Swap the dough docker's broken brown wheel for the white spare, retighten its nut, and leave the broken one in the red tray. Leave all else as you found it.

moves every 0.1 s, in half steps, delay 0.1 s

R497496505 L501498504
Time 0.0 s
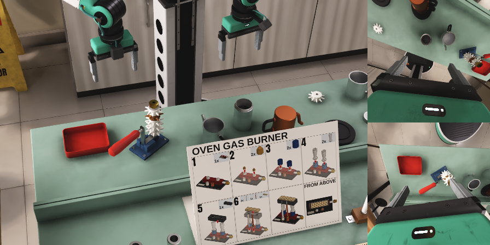C545 R451768569500600500590500544110e375687617 L542762588500600500410500456110e623702635

B499496496
B497485485
B493471471
B490460461
B489455456
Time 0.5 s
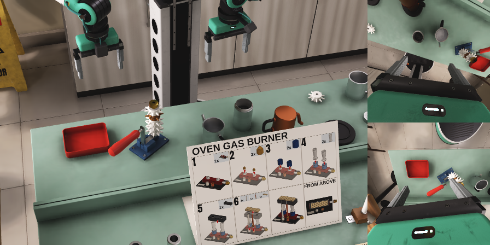C545 R430768572499600500593501537110e356687625 L523762584500600500407500464110e605702624

B489455455
B490460460
B492470470
B496484483
hold
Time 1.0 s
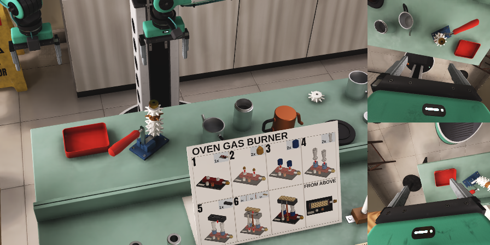C545 R391768581501600500597499524110e328687642 L485762580501600500403501476110e576701609

hold
hold
hold
hold
hold
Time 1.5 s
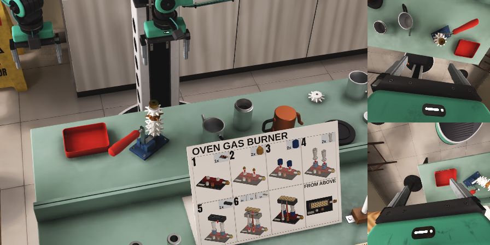C545 R393768580500600500597500524110e328687642 L486762580500600500403500476110e575702609

R499496507
hold
hold
hold
R502500503500504500460e498596524 L507502505500498500462
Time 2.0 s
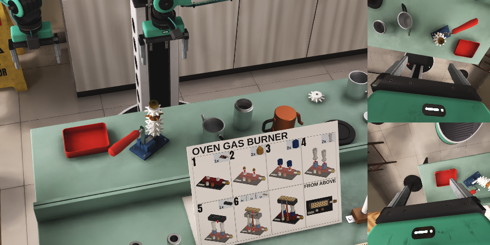C545 R393768580500600500597500524110e328687642 L486762580500600500403500476110e575702609

R513500502500508500460e509660527 L514506508500496500500
R520502503500508500460e515618510 L517506509500494500500
R538504499498514501463 L535512513500490500500
R563508494498526501500 L559524519500482500500
R581510489500534500500 L576532524500478500500
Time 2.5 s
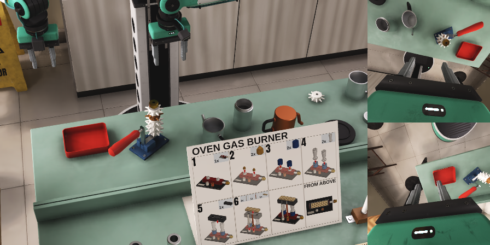C545 R401770579500600499599500510044e333719643 L494766582500600500406500467072e583704612

R595514485500540500500e572610441 L586538527500474500500
R602516486500544500500e572576429 L590540529500470500500
R605516486500546500500e568544422 L593542530500470500500
R603516487500546500500e566526421 L594542532500470500500
R603516487500546500500e568520422 L595542534500470500500
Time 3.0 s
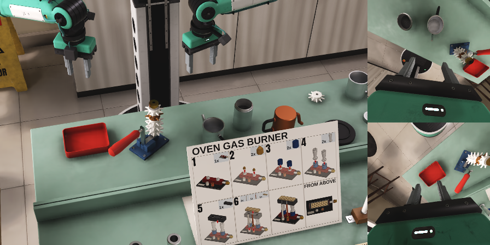C545 R429775575500600500595500469044e352738624 L519777589500600500418500443072e604709626

R604516485500548500500e573520426 L596542531500470500500
R604516485499548498500e578518431 L595542529500470500500
R605518486499546498500e584524441 L596542531500470500500
R602516486499544498500e588520445 L594540532500470500500
R603516487500546500500e591520450 L596540531502468499500
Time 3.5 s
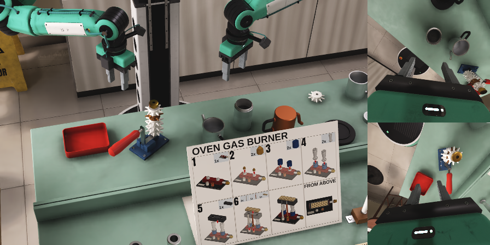C545 R461780569500600500569500428044e374743606 L548790598500600500441500419072e623712645

R598516486500544500500e591520458 L595542529502470499500
R585514488499538498500e573506463 L592542528499470498500
R560508492497528499500e552500475 L593542530499470498500
R533504497499516498500e533504488 L591540531500470500500
R513502502 L591542531500470500500
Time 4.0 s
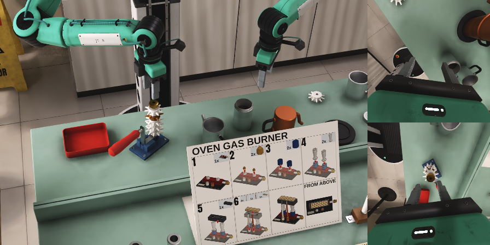C545 R479784567500600500547500412044e392746597 L575803606500600500467500406072e634713666

R501498502 L590540529499470498500
L590540529499470498500
L590540529500470500500
L592540528500470500500
L592540528500470500500
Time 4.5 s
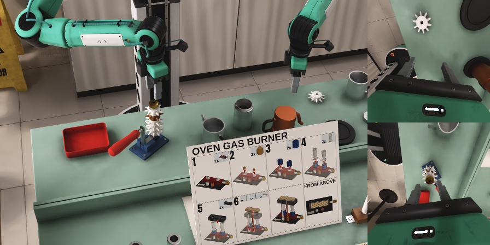C545 R479783567500600500548500412044e392746597 L598814612500600500493500400072e640712683

L586538527500472500500
L576534524499474498500e505496520
L551522517499482498500
L531510510499490498500
L512504505
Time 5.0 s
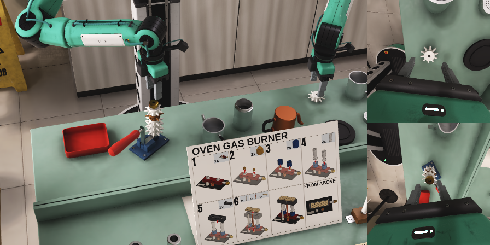C545 R479783567500600500548500412044e392746597 L616822618500600500513500401072e641711689

hold
L497498502
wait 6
R495498503 L496496500
L494494501
R495498503
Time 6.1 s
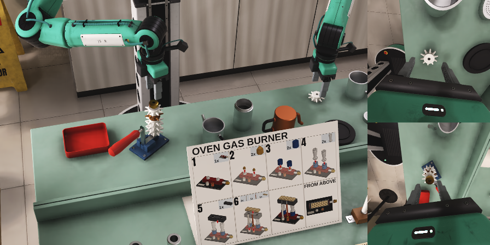C545 R479783567500600500548500412044e392746597 L616822618500600500513500401072e641711689

R497498502
hold
hold
R498500501498508501500
R497504499498522501500
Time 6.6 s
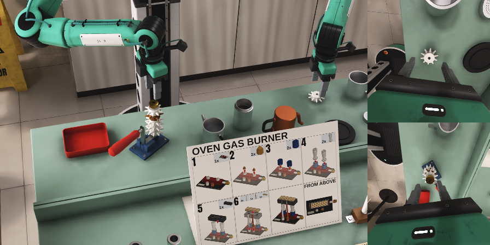C545 R479784567500600500543500410044e392746597 L616822618500600500514500401072e641711689

R496510498500538500500
R496516498500550500500
R496526500500540500500
R496538500500518500500
R498542501
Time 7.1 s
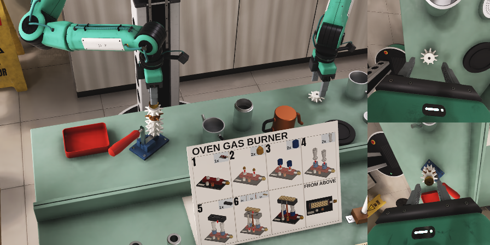C545 R478790566500600500514500401044e393752601 L616822618500600500514500401072e641711689

R498536501
R497522502
R497508502499500498460
R497500502499500498460
R498498501500500500468
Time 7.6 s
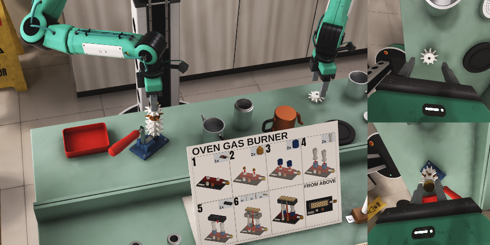C545 R478796566500600500514500401027e393753603 L616822618500600500514500401072e641711689

hold
hold
hold
R498498504500476500500e496486489
R498498504500450500500
R498498504500422500500
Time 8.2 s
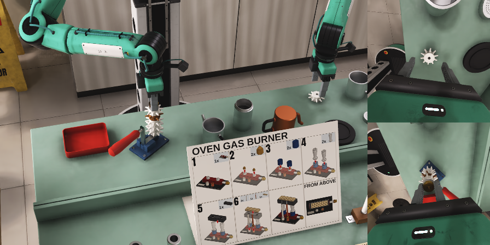C545 R478796565500600500531500405027e392751601 L616822618500600500514500401072e641711689

R498498504500402500500
R496498505500392500500
R496498505500390500500e491462475
R496498505500392500500
R496498505500394500500
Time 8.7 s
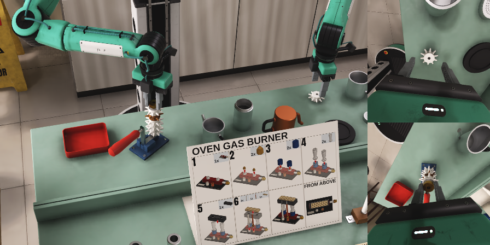C545 R479796565500600499599500484027e390742595 L616822618500600500514500401072e641711689

R494498506501392502500
R494498506501392502500e497466479
R494498506501390502500e498466480
R494498506501392502500e500472484
R494498506501392502500e500472484
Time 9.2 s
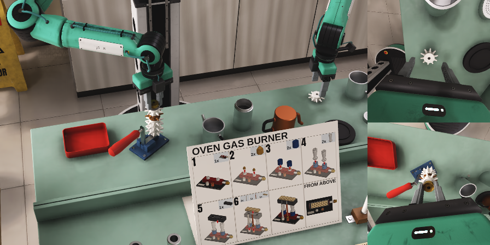C545 R479795565500600499565500576027e389734591 L616822618500600500514500401072e641711689

R491498505501392502500e500472484
R491498505501392502500e501472486
R491498505501392502500e501472486
R491498505501392502500
R490498503501392502500
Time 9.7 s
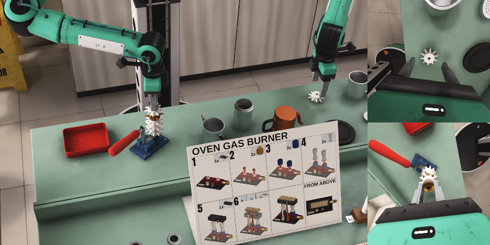C545 R479795566500600500478500598027e388727587 L616822618500600500514500401072e641711689

R490498503500392500500
R490498503500394500500
R492498502500394500500e506472487
R492498502500394500500
R492498502500392500500
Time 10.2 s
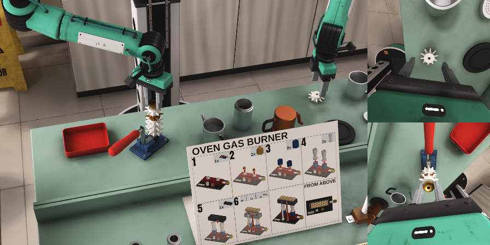C545 R479795566500600500402500522027e389720584 L616822618500600500514500401072e641711689

R492498502500392500500
R492498502500394500500
R492498502500396500500
R494498501500414500500e504478491
R494498501500440500500
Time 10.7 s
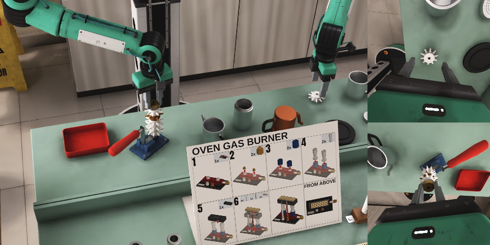C545 R479795566500600500423500437027e390715582 L616822618500600500513500401072e641711689

R494498501500468500500
hold
hold
R497498502
hold
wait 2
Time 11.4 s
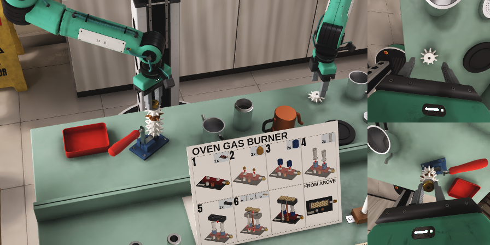C545 R479795566500600500429500430027e390714582 L616822618500600500514500401072e641711689

hold
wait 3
R497498502500504500511
R497498502500522500500
R495498503500544500500
R495498503500572500500
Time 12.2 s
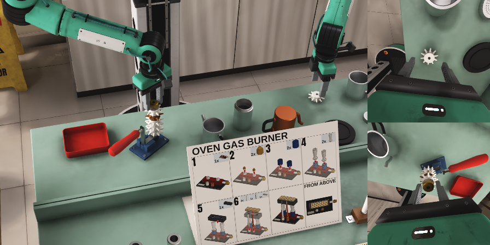C545 R478795566500600500417500443038e390715582 L616822618500600500514500401072e641711689

R496498500500594500500
R498500501500602500500
R498500501500602500500e503518505
R498498501500602500500
R498496501498602501500
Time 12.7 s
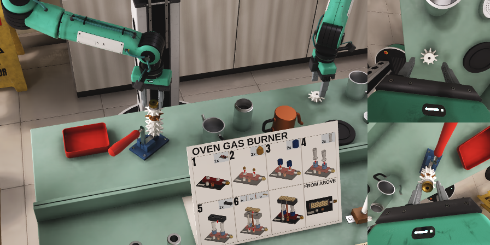C545 R478795566500600500410500543038e389720584 L616822618500600500514500401072e641711689

R498498504500602500500
R499500503500604500500
R498500501501604502500e504520507
R498498501500604500500
R498498501500602500500
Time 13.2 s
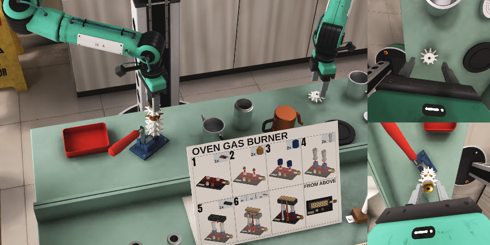C545 R478795566500600500487500599038e388727587 L616822618500600500514500401072e641711689

R498498501500602500500
R499500503500602500500
R499500503500602500500e505520509
R498498501500602500500
R498498501501604502500
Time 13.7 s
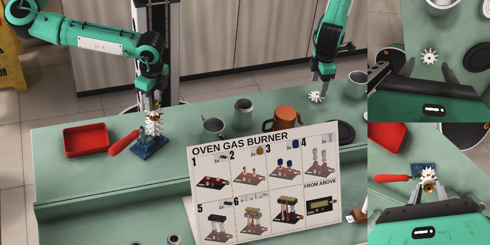C545 R478795566500600500576500565038e388733591 L616822618500600500514500401072e641711689

R498498501500602500500
R498498501498602501500
R497498502498602501500e507524512
R497498502500602500500
R498498501500604500500
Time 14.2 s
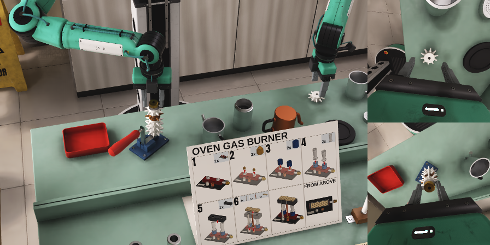C545 R478795566500600500596500472038e389741595 L616822618500600500514500401072e641711689

R499500503500604500500
R498500501500602500500e512528516
R498498501500598500500
R498498501498580501500
R498500504498554501462
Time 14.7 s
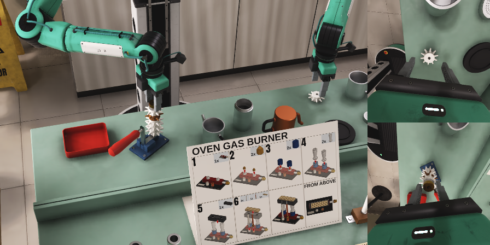C545 R479795566500600500540500408035e392749600 L616822618500600500514500401072e641711689

R498498501499506498500
R497498502500462500500
R497498502500426500500e493472479
R498498504500402500500
R498498504500392500500
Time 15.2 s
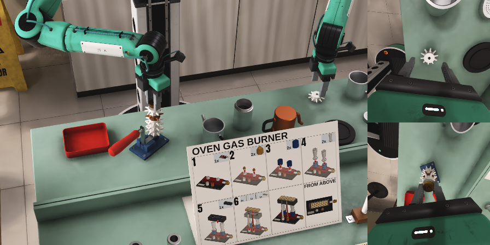C545 R479795565500600500577500436027e391745597 L616822618500600500514500401072e641711689

R498498504502390499500
R498498504502392499500e494464478
R496498505500394500500
R496498505500392500500
R496498505502392499500
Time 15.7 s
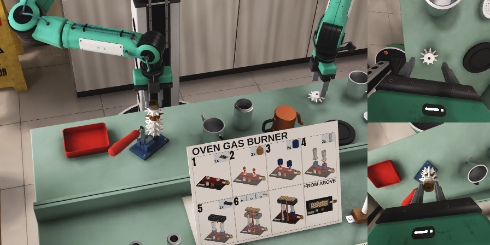C545 R479795565500600500590500544027e389737592 L616822618500600500514500401072e641711689

R496498505500392500500
R495498503500392500500e499468482
R495498503502390499500
R495498503500392500500
R495498503500392500500
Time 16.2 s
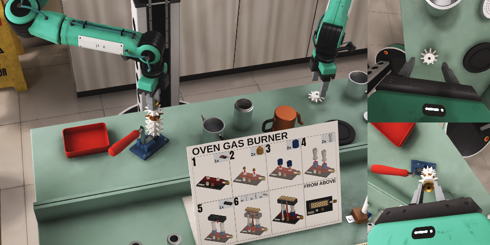C545 R479795565500600500508500600027e388729588 L616822618500600500514500401072e641711689

R495498503500392500500
R495498503500392500500e504472486
R495500503500392500500
R495500503500390500500
R495500503500392500500
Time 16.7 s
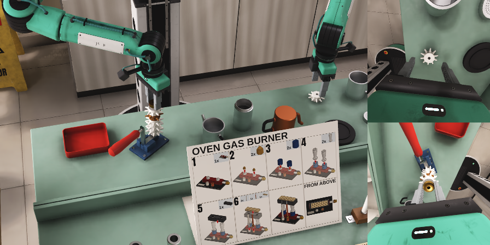C545 R479795566500600500424500565027e389722585 L616822618500600500514500401072e641711689

R495500503500392500500
R495500503500392500500e506474487
R495500503500392500500
R495500503500392500500
R495500503500394500500
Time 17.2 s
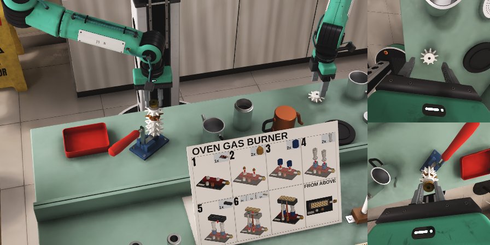C545 R479795566500600500406500467027e390716582 L616822618500600500514500401072e641711689

R495500503500398500500
R495500503500416500500
R495500503500438500500e506486494
R495500503500466500500
hold
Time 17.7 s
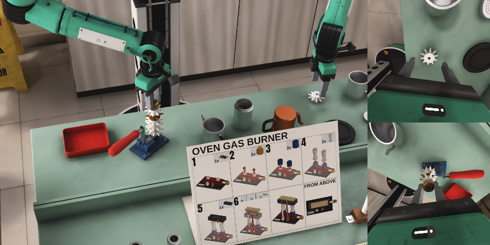C545 R479795566500600499448499415027e391712581 L616822618500600500514500401072e641711689

hold
hold
R497498502500500500500
hold
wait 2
R497498502500526500510
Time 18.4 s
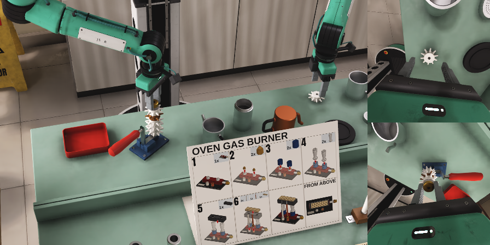C545 R479795566500600499449499414027e391712581 L616822618500600500513500401072e641711689

R495500503502552499500
R495500503500578500500
R497498502500598500500
R500498500500606500500
R498498501501608502500e503518505
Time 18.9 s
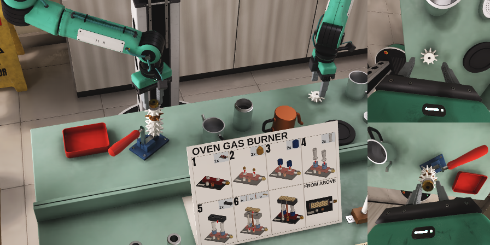C545 R478795566500600500407500464037e389717583 L616822618500600500514500401072e641711689

R499500503501610502500
R499498503498608501500
R497500502498608501500
R497498502500606500500e499518507
R498498501500606500500
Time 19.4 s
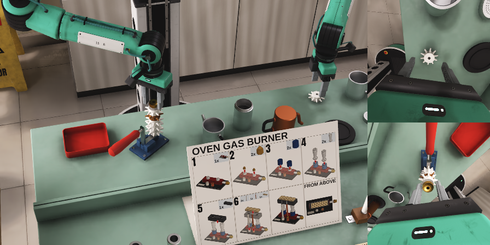C545 R478795566500600500428500570037e389723585 L616822618500600500514500401072e641711689

R498498501500608500500
R498500501500608500500
R497500502501610502500
R498498501501608502500e505522509
R499498503498606501500
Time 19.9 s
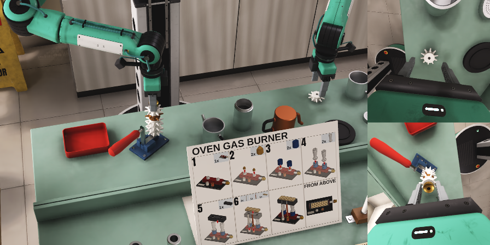C545 R478795566500600501515499599037e388729588 L616822618500600500514500401072e641711689

R499498503498608501500
R498498501500608500500
R498500501500608500500e504524511
R497500502500606500500
R497498502500606500500
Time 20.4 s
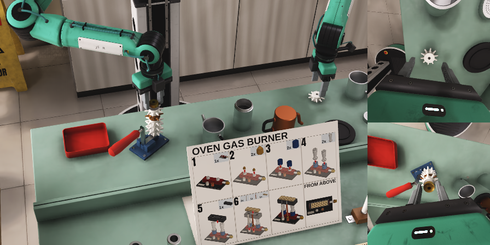C545 R479795566500600500593500538037e389737592 L616822618500600500514500401072e641711689

R497498502500608500500
R499500503500610500500e509528516
R499500503498610501500
R498498501498608501500
R498498501500604500500
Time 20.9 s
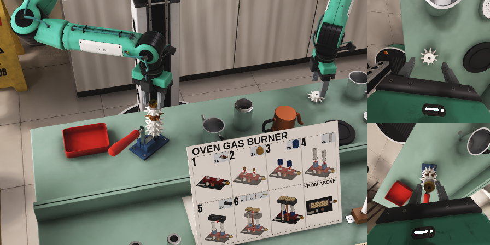C545 R479795566500600500580500439037e391745598 L616822618500600500514500401072e641711689

R498498501500586500500e510524513
R498500501500556500462
R497498502500510500500
R497498502500464500500
R497498502500424500500
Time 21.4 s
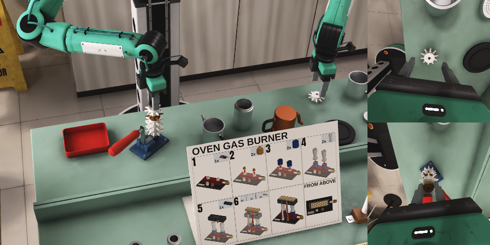C545 R479795566500600500543500410027e391748599 L616822618500600500514500401072e641711689

R497498502500400500500
R497498502500392500500e492462477
R497498502500392500500
R495498503499392498500
R495498503501392497500
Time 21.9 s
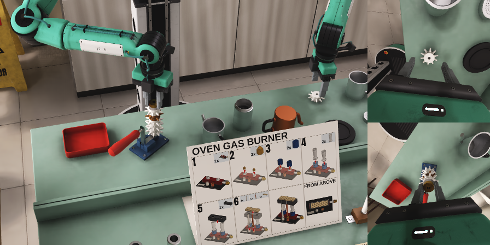C545 R479795565500600500599500484027e389739594 L616822618500600500514500401072e641711689

R495498503500394500500e498468480
R495498503500392500500
R495498503500390500500
R495498503500392500500
R495498503500392500500
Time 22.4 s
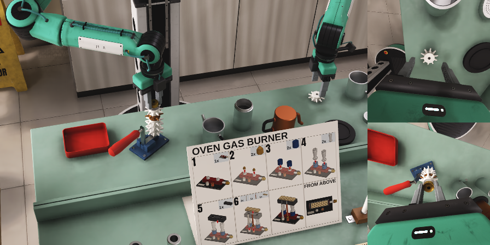C545 R479795565500600500564500577027e388732590 L616822618500600500514500401072e641711689

R495498503500392500500e502470483
R495498503500392500500
R495498503500392500500
R495498503500394500500
R495498503500392500500
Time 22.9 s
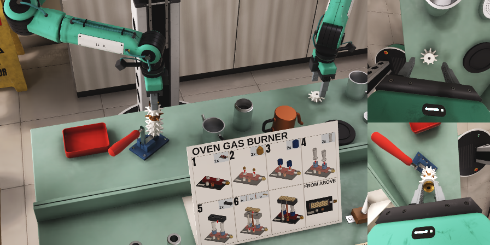C545 R479795565500600500466500594027e389725586 L616822618500600500514500401072e641711689

R495498503500392500500e505474488
R495498503500390500500
R495498503500390500500
R495498503502392499500
R495498503502390499500e506476490
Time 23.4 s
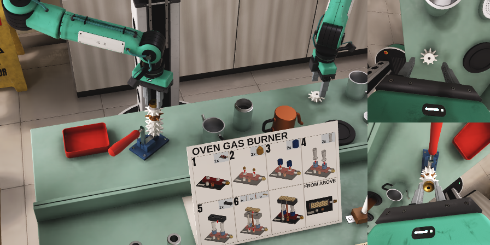C545 R479795566500600500402500518027e389719583 L616822618500600500514500401072e641711689

R495498503500392500500
R495498503500392500500
R495498503500396500500
R495500503499414498500
R495500503502440499500e503484494
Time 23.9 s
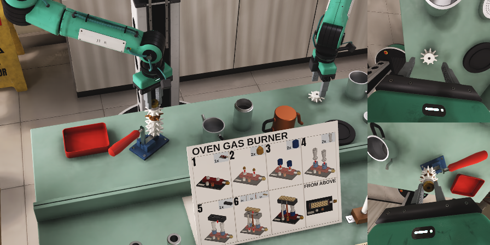C545 R479795565500600499437499423027e390713582 L616822618500600500514500401072e641711689

R495500503502468499500
R495500503500490500500
hold
hold
R495500503501524502511
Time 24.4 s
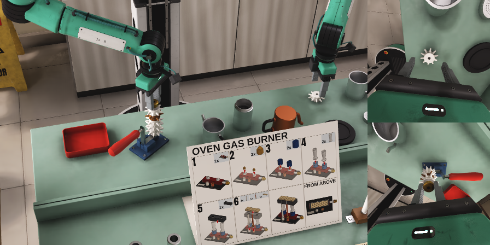C545 R479795565500600500449500414027e390712581 L616822618500600500514500401072e641711689

R495500503501550502500
R495500503500578500500
R497498502500600500500
R497498502500606500500
R498498501498608501500
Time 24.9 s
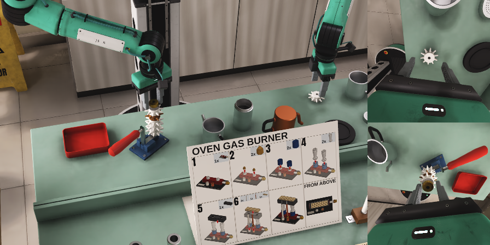C545 R478795566500600500404500474038e389717583 L616822618500600500513500401072e641711689

R499498503499608503500e505518504
R499498503500608500500
R498500501500608500500
R498500501500610500500
R498498501500608500500e501518506
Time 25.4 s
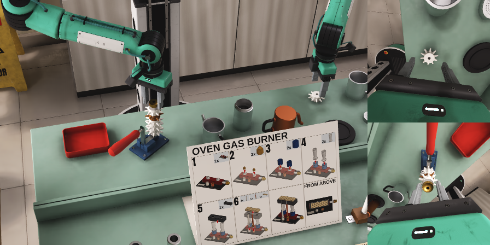C545 R479795566500600500422500562038e389723585 L616822618500600500514500401072e641711689

R497498502501608502500
R498498501499608503500
R499498503498608501500
R499498503500608500500
R497500502500608500500e501522511
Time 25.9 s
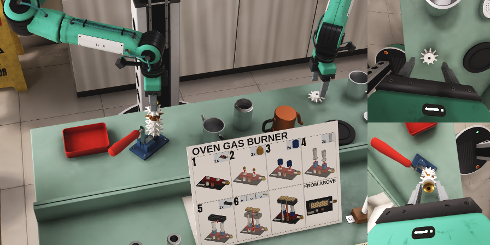C545 R479794566500600500514500599038e388729588 L616822618500600500514500401072e641711689

R498500501500606500500
R498498501500608500500
R498498501500610500500
R499498503498608501500
R498498501498606501500e507524512
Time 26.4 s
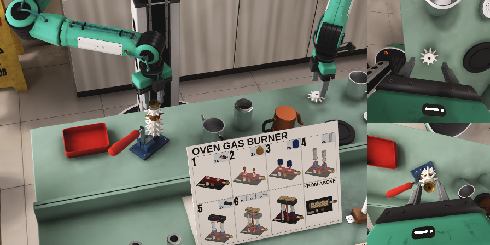C545 R479794566500600500596500528038e389737592 L616822618500600500514500401072e641711689

R497500502500606500500
R497500502500608500500
R497500502500608500500
R498498501500608500500e511528515
R498498501500606500500
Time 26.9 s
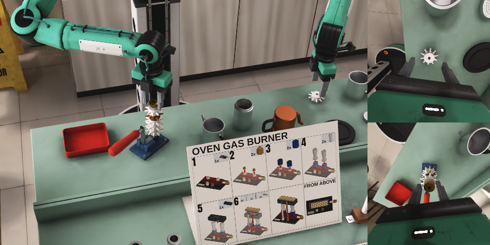C545 R478795566500600500580500440038e390745597 L616822618500600500514500401072e641711689

R498498501500586500500
R499498503500558500462
R499498503500508500500
R498498501498462501500
R497498502500424500500e494470481
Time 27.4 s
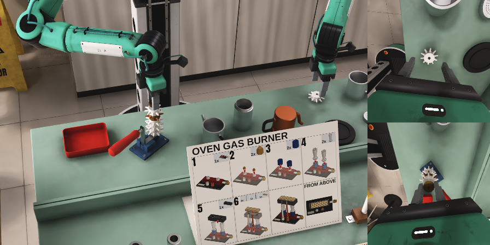C545 R479795566500600500549500413027e391748599 L616822618500600500514500401072e641711689

R497498502500402500500
R497498502499392498500
R495498503500390500500
R495498503500390500500e494466478
R495500503502392499500
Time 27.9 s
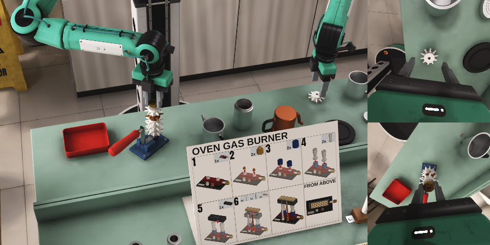C545 R479794566500600500600500494027e389739593 L616822618500600500514500401072e641711689

R495500503502392499500
R495500503499390498500
R495500503502390499500e499468482
R495500503502392499500
R495500503502392499500
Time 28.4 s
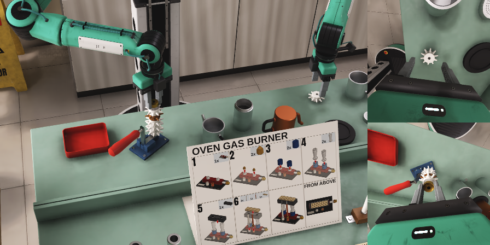C545 R479794565500600500564500577027e388731589 L616822618500600500514500401072e641711689

R495500503502392499500
R495500503502392499500
R495500503502390499500e504472486
R495500503500392500500
R495500503500392500500
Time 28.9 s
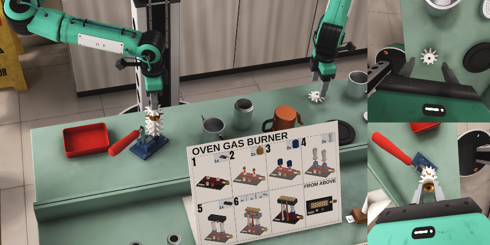C545 R479794565500600500456500590027e389724586 L616822618500600500514500401072e641711689

R495500503500392500500
R495500503500390500500
R495500503502392499500e505474488
R495500503502392499500
R495500503500392500500
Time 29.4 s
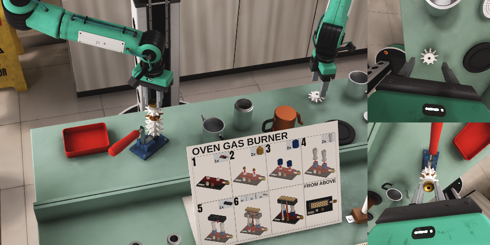C545 R479794565500600500402500518027e390718583 L616822618500600500514500401072e641711689

R495500503500392500500
R495500503500392500500
R495500503502396499500e505480493
R495500503502416499500
R495500503500438500500
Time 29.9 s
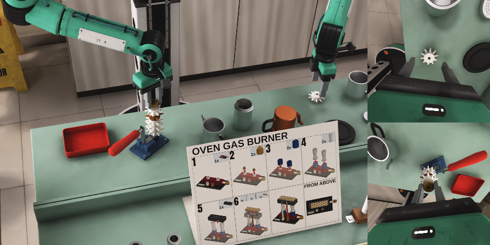C545 R479794565500600500432499427027e391713581 L616822618500600500514500401072e641711689

R495500503500468500500
R495500503502490499500
hold
hold
R497498502500500500500
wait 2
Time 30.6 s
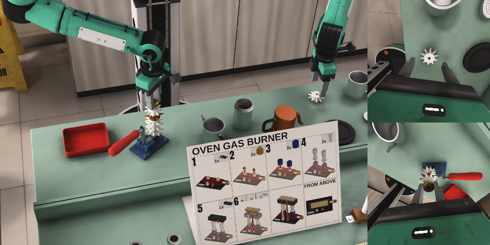C545 R479794565500600499449499414027e391712581 L616822618500600500513500401072e641711689

hold
R497498502500500500500
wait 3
R497498502500506500511
R497498502500526500500
R495500503500548500500
R495500503500576500500
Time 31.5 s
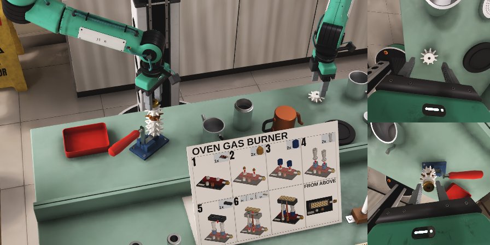C545 R479794565500600500438499422038e390713582 L616822618500600500514500401072e641711689

R497500502500598500500
R498498501500606500500
R498498501500608500500e500514504
R498500501501608502500
R498498501501606502500
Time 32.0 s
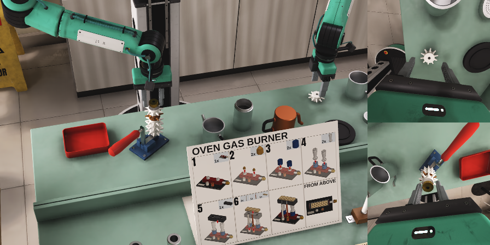C545 R478794566500600500400500505038e389718583 L616822618500600500514500401072e641711689

R498500504498606501500
R498498504498608501500
R498498504500608500500
R498500501500608500500
R498500501500608500500e502520508
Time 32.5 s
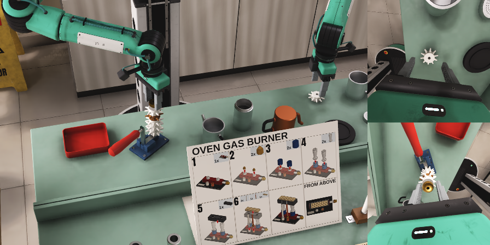C545 R478794566500600501463499593038e388726587 L616822618500600500514500401072e641711689

R498498501501608502500
R498498501501608502500
R498500501498606501500
R499500503498608501500
R499498503500608500500e504524511
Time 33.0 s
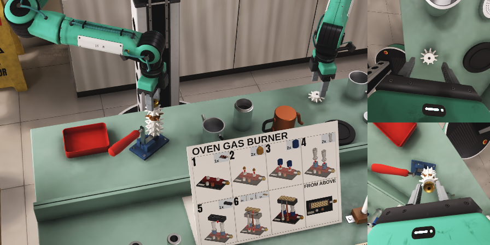C545 R479795566500600500562500579038e388733590 L616822618500600500514500401072e641711689

R498498501500608500500
R497498502500608500500
R497500502500608500500
R498500501500608500500e508526514
R498500501500608500500
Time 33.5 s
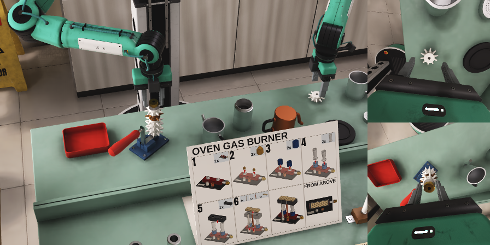C545 R479795566501600500599499486038e389740594 L616822618500600500514500401072e641711689

R498498501498606501500
R498498501500608500500
R498498501500604500500e512530516
R497500502501586502500
R498500504500558500462
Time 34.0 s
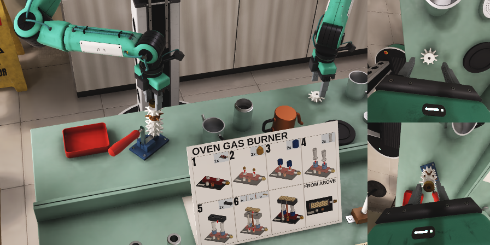C545 R479795566500600500546500411038e392748599 L616822618500600500513500401072e641711689

R497500502500510500500
R498498501498462501500
R497498502500424500500
R498498504500400500500e492464477
R498498504499392498500
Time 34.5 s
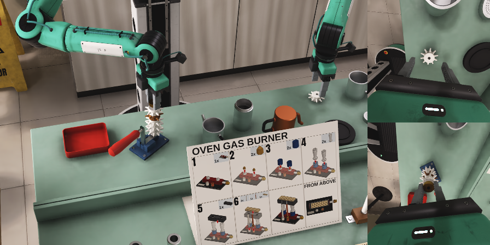C545 R479795565500600500570500429027e391745597 L616822618500600500514500401072e641711689

R498498504502390499500
R496498505502390499500
R496498505500390500500e495466480
R496496505500392500500
R496496505502392499500
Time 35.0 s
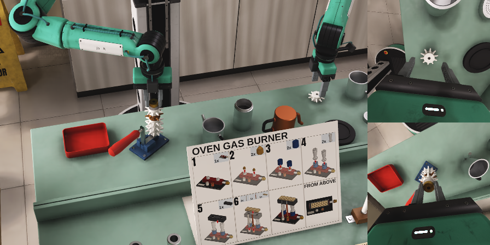C545 R479795565500600500594500535027e389736592 L616822618500600500514500401072e641711689

R496496505502392499500
R495496503502390499500e499468482
R495494503502392499500
R495494503502392499500
R495494503502392499500
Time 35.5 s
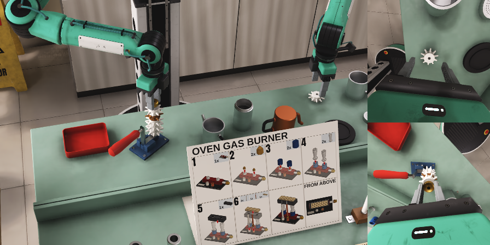C545 R479794565500600500517500598027e389729588 L616822618500600500514500401072e641711689

R495494503502392499500
R495494503502392499500e501470486
R495494503502392499500
R495494503502392499500
R495494503500392500500
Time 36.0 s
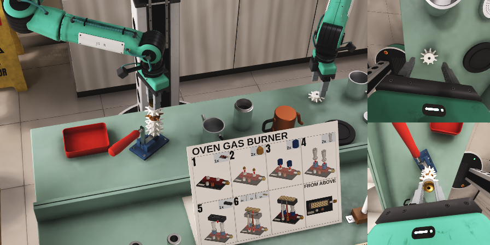C545 R479794566500600500431500572027e389722585 L616822618500600500514500401072e641711689

R495494503500392500500
R495494503502392499500e505472488
R495498503502392499500
R494498501500390500500
R495498503500392500500
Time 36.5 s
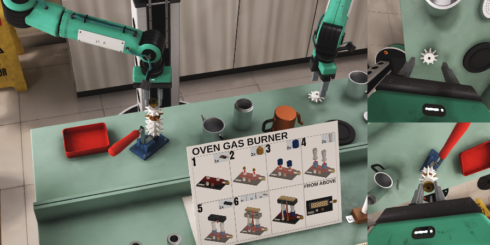C545 R479794566500600500406500467027e390716583 L616822618500600500514500401072e641711689

R495498503500396500500
R495498503500416500500e505480493
R495498503500440500500
R495494503500466500500
R495492503
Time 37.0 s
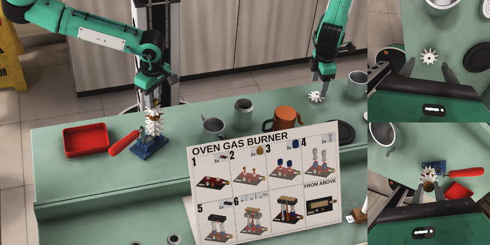C545 R479794566500600499447499415027e390712581 L616822618500600500514500401072e641711689

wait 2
R497496502
hold
R497494502
R497484502
R498470501
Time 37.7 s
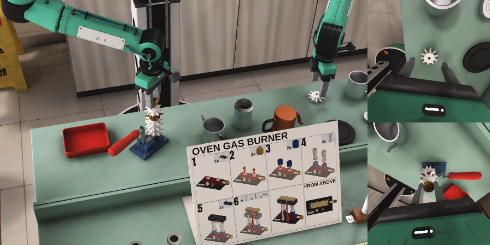C545 R479792566500600500449499414027e390711581 L616822618500600500514500401072e641711689

R503460489500512500500
R512460473500526500500
R523496452500544500500
R532536436500562500500
R535560432500570500500
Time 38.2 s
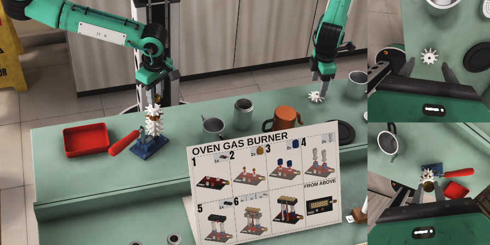C545 R484789555500600500424500436027e396712579 L616822618500600500514500401072e641711689

R533566433500570500500e566540495
R527574443497562499500e564542498
R521582456497550499500e560548505
R513592470497530499500e555554512
R508594482e550550515
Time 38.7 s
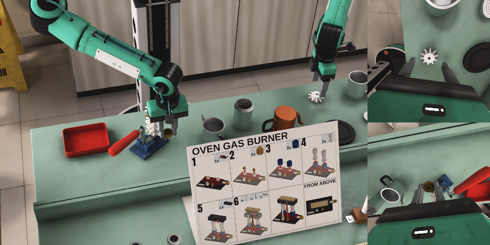C545 R491811541500600501402500481027e412724580 L616822618500600500514500401072e641711689

R502594492e546548516
R499582498
R498560504
R497538502
R497524502
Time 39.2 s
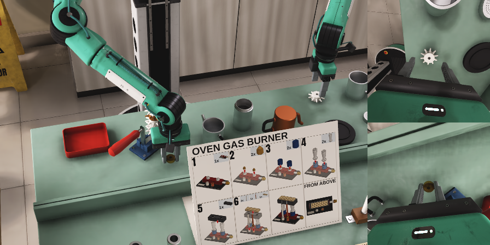C545 R492830540500600500402500481027e420734584 L616822618500600500513500401072e641711689

R497518502
hold
hold
hold
hold
R499502503500500500515
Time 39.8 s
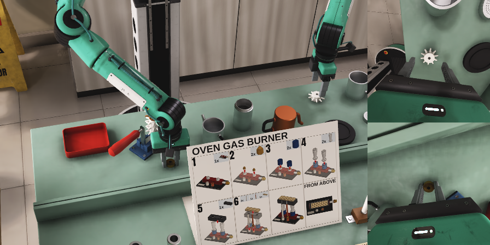C545 R492833540500600500402500481027e421735584 L616822618500600500514500401072e641711689

hold
hold
R498496501
R497488502
R497474502
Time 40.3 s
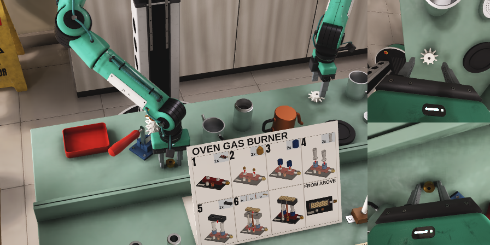C545 R492833540500600500402500481042e421735584 L616822618500600500514500401072e641711689

R498454501
R498432501
R497412502e475454480
R495398503e472446479
R493394511e468450484
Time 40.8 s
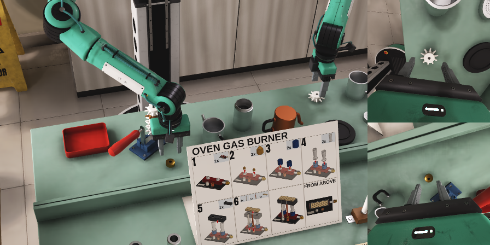C545 R492813540500600500402500481042e414725580 L616822618500600500514500401072e641711689

R487398526e459452489
R475408544502508499530
R464426566502522499500
R458452579501530502500
R454472586501530502500
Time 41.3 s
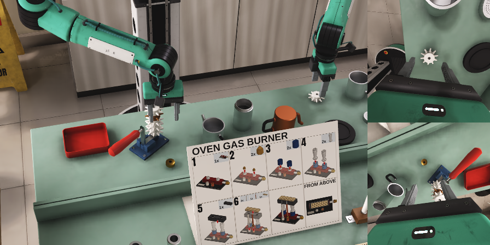C545 R484790556500600499400500498072e397715580 L616822618500600500514500401072e641711689

R461488577502524499500
R473498554502516499500
R485500529503510501500
R493500511
hold
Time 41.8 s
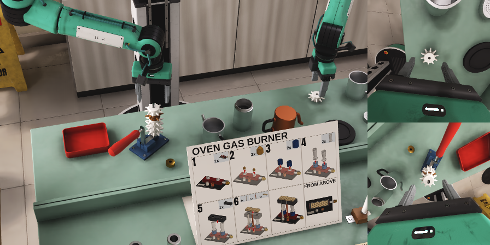C545 R479790565500600501400500509072e389716583 L616822618500600500514500401072e641711689

R498500504500500500500
hold
hold
hold
hold
R498512501e505500497
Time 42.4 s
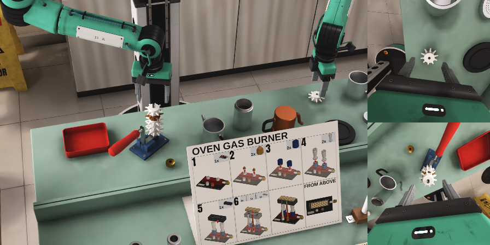C545 R479790566500600501400500509072e389716583 L616822618500600500514500401072e641711689

R498526501
R498536501
R498544501
R498538501
R498528504
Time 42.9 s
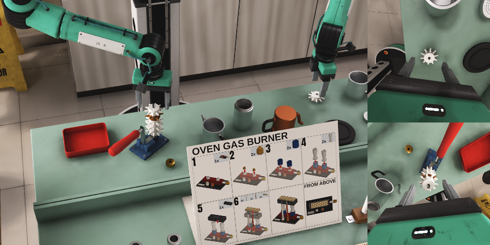C545 R479799566500600501400500509072e390720583 L616822618500600500514500401072e641711689

R497514502
R498504501
hold
hold
R497498502500500500460
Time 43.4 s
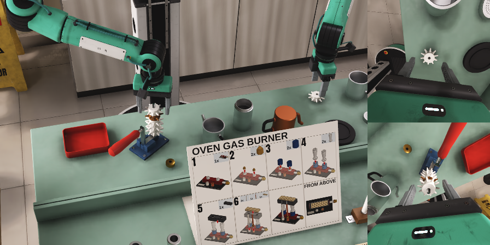C545 R479802565500600501400500509072e391721584 L616822618500600500514500401072e641711689

R497498502500500500460
R497498502499500498460
R497498502499500498490
R497498502500500500490
R497498502500500500490
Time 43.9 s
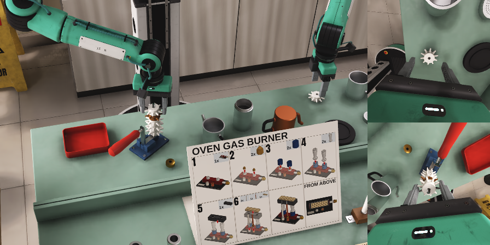C545 R479802565500600500400500509054e390721584 L616822618500600500514500401072e641711689

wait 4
R497484502
R497468502
R497452502
R497442502
R501434506500498500500
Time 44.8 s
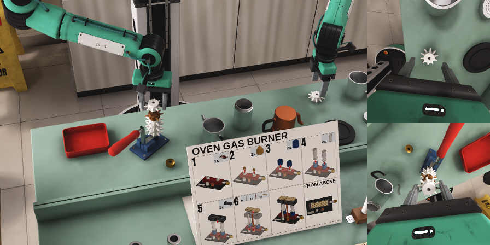C545 R479794566500600500400500509054e389717583 L616822618500600500514500401072e641711689

R509440516500492500500
R522486538500474500500e522492490
R536534560500456500500
R541562569500450500500
R540570567500452500500
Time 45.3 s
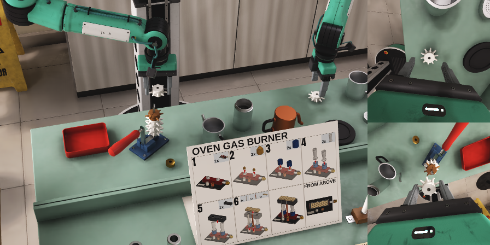C545 R486793577500600500402500480054e395717581 L616822618500600500514500401072e641711689

R536576560500452500500
R530582552499454498500
R521588541499470498500
R516592532499484498500
R509588520
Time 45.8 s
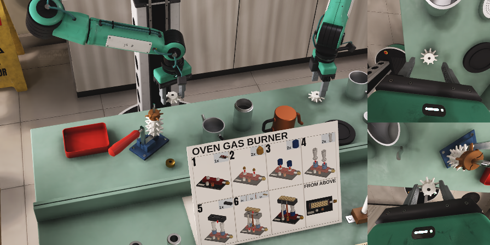C545 R494814589500600500414500449054e407730583 L616822618500600500513500401072e641711689

R505582513
R501560506
R499538503
R498524501500500500500
R497518499e510504501
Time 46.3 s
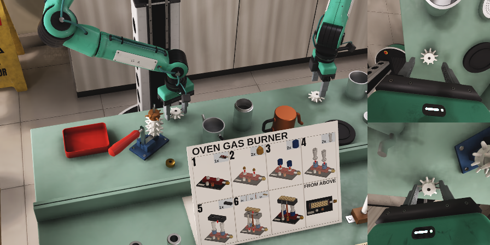C545 R495833591500600500414500448054e411738587 L616822618500600500514500401072e641711689

R497510502
R497502502
hold
hold
R498498501500500500516
hold
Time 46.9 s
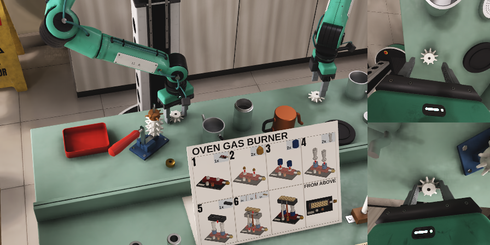C545 R495834591500600500414500448054e412738587 L616822618500600500514500401072e641711689

hold
hold
R498492501
R498480501
R497460502
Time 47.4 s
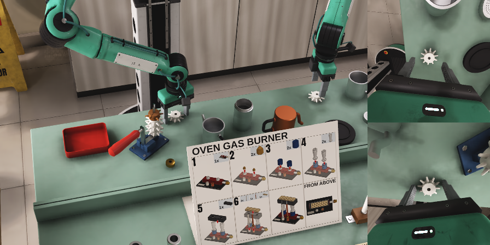C545 R495833591500600500415500448070e411738586 L616822618500600500514500401072e641711689

R497440502
R497422499
R496410498
R490404490
R483404478500504500500
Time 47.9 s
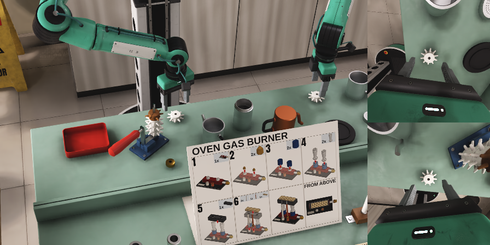C545 R495811590500600500414500448070e406727582 L616822618500600500514500401072e641711689

R475412464502512499500
R466422453502520499500
R459432443500526500500
R455440436501526502500e460456498
R455456436501524502500
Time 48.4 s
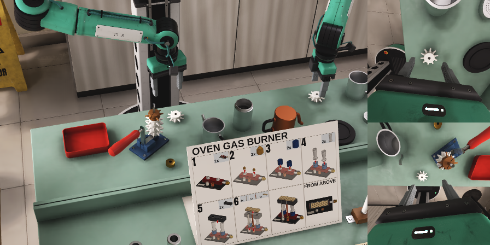C545 R485790576500600500406500465070e394714580 L616822618500600500514500401072e641711689

R457474437500524500500
R467496454500518500500
R483516478
R493520495
hold
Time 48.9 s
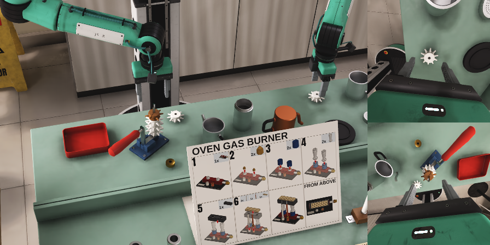C545 R479789565500600501403500477070e389713582 L616822618500600500514500401072e641711689

hold
hold
hold
hold
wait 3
R499510503
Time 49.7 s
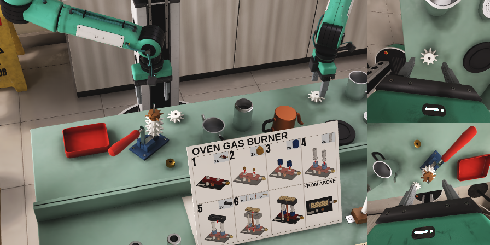C545 R479790565500600500403500477070e389713582 L616822618500600500514500401072e641711689

R499524503
R498542501
R498554501
R498552501
R498546504
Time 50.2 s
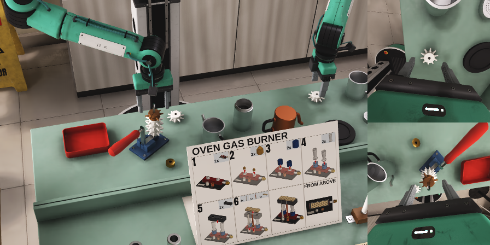C545 R479803565500600501403500477070e391719583 L616822618500600500514500401072e641711689

R498536504
R497524502
R498510501
hold
hold
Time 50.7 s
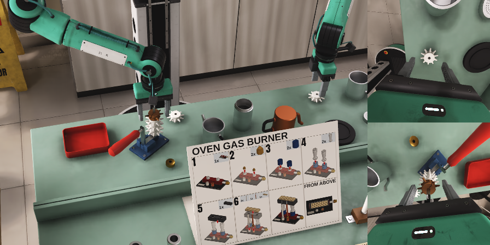C545 R479807566500600500403500477070e392722584 L616822618500600500514500401072e641711689

R498498501499500498460
R498498501499500498460
R497498502500500500460
R497498502500500500490
R498500501500500500490
R498500501500500500490
hold
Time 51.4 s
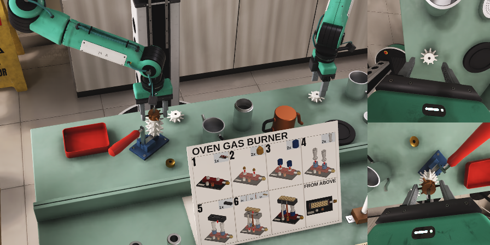C545 R479807565500600500403500477057e392722584 L616822618500600500514500401072e641711689

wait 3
R499486503
R499468503
R497452502e493470492
R497440502
R497436502
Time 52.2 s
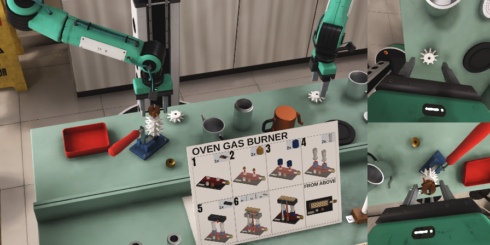C545 R479800565500600500403500477057e390716582 L616822618500600500514500401072e641711689

R496436500
R481440499
R463452500
R437494499
R418536498
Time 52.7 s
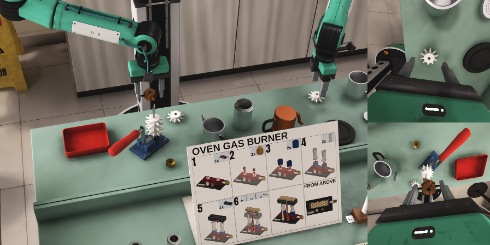C545 R474785565500600500403500477057e382710584 L616822618500600500514500401072e641711689

R411556497
R412556495
R410556496
R411556497498502501500e451502535
R413556496
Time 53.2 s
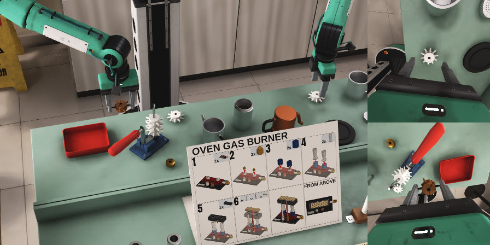C545 R449801564500600500403500477057e366713595 L616822618500600500514500401072e641711689

R415556495
R418552498
R425546497
R446534498
R465520499
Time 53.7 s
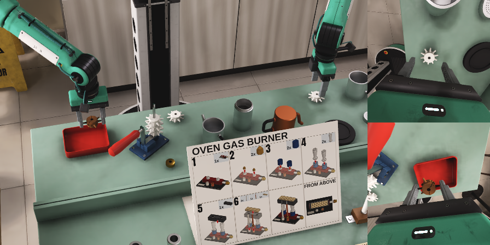C545 R427815562500600500402500478057e356714603 L616822618500600500514500401072e641711689

R485508502
hold
hold
hold
hold
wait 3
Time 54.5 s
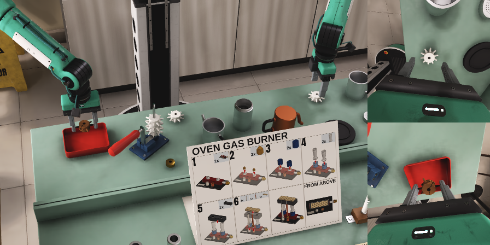C545 R424817562500600500402500478057e356714604 L616822618500600500514500401072e641711689

hold
R501498502
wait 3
R499510503
R499524503
R500542500
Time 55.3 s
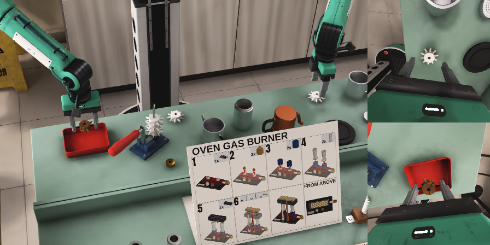C545 R425820562500600500402500478057e357716603 L616822618500600500514500401072e641711689

R500556500
R499550503
R498536504e516514491
R499524503
R498516501 L499498503
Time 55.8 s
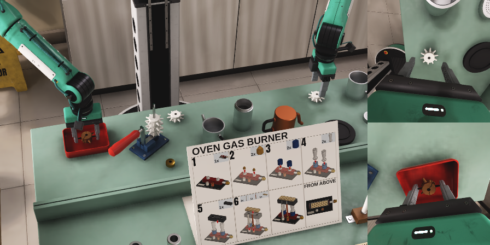C545 R425832562500600500402500478057e361721602 L616822618500600500513500401072e641711689

R499508503
hold
hold
hold
R499500503500500500510 L500510500500498500500
R499498503500500500509 L500524500500494500500
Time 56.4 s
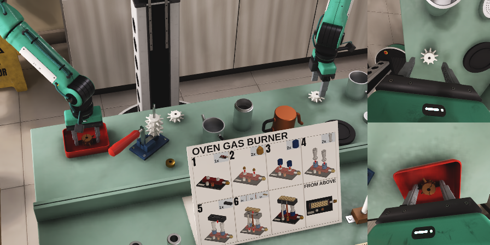C545 R425833562500600500402500478066e361722602 L616823617500600500514500401072e641712689

R500486500 L500538500500494500500
R500470500 L501544502500496500500
R498454501 L499538503
R497438502 L499528503
R491422500 L498512501
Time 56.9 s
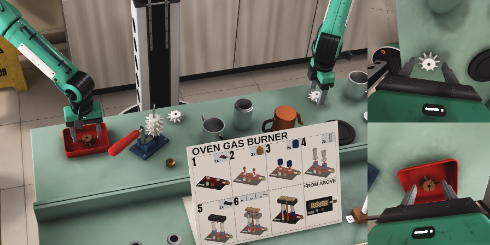C545 R425824562500600500402500478066e358717603 L616833617500600500517500402072e639717685

R485410497500504500500 L499502503500500500460
R473406492502510499500 L501498502500500500460
R466408492502512499500 L499498503500500500460
R460406490500512500500e465454527 L498498501499500498490
R462408489500512500500e470454524 L498498501499500498490
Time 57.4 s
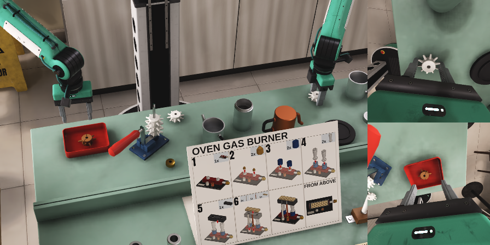C545 R418801560500600500401500485066e347705610 L616834617500600500517500402054e638718685

R465412490500512500500 L499498503500500500490
R468422493500510500500 L501498502
R474442494500508500500
R485464497
R493484499
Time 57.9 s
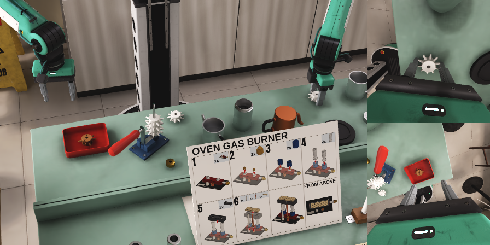C545 R409781558500600499400500494066e341697616 L616834617500600500517500402054e638718685

hold
hold
hold
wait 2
L502498503
hold
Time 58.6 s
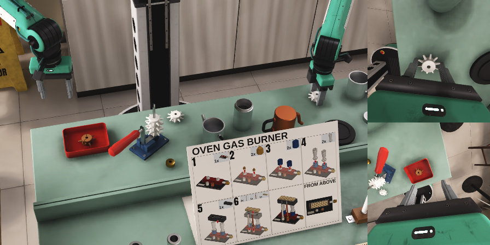C545 R409779557500600500400500494066e341697616 L617834617500600500517500402054e638718685

hold
hold
L499484503
L499466503
L496444500
L488426495
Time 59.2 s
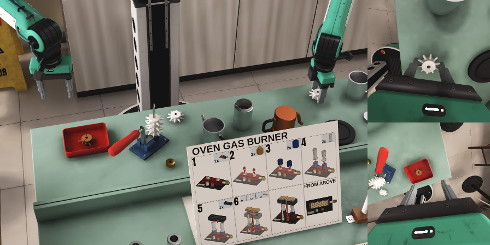C545 R409780557500600500400500494066e341697616 L617829618500600500517500402054e640714688

L465420487
L437428478
L416448469500498500500e494496462
L406464464
L401472464
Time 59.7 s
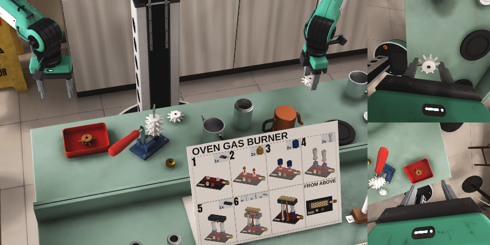C545 R409779557500600500400500494066e341697616 L599810611500600500518500402054e640711682

L402476466
L402474466
L402472466499498503500
L401474464e464516424
L401476464e459512420
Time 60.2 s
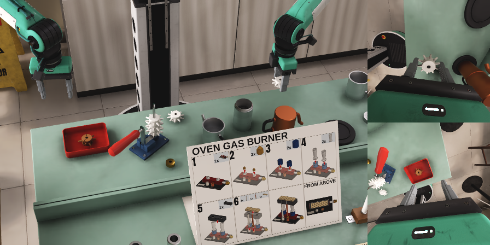C545 R409779557500600500400500494066e341697616 L574804601499600500519500402054e632716664

L403474463
L404474465500498500500
L402474466
L402472466
L402472466
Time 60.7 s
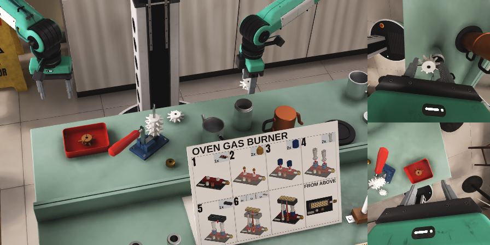C545 R409780557500600500400500494066e341697616 L544796590500600500520500402054e618720643

L404474465500498500500
L402474466
L405474466
L405472466
L405472466498498501500
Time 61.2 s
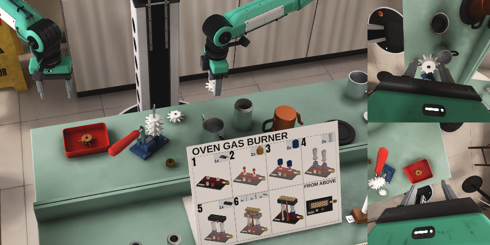C545 R409780557500600500400500494066e341697616 L519790581500600501521501402054e597722625

L404474465
L404474465
L405472466
L405476466498498501500
L414494470
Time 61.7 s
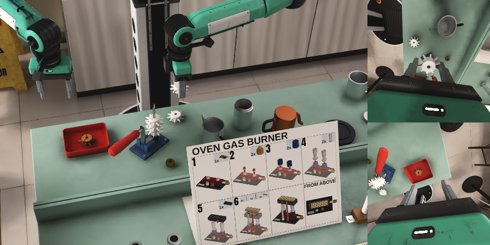C545 R409780557500600500400500494066e341697616 L489783569500600500522500403054e572720613

L429514476
L460528486
L489530497
L504516502
L505502504
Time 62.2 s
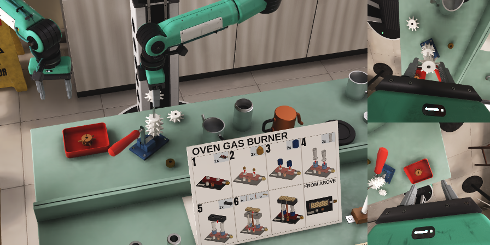C545 R409780557500600500400500494066e341697616 L479788565500600500523500403054e561723611

L502498503
hold
hold
hold
hold
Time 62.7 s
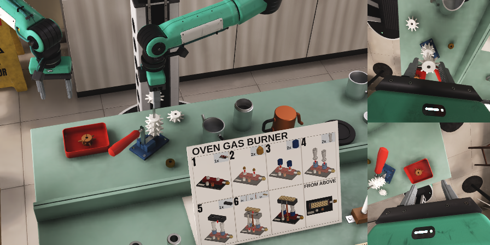C545 R409780557501600500400500494066e341697616 L479789566500600500523500403054e561723611

hold
hold
hold
L504498502
hold
hold
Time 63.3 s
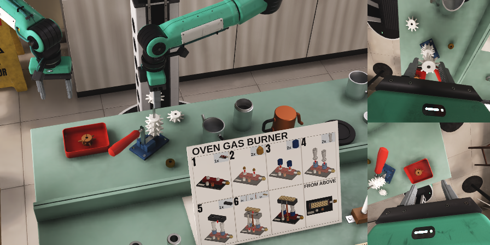C545 R409780557500600500400500494066e341697616 L479789566500600500523500403054e561723611

hold
L500500504
L498502504
L498506504
L498508504
L497508506
L498508505
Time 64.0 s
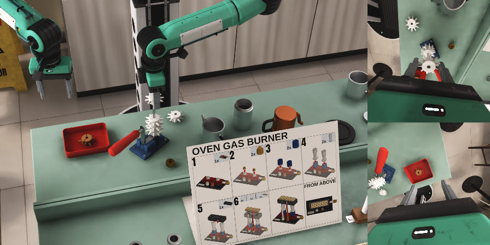C545 R409780557500600500400500494066e341697616 L478790566500600500523500403054e560724611

L499508503
L501508502
L502508503
L502508503
L502508503
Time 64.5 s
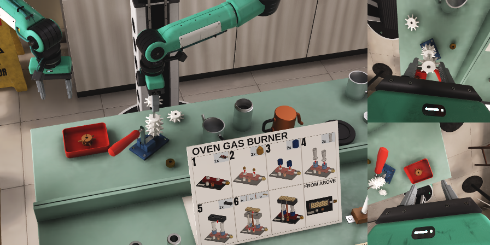C545 R409780557500600500400500494066e341697616 L478794566500600500523500403054e559725612

L501508502
L501508502
L502508503
L502508503
L502508503
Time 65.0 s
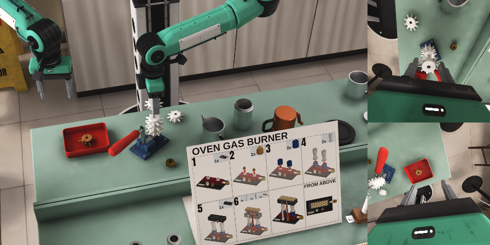C545 R409780557500600500400500494066e341697616 L478796566500600500523500403054e559726612

L502508503
L502508503
L501508502
L501508502
L502508503
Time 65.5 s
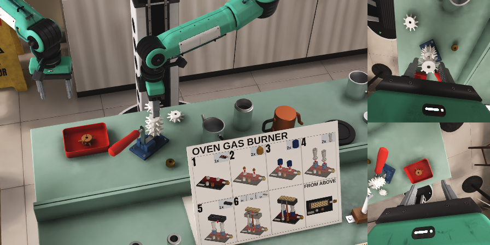C545 R409780557500600500400500494066e341697616 L478799566500600500523500403054e558728612

L502508503
L502508503
L501508502
L501508502
L502508503
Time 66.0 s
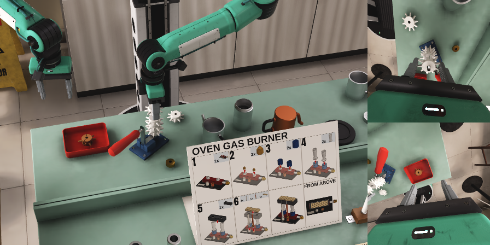C545 R409780557500600500400500494066e341697616 L478802566500600500523500403054e558729613

L502508503
L502510503
L502508503
L501508502
L501508502
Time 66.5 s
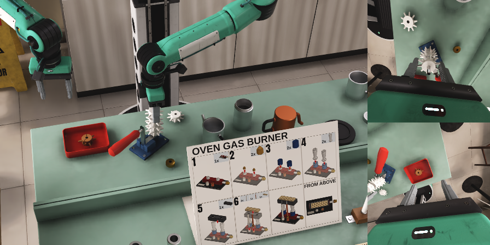C545 R409780557500600500400500494066e341697616 L478805566500600500523500403054e557730614

L502506503
L502504503
hold
hold
hold
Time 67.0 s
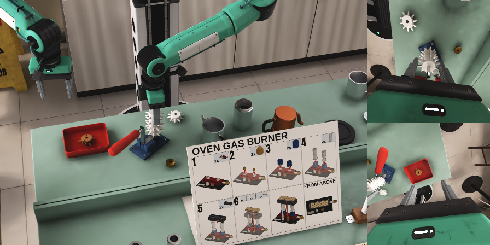C545 R409780557500600500400500494066e341697616 L478807566500600500523500403054e557731614

L501498502500500500515
hold
hold
hold
L502490503
L502478503
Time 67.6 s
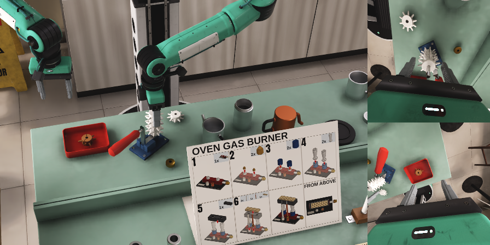C545 R409780557500600500400500494066e341697616 L478806566500600500523500403069e557731614

L501464502
L501450502
L502440503
L503436505
L515446522502512499503
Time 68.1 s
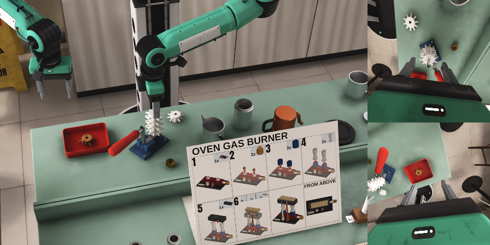C545 R409780557500600500400500494066e341697616 L478794566500600500523500403069e560724611

L534466547500534500500
L547492567500548500500
L555514577500554500500
L551536574500556500500
L546552568502556499500
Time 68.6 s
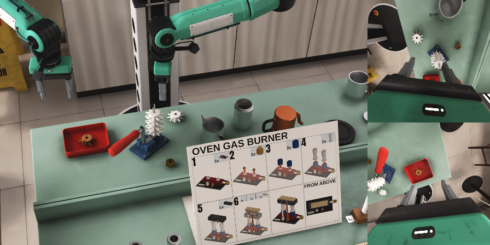C545 R409780557500600500400500494066e341697616 L489791581500600499485499401072e577723615

L535568554502540499500
L525582536500518500500
L515588522
L506584510
L502568503
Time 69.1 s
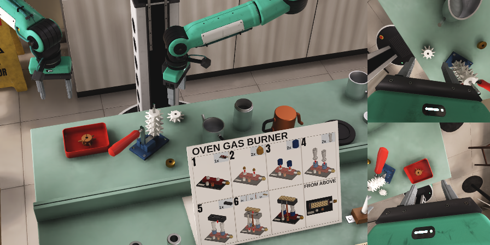C545 R409780557500600500400500494066e341697616 L496815591500600500461500408072e580732621

L501544502500500500500
L502522503
L502508503
hold
hold
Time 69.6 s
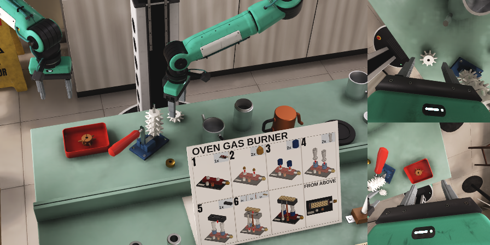C545 R409780557500600500400500494066e341697616 L496822591500600500461500408072e578736622

hold
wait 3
L498510504
L493524504
L494536506
L498540504
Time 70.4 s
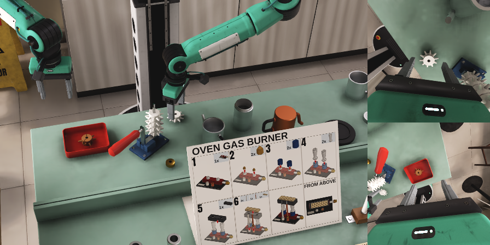C545 R409780557500600500400500494066e341697616 L494828592500600500461500408072e576738623

L499536503
L499528503
L501514502
L502502503
hold
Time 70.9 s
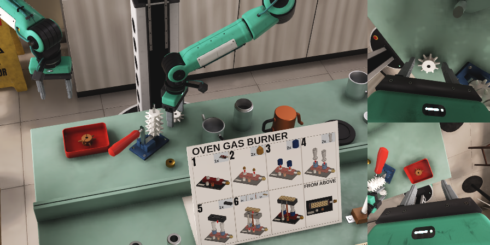C545 R409780557500600500400500494066e341697616 L494833592500600500461500408072e574741624

L501498502500500500460
L501498502500500500460
L501498502500500500460
L502498503500500500460
L502498503500500500490
L501498502500500500490
L501498502500500500490
hold
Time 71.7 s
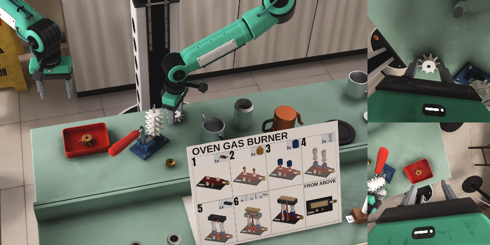C545 R409780557500600500400500494066e341697616 L494833592500600500461501408054e574741624

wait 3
L501486502
L501468502
L501446502
L501430502
L500414500
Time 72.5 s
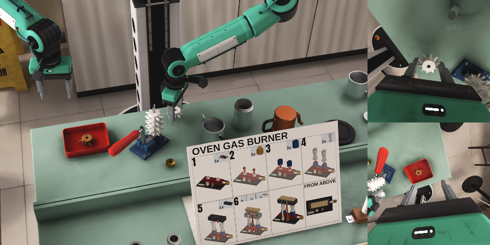C545 R409780557500600500400500494066e341697616 L494825592500600500461500408054e577736622

L497400495500502500500
L491400484501506502500
L481404471501512502500
L474412457500530500500
L465422446500548500500
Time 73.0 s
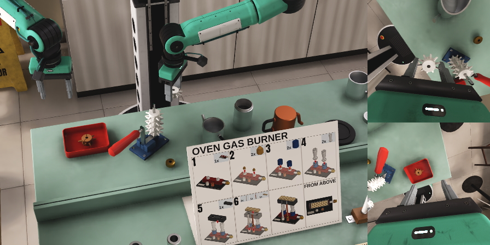C545 R409780557500600500400500494066e341697616 L491799587500600500454500411054e577722615

L460432438500552500500
L458442434498550501500
L461464435498548501500
L468490447498540501500
L481512470498524501500
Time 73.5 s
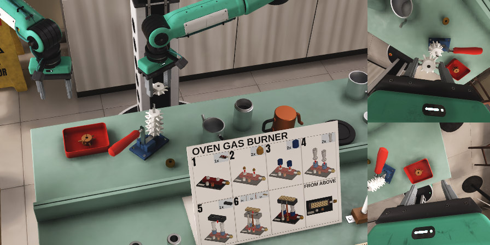C545 R409780557500600500400500494066e341697616 L479785567500600500416500445054e562713608

L495522491
L501516502
hold
hold
L502498503
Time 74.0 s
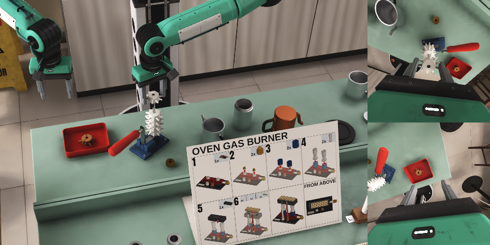C545 R409780557500600500400500494066e341697616 L478788566500600500414500448054e560714608

hold
hold
hold
L502500503
L502504503
L500508504
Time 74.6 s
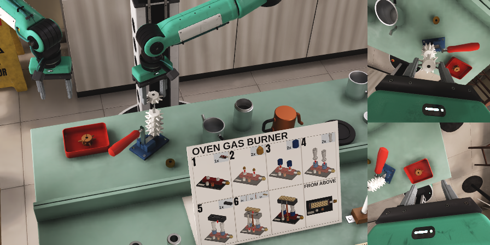C545 R409780557500600500400500494066e341697616 L478789566500600500415500448054e560715608

L500508504
L500508504
L500510504
L502510503
L501508502
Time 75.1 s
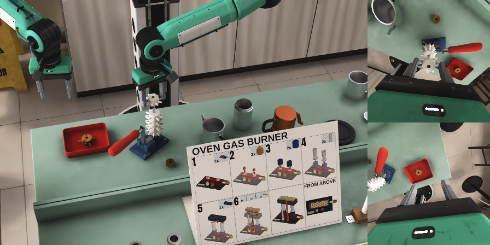C545 R409780557500600500400500494066e341697616 L478792566500600500415500448054e559716608

L501508502
L502510503
L502510503
L502508503
L502508503
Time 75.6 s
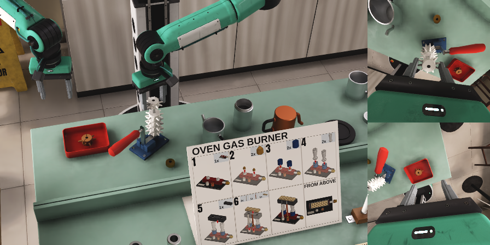C545 R409780557500600500400500494066e341697616 L478795566500600500415500448054e559718609

L502508503
L501508502
L501510502
L502510503
L502508503
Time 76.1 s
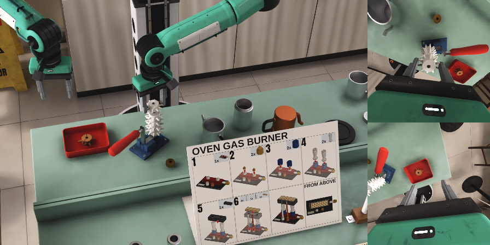C545 R409780557500600500400500494066e341697616 L478798566500600500415500448054e558719609

L501508502
L501508502
L502508503
L502508503
L502506503
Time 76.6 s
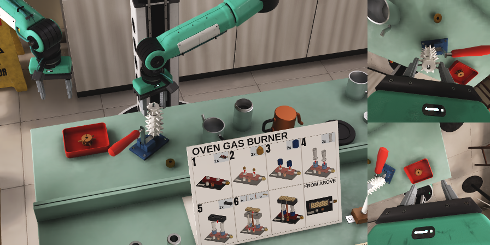C545 R409780557500600500400500494066e341697616 L478801566500600500415500448054e558721610

hold
hold
L499498503500500500515
hold
hold
hold
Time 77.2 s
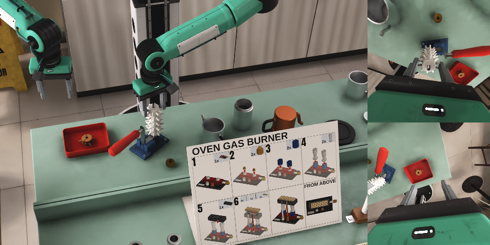C545 R409780557500600500400500494066e341697616 L478801566500600500415500448054e557721610

hold
hold
hold
hold
L504496502
L504484502
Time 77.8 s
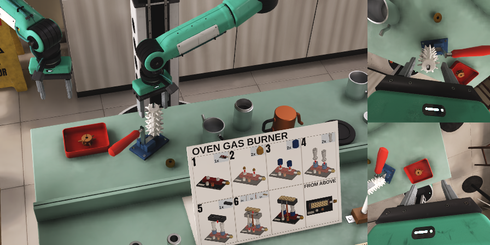C545 R409780557500600500400500494066e341697616 L478801566500600500415500448069e557721610

R504498502500500500478 L502470503
R516502500 L502452503
R532506496 L507438505
R559514490 L530436517
R583522485 L559444531
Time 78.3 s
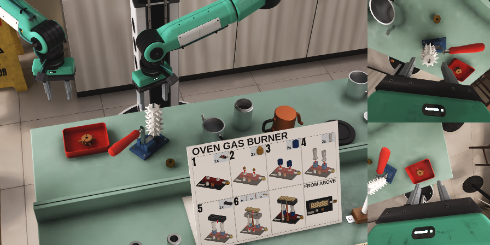C545 R416782556501600500400501494044e345699611 L480788568500600500415500448069e563714608

R600526482 L581464541e586486518
R602526481 L591482547
R600528482e578526435 L591490552
R600528482 L591490552
R598526481 L589488551
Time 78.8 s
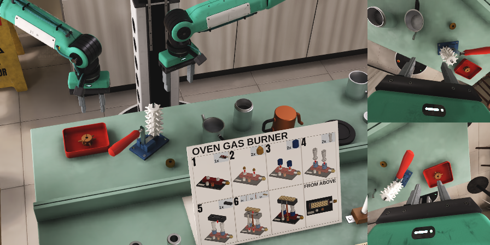C545 R444790550500600500400500494044e365707593 L504782580500600500414499448069e589710616

R602528481500500500500 L591488552
R602528481 L593490551
R602528481 L595490550
R602528481e602524465 L590490550
R599530480 L578492545
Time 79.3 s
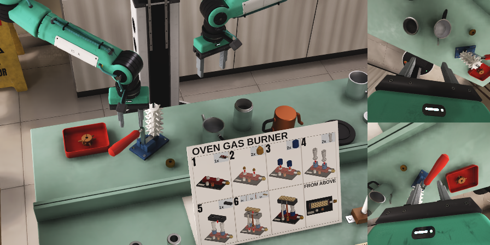C545 R469798544500600501400500494044e391715582 L527780592500600500415499448069e613706632

R590542481 L555494533
R579558485 L532494521
R558574488 L515496510
R535582492
R515566498
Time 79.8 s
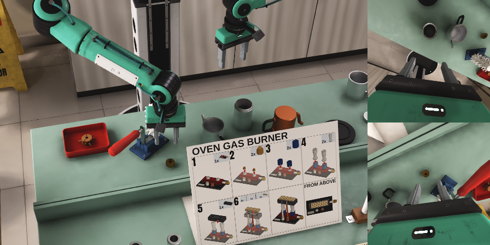C545 R491814540500600501400500494044e415726580 L539779598500600500414500448069e620705640

R503540501
R497518502
hold
hold
hold
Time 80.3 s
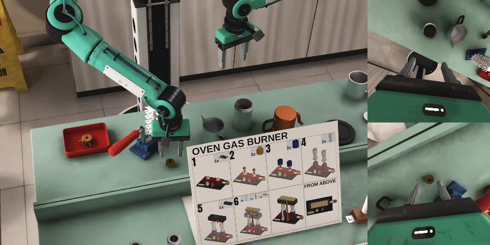C545 R492822539500600500400500494044e417729582 L539779598500600500415500448069e620705639

hold
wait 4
L497498502
hold
L497500502
hold
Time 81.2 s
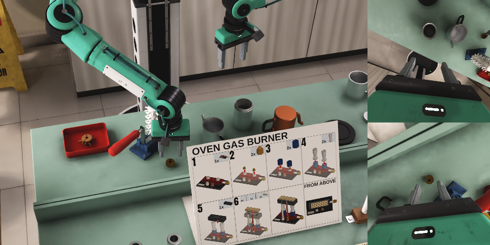C545 R492822539500600500400500494044e417729582 L538779598500600500415500448069e620705639

hold
R499510503
R497524502e517508502
R497534502
R498538501498502501500
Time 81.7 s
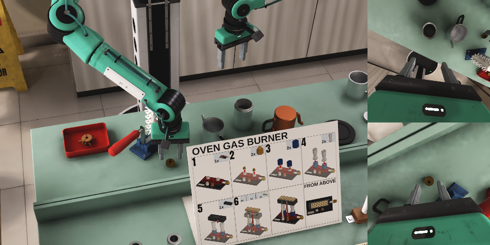C545 R492828539500600500400500495044e419731582 L538779598500600500415500448069e620705639

R498538504
R498528504
R498512501
hold
R499498503
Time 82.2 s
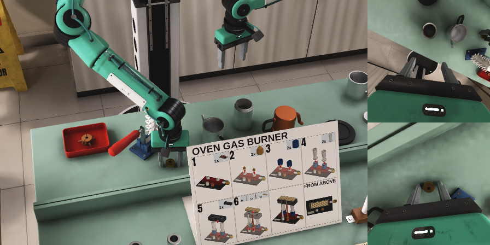C545 R492833539500600500400500495044e422735584 L538779598500600500415500448069e620705639

R499498503500500500460
R499498503500500500460
R499498503500500500461
hold
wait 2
R499486503
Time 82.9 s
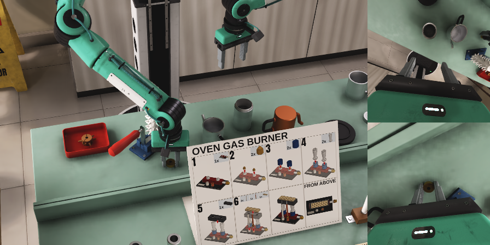C545 R492833539500600500400500495027e422735584 L538779598500600500415500448069e620705639

R499470503
R498448501
R497430502
R495414507
R491404517500496500500e464450481
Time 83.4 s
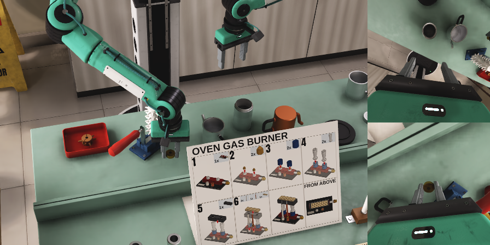C545 R491815540500600499400500495027e415727581 L538779598500600500415500448069e620705639

R486404528502482499500e459446484
R481408539502466499500
R475416549502448499500
R471422558501434502500
R469428566501430502500
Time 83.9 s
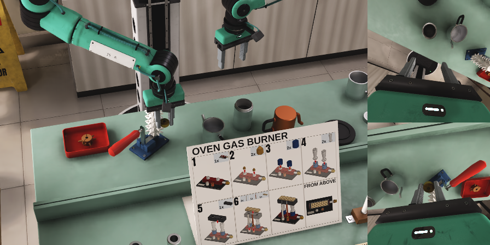C545 R485792553500600499412500452027e400713579 L538779598500600500415500448069e620705639

R468436569502432499500
R469462563502438499500e459468505
R473488554501446502500e471482505
R485510534501468502500e489502504
R496522514
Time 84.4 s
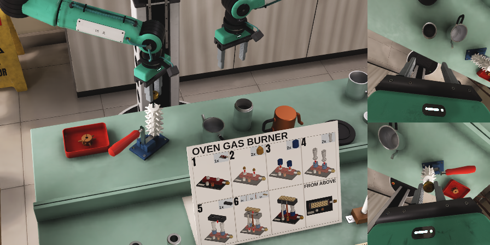C545 R479787566500600500442500419027e390707580 L538779598500600500415500448069e620705639

R499516503
R500504500
hold
hold
hold
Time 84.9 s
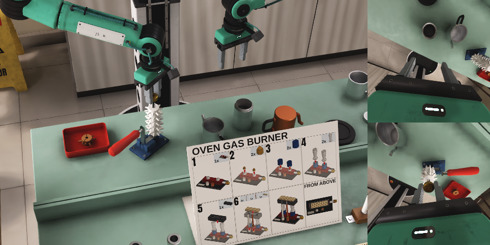C545 R479789565500600500442500419027e390708580 L538779598500600500415500448069e620705639

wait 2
R499500503
R499504503
R498506501
R500506500
R501508502
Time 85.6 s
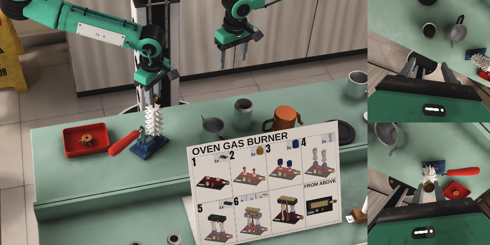C545 R479790565500600500442500419027e390709580 L538779598500600500415500448069e620705639

R499508503
R499506503
R499506503
R499508503
R500508500
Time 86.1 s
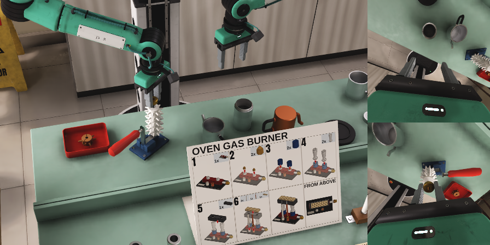C545 R479792565500600500442500419027e391710580 L538779598500600500415500448069e620705639

R500508500
R500512500
R500500500
hold
hold
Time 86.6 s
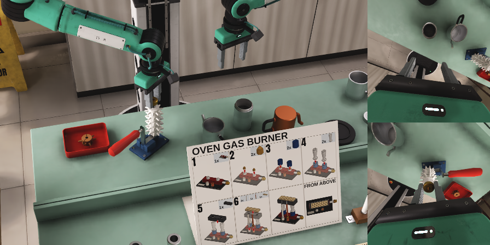C545 R479793565500600500442500419027e391710580 L538779598500600500415500448069e620705639

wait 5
R499502503
R499504503
hold
hold
hold
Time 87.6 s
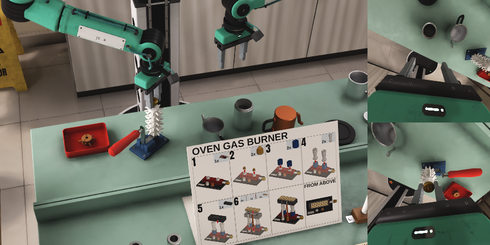C545 R479793565500600500442500419027e391710580 L538779598500600500415500448069e620705639

R498504505
R500504504
R501504502
hold
R498504501
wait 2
R497504502
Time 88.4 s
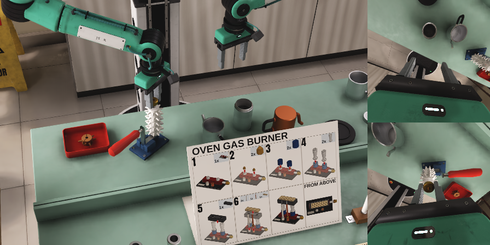C545 R479793565500600500442500419027e391710580 L538779598500600500415500448069e620705639

R495504503
R495504503500500500500
R498504504
R497504506
hold
R501504506
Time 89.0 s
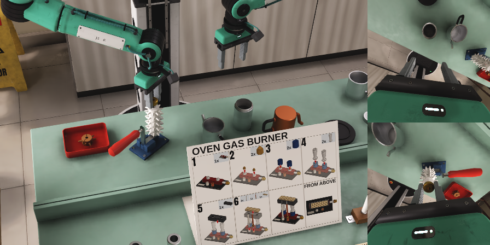C545 R479793565500600500442500419027e390710581 L538779598500600500415500448069e620705639

R502504503
hold
R501500502
R500500504
R499502503
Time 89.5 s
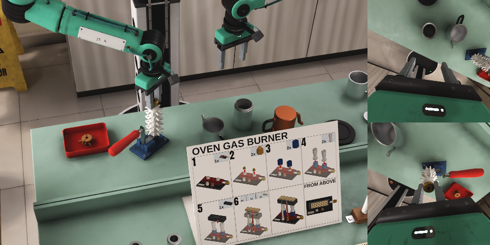C545 R479794565500600500442500419027e391711581 L538779598500600500415500448069e620705639

R499504503
R499506503
R499506503
hold
R499508503
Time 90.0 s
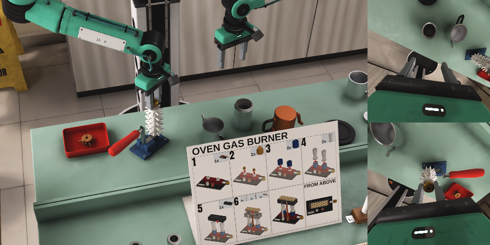C545 R479794565500600500442500419027e391711581 L538779598500600500415500448069e620705639

hold
R498506504501500502500
hold
R498504504
R499498503500500500500
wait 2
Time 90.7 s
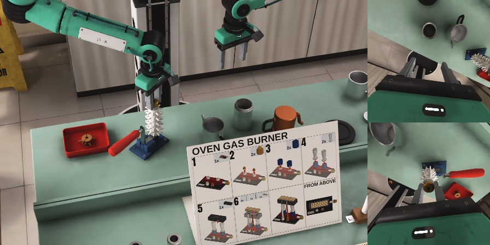C545 R479794565500600500442500419027e391711581 L538779598500600500415500448069e620705639

hold
hold
R499498503500522500500
R499498503500550500500
R499498503500576500500
R499498503500594500500
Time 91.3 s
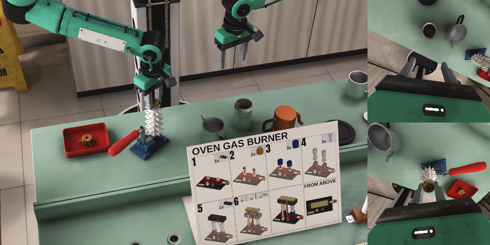C545 R479794565500600500417500444027e391714581 L538779598500600500415500448069e620705639

R501498502501604502500
R501498502501606502500e502514503
R501498502498606501500
R501498502499606503500
R501498502501606502500
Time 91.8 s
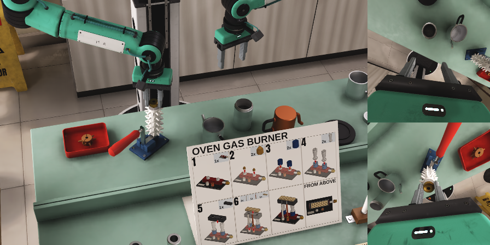C545 R479794565500600500409500541027e390719584 L538779598500600500415500448069e620705639

R501498502500606500500
R501498502500606500500
R501498502501606502500e504520507
R501498502501608502500
R503498501500606500500
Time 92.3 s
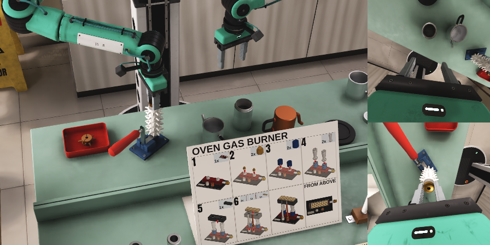C545 R479795565500600500477500597027e389725586 L538779598500600500415500448069e620705639

R503498501500606500500
R503498501500606500500e505522509
R503498501500606500500
R503498501500608500500
R503498501500606500500
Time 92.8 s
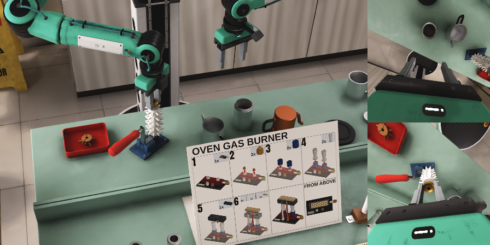C545 R479795566500600500578500562027e389733590 L538779598500600500415500448069e620705639

R503498501500606500500e508524509
R502498499500606500500
R502498499498606501500
R502498499498606501500
R502498499500606500500e511528515
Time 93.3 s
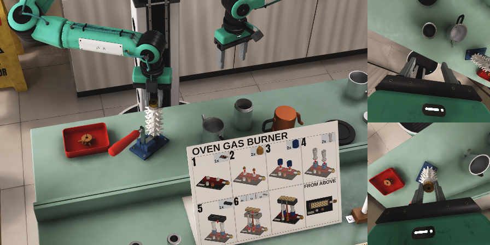C545 R479795566500600500594500466027e390741594 L538779598500600500415500448069e620705639

R502498499500606500500
R502498499498604501500
R502498499498584501500
R502498499500556500510
R502498499500508500500e503498498
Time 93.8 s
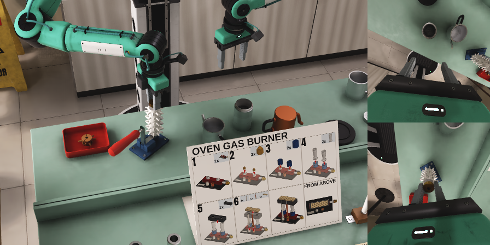C545 R479795566500600500541500409027e392748599 L538779598500600500415500448069e620705639

R502498499500462500500e499482487
R499498503500426500500
R498498505500402500500
R499498503500394500500e494466478
R499498503500394500500
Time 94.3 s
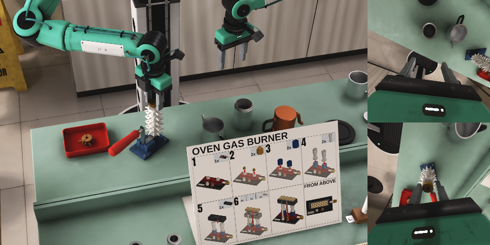C545 R479795565499600500584500445037e391741594 L538779598500600500415500448069e620705639

R498498501500392500500
R499498503502392499500
R499498503502392499500e499468482
R499498503500394500500
R499498503500390500500
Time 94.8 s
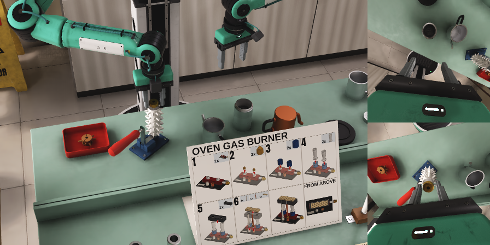C545 R479795565500600500589500545037e389733590 L538779598500600500415500448069e620705639

R499498503500392500500
R498498501502394499500
R499498503502394499500e503472485
R501498502499390498500
R501498502499390498500
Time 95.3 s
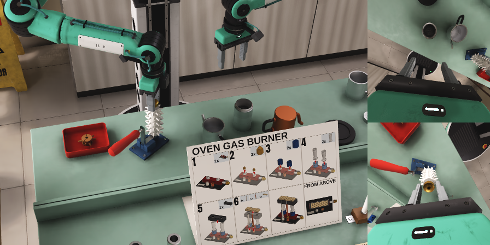C545 R479795565500600500496500600037e389726586 L538779598500600500415500448069e620705639

R499498503500392500500
R498498504500392500500e506474487
R499498503500394500500
R499498503500394500500
R501498502499390498500
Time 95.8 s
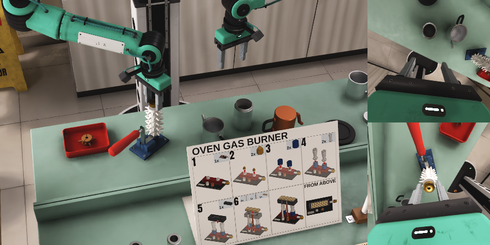C545 R479795565500600500418499557037e390719584 L538779598500600500415500448069e620705639

R499498503499392498500
R499498503500394500500e507476489
R499498503500392500500
R500498500500390500500
R498498501500396500500
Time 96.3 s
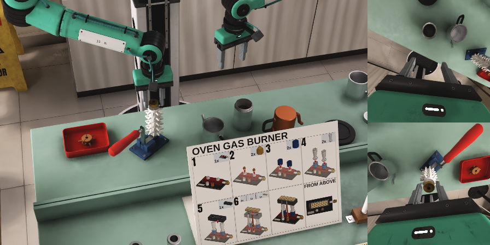C545 R479795565500600500410500457037e391714581 L538779598500600500415500448069e620705639

R499498503500416500500
R499498503502438499500
R499498503502466499500
hold
hold
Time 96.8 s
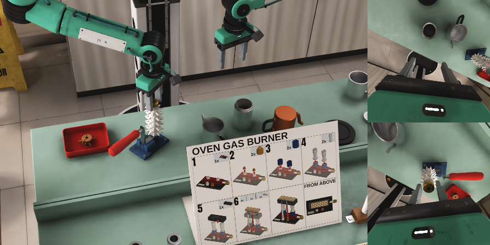C545 R479795565500600500449500414037e391712581 L538779598500600500415500448069e620705639

R499498503498524501462e503498498
R499498503498552501500
R501498502500578500500
R501498502500598500500
R501498502500606500500
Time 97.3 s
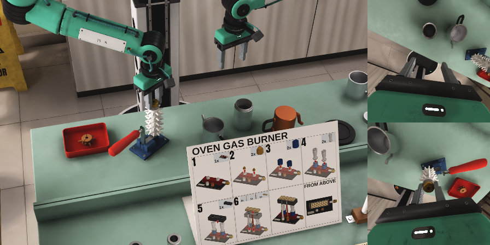C545 R479795565500600500416500446027e391714582 L538779598500600500415500448069e620705639

R501498502500606500500e498516505
R501498502498610501500
R501498502498610501500
R501498502500608500500
R501498502500606500500
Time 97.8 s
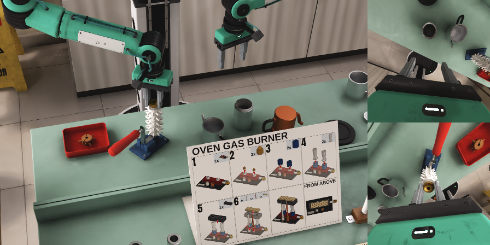C545 R479795565500600500411500545027e389720584 L538779598500600500415500448069e620705639

R501498502500608500500e502520508
R501498502500610500500
R501498502500610500500
R501498502500608500500
R503498501500608500500e504522507
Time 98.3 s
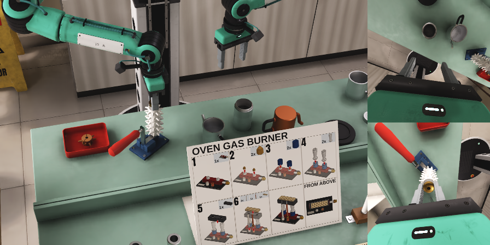C545 R479795565500600500504500600027e389727587 L538779598500600500415500448069e620705639

R503498501500604500500
R503498501500580500500
R503498501500550500500
R503498501500538500500
R503498501500536500500
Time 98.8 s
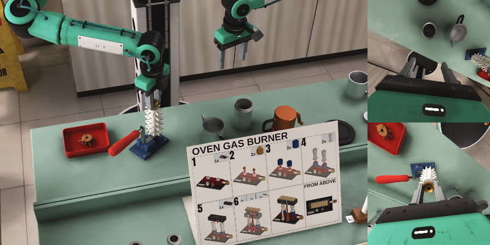C545 R479795566500600499562500578027e389731589 L538779598500600500415500448069e620705639

R503498501500536500500
R503498501500540500500
R503498501500566500500e505512504
R503498501500594500500
R503498501500604500500
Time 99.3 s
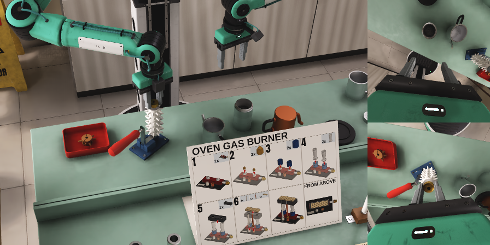C545 R479795566500600500596500527027e389735591 L538779598500600500415500448069e620705639

R502498499500606500500
R502498499498608501500
R502498499498608501500e511526515
R503498501498610501500
R503498501500604500500
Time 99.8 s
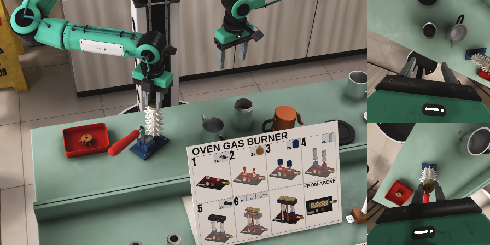C545 R479795566500600500580500440027e391743596 L538779598500600500415500448069e620705639

R503498501499572498500
R503498501499536498500
R502498499500520500500
R502498499500518500500
R502498499499516498500e503500498
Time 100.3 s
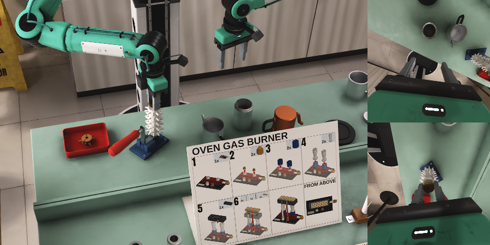C545 R479795566499600500541500409027e392748599 L538779598500600500415500448069e620705639

R502498499500512500511
R502498499500486500500
R501498502499454498500
R498498505499424498500
R498496505500402500500e494468478
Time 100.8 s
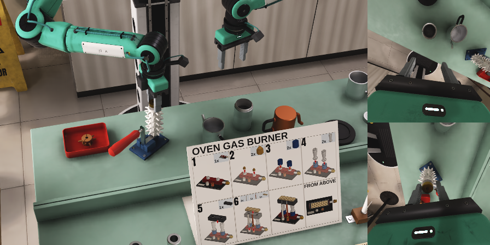C545 R479795565500600500556500417038e391745597 L538779598500600500415500448069e620705639

R499498503500394500500
R500498500500392500500
R498498501500394500500e496468481
R499498503500392500500
R499498503500392500500
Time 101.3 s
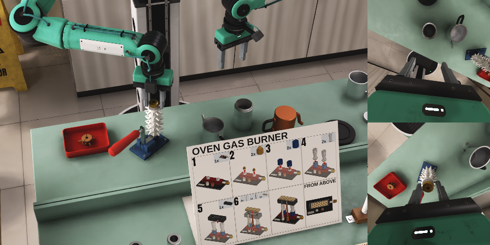C545 R479795565500600499599500514038e389736592 L538779598500600500415500448069e620705639

R499498503500390500500
R499498503502392499500e500470484
R499498503502394499500
R498498501500392500500
R499498503500390500500
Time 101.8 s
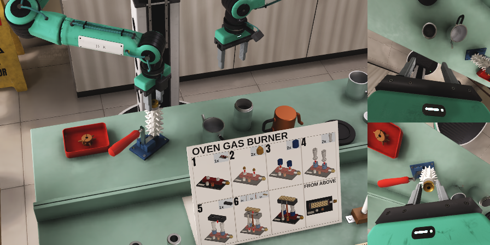C545 R479795565500600500547500588038e389729588 L538779598500600500415500448069e620705639

R499498503500392500500e505470484
R501498502499394498500
R501498502499392498500
R499498503500390500500
R499498503500392500500
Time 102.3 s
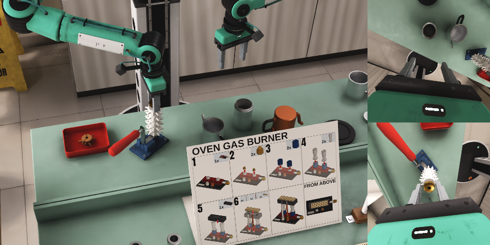C545 R479795565500600500448500585038e389722585 L538779598500600500415500448069e620705639

R499498503500392500500
R499498503500392500500e509476488
R499498503500394500500
R499498503500394500500
R499498503500392500500
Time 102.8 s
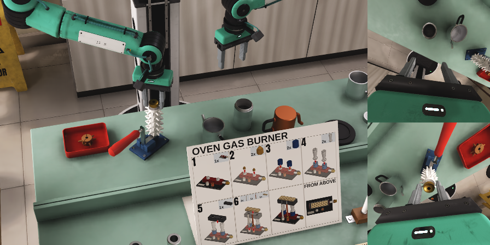C545 R479795565499600500401499487038e391716582 L538779598500600500415500448069e620705639

R499498503502392499500e508478491
R499498503501396497500
R498498501499414498500
R498498501500438500500
R499498503500468500500
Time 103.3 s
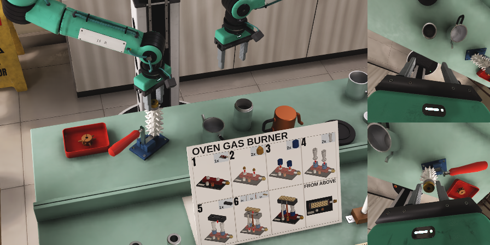C545 R479795565500600500445500417038e392711580 L538779598500600500415500448069e620705639

hold
hold
R499498503500524500462
R501498502500550500500
R499498503500576500500e501508502
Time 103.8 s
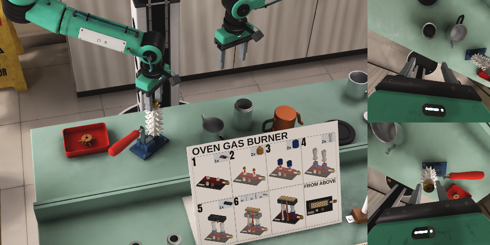C545 R479795565500600500438500422027e391712581 L538779598500600500415500448069e620705639

R501498502500598500500
R501498502501606502500
R501498502498608501500
R501498502498608501500
R501498502501608502500
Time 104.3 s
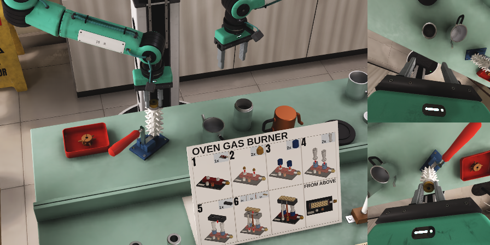C545 R479795565500600500400500505027e390718583 L538779598500600500415500448069e620705639

R501498502501608502500e503518505
R501498502501608502500
R501498502501608502500
R501498502501604502500
R501498502501576502500
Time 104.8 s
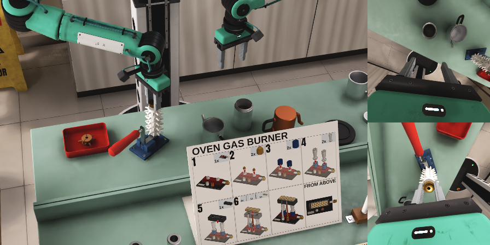C545 R479795565501600500462500592027e389724586 L538779598500600500415500448069e620705639

R501498502500550500500
R501498502500538500500
R501498502500536500500e506502499
R503498501500536500500
R503498501500540500500
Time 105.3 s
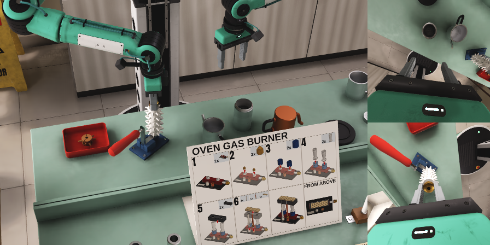C545 R479795565500600500502500600027e389726586 L538779598500600500415500448069e620705639

R503498501500566500500
R503498501500592500500
R503498501500604500500
R503498501500608500500e506524510
R503498501500608500500
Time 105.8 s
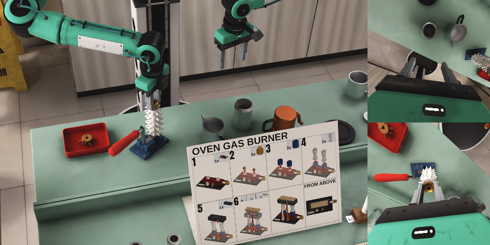C545 R479795566500600500576500565027e389732589 L538779598500600500415500448069e620705639

R503498501500608500500
R502498499500608500500
R502498499500608500500e509526511
R502498499498610501500
R502498499500608500500
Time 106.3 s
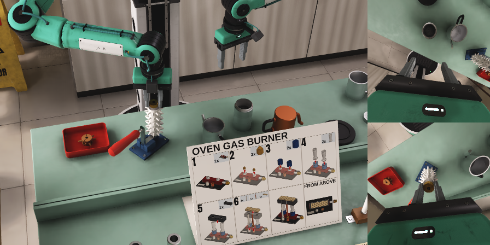C545 R479795566500600500597500477027e390739594 L538779598500600500415500448069e620705639

R502498499500608500500
R502498499500606500500e513528515
R502498499500584500500
R502498499500556500511
R502498499500510500500
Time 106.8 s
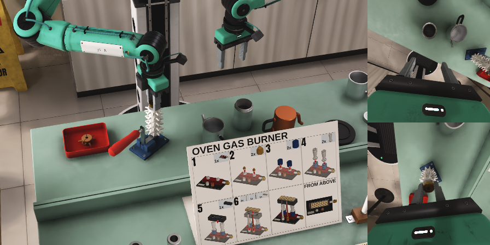C545 R479795566500600500542500409028e392747598 L538779598500600500415500448069e620705639

R501500502501462502500
R499498503500426500500
R498496504499402498500e493468479
R498498505500394500500
R499498503500394500500
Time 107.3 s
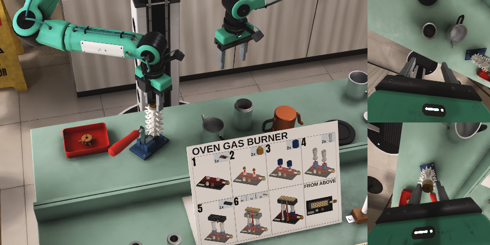C545 R479795565500600499589500454038e390741594 L538779598500600500415500448069e620705639

R498498501500392500500e498468480
R498498501500390500500
R499498503500392500500
R499498503500394500500
R499498503500392500500e502468483
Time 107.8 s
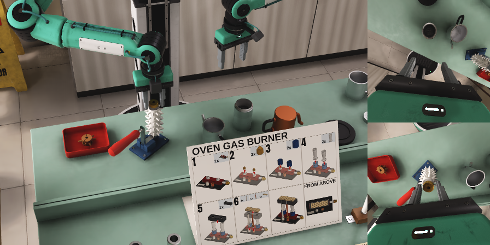C545 R479795565500600499590500544038e389733590 L538779598500600500415500448069e620705639

R499498503500392500500
R499498503502392499500
R499498503502390499500
R499498503500392500500
R501498502500392500500e507474484
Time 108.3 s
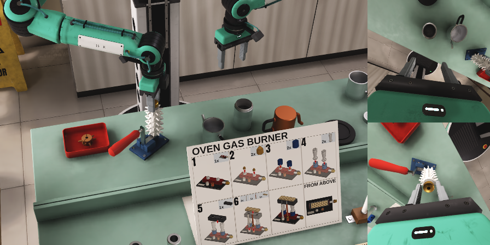C545 R479795565500600500506500600038e389726587 L538779598500600500415500448069e620705639

R501498502500394500500
R499498503499394498500
R499498503499392498500
R499498503500392500500e509474488
R499498503500392500500
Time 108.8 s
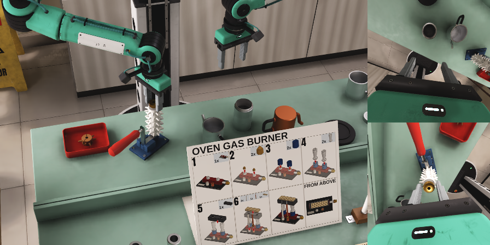C545 R479795565500600500418500557038e390719583 L538779598500600500415500448069e620705639

R500498500500390500500
R499498503500392500500
R499496503500392500500
R499498503500390500500e508480491
R499498503502396499500
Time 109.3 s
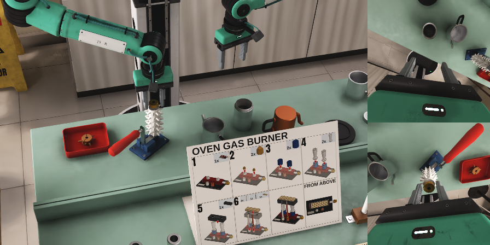C545 R479795565499600500410499457038e391713581 L538779598500600500415500448069e620705639

R499498503502418499500
R498498501499440498500
R498498501499468498500
R499498503500490500500
hold
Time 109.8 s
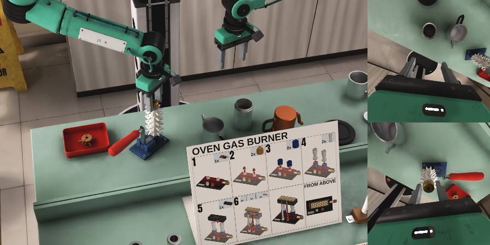C545 R479795565500600500449500414038e392711580 L538779598500600500415500448069e620705639

hold
R498498501500524500462e503498498
R498498501500550500500
R499498503500576500500
R499498503498598501500
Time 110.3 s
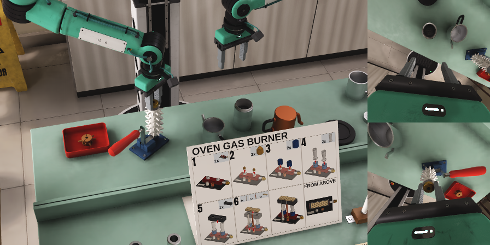C545 R479795565500600500422500437027e391712581 L538779598500600500415500448069e620705639

R499498503498606501500
R499498503500608500500
R501498502500608500500e501518506
R501498502501608502500
R501498502501610502500
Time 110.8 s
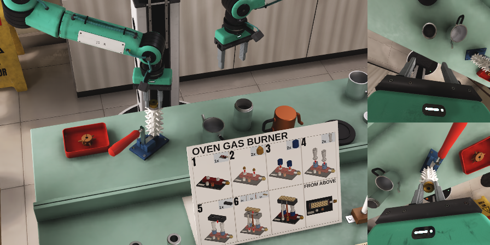C545 R479795565500600500406500535027e390718583 L538779598500600500415500448069e620705639

R501498502501608502500
R501498502501606502500e503520505
R501498502501608502500
R501498502501608502500
R503498501500608500500
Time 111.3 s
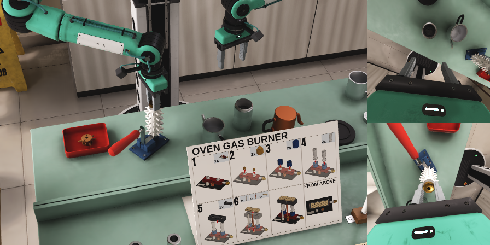C545 R479795565500600500472500596027e389725586 L538779598500600500415500448069e620705639

R503498501500608500500e505522509
R503498501500608500500
R503498501500610500500
R503498501500608500500
R503498501500608500500e508524509
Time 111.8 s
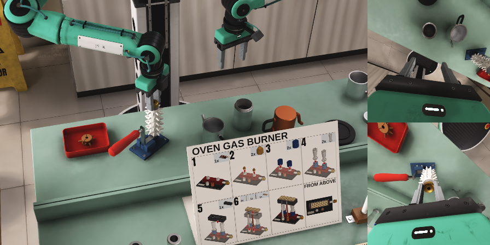C545 R479795566500600500569500573027e389732590 L538779598500600500415500448069e620705639

R503498501500610500500
R502498499500608500500
R502498499500606500500
R502498499500610500500e510526513
R502498499500610500500
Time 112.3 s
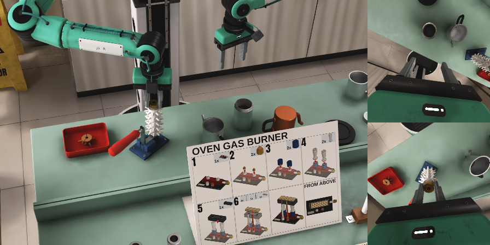C545 R479796566500600499597500477027e390739594 L538779598500600500415500448069e620705639

R502498499500608500500
R502498499500604500500
R502498499500584500500e513522511
R502498499500556500511
R502498499500510500500
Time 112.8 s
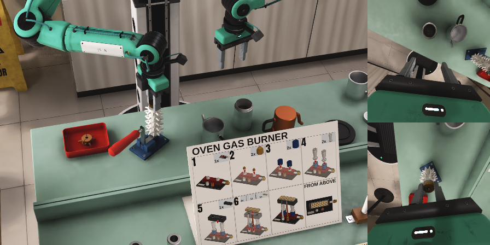C545 R479796566500600499542500409027e391746598 L538779598500600500415500448069e620705639

R501498502500468500500
R499498503500458500500
R499498503500460500500
R499498503500464500500
R499498503500464500500
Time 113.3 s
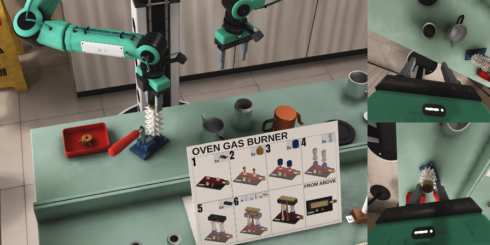C545 R479796565500600499566500425038e391744596 L538779598500600500415500448069e620705639

R499498503500464500500
R499498503500460500500e500482488
R499498503500434500500
R498498501500406500500
R499500503500396500500
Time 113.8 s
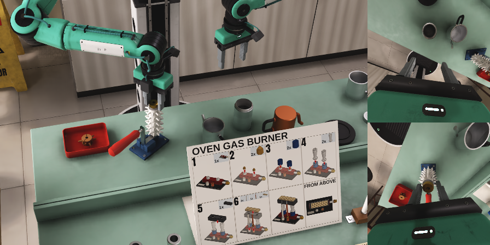C545 R479796565500600499597500474038e390739593 L538779598500600500415500448069e620705639

R499498503500394500500e500468479
R499498503500392500500
R498498501500390500500
R499498503502392499500
R499496503500392500500
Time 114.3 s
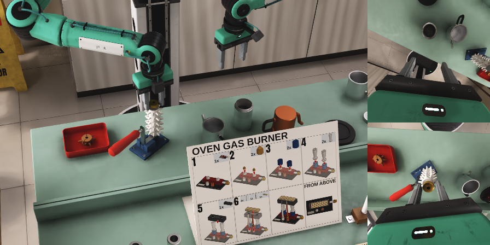C545 R479796565500600500578500562038e389731589 L538779598500600500415500448069e620705639

R499498503500392500500e505470484
R501498502500392500500
R499498503500392500500
R499498503500392500500
R499498503500392500500
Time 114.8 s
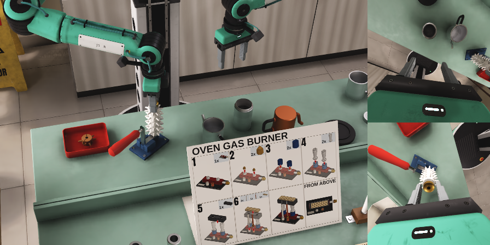C545 R479796565500600500476500597038e389724586 L538779598500600500415500448069e620705639

R499498503500392500500e506474487
R499498503500392500500
R501498502502392499500
R499498503502390499500
R498498501499392498500e506476490
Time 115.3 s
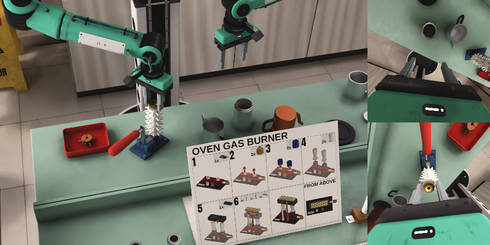C545 R479796565500600501404499528038e390718583 L538779598500600500415500448069e620705639

R499498503499392498500
R499498503500392500500
R499498503500390500500
R500498500500396500500
R499498503500416500500
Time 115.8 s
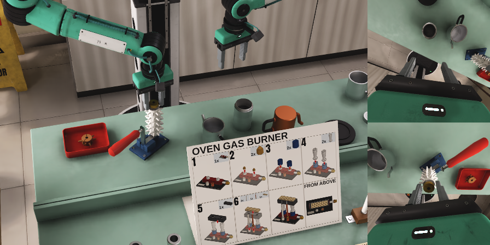C545 R479796565499600500420499440038e392713581 L538779598500600500415500448069e620705639

R499498503500440500500e506486494
R499498503502468499500
hold
R498498501
hold
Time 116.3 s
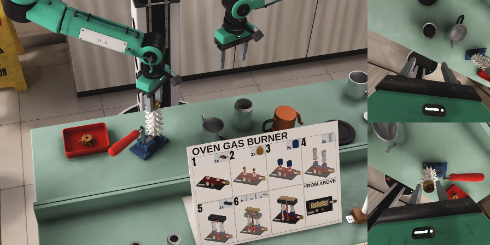C545 R479796565499600501449500414038e392711580 L538779598500600500415500448069e620705639

R499498503498504501462
R499498503498524501500
R499498503500548500500
R499498503500576500500
R499498503500598500500
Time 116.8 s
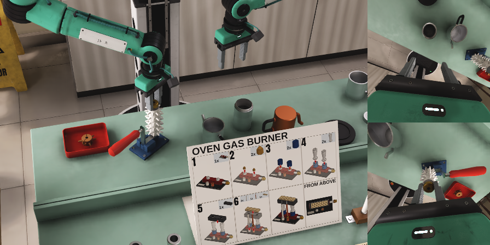C545 R479796565499600500422499438027e391713581 L538779598500600500415500448069e620705639

R501498502500606500500e498518505
R501498502500604500500
R501498502500578500500
R501498502500550500500
R501498502500538500500
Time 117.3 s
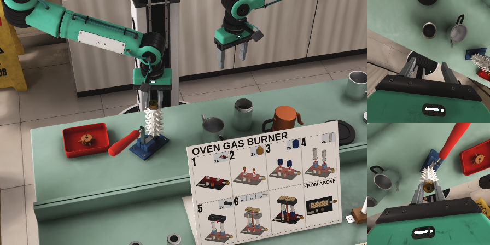C545 R479796565500600501400500509027e390717583 L538779598500600500415500448069e620705639

R501498502498534501500
R501498502500534500500
R501498502500540500500e504504500
R501498502498568501500
R501498502500594500500
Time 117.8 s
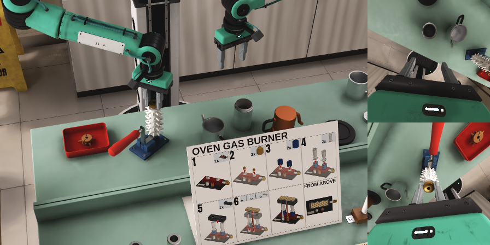C545 R479796565500600500411500547027e390719584 L538779598500600500415500448069e620705639

R501498502500606500500
R501498502500606500500e504520507
R501498502500608500500
R503498501500608500500
R503498501501610502500
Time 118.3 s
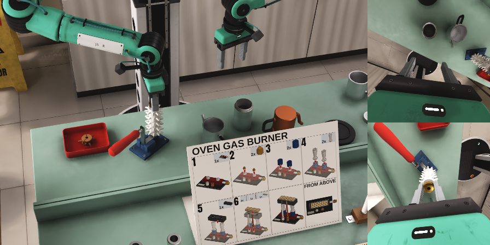C545 R479796565501600500504500600027e389726587 L538779598500600500415500448069e620705639

R503498501501608502500
R503498501500608500500e505522509
R503498501500608500500
R503498501500608500500
R503498501500608500500
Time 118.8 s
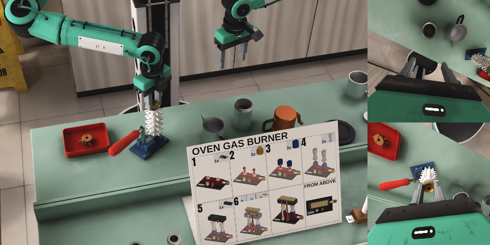C545 R479796566500600500588500547027e389733590 L538779598500600500415500448069e620705639

R502498499500608500500e507526512
R501498502500500500500
hold
hold
hold
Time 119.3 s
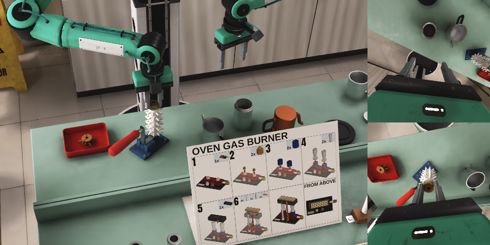C545 R479796566500600500596500528027e389734591 L538779598500600500415500448069e620705639

hold
R501498502500500500500
R501498502500512500500
R501498502500528500500
R501498502500548500500
R501498502500562500500
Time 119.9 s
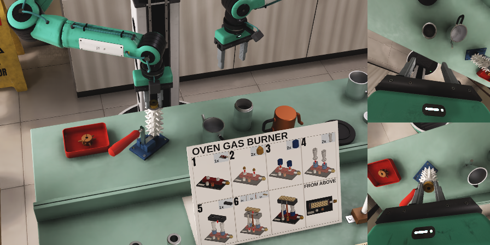C545 R479796566500600500600500502027e389736592 L538779598500600500415500448069e620705639

R501498502500568500500
R500498504500568500500
R500498504498556501500
R501498502498538501500
R501498502500520500500
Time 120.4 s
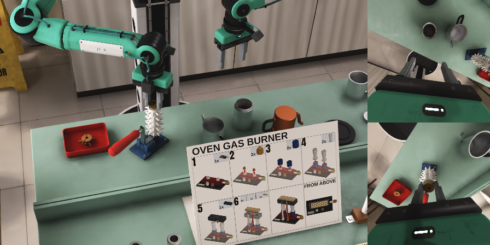C545 R479796566500600500590500457027e390741595 L538779598500600500415500448069e620705639

hold
hold
R501498502500502500517
hold
hold
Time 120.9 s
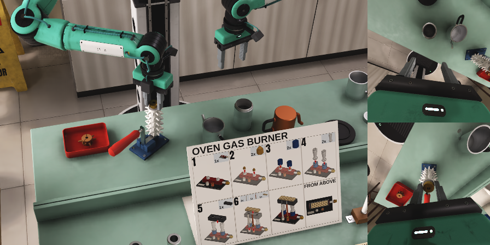C545 R479796565500600500589500454044e390741595 L538779598500600500415500448069e620705639

hold
hold
R498486504
R498472504
R497454502e498478488
R489440501
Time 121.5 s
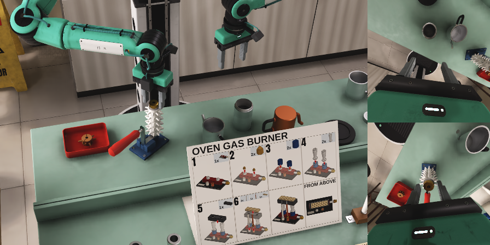C545 R479790566500600500589500454044e390739594 L538779598500600500415500448069e620705639

R464440505
R433446508
R415458509
R408468508
R413474508500502500500
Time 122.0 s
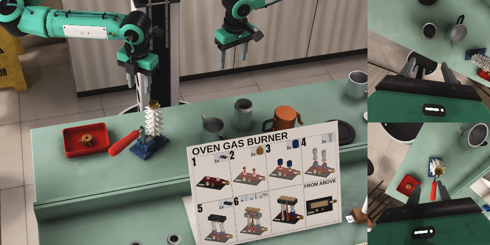C545 R461777567500600500589500454044e373731598 L538779598500600500415500448069e620705639

R422478508
R444484507
R468490504
R486494503
hold
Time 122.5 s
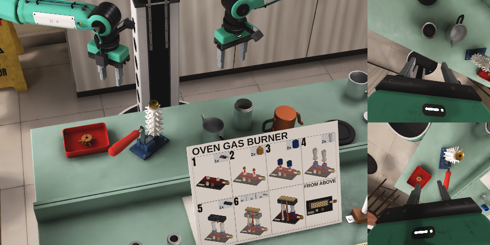C545 R447773568500600500588500453044e361726604 L538779598500600500415500448069e620705639

R501498502500500500500
hold
hold
hold
hold
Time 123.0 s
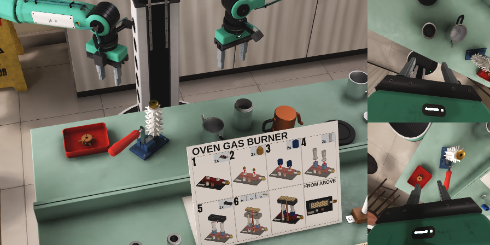C545 R447773568500600500588500453044e361726604 L538779598500600500415500448069e620705639

hold
hold
hold
hold
hold
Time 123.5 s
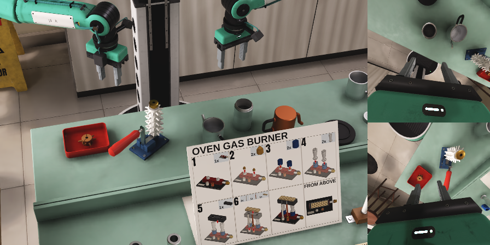C545 R447773568500600500588500453044e361726604 L538779598500600500415500448069e620705639

done
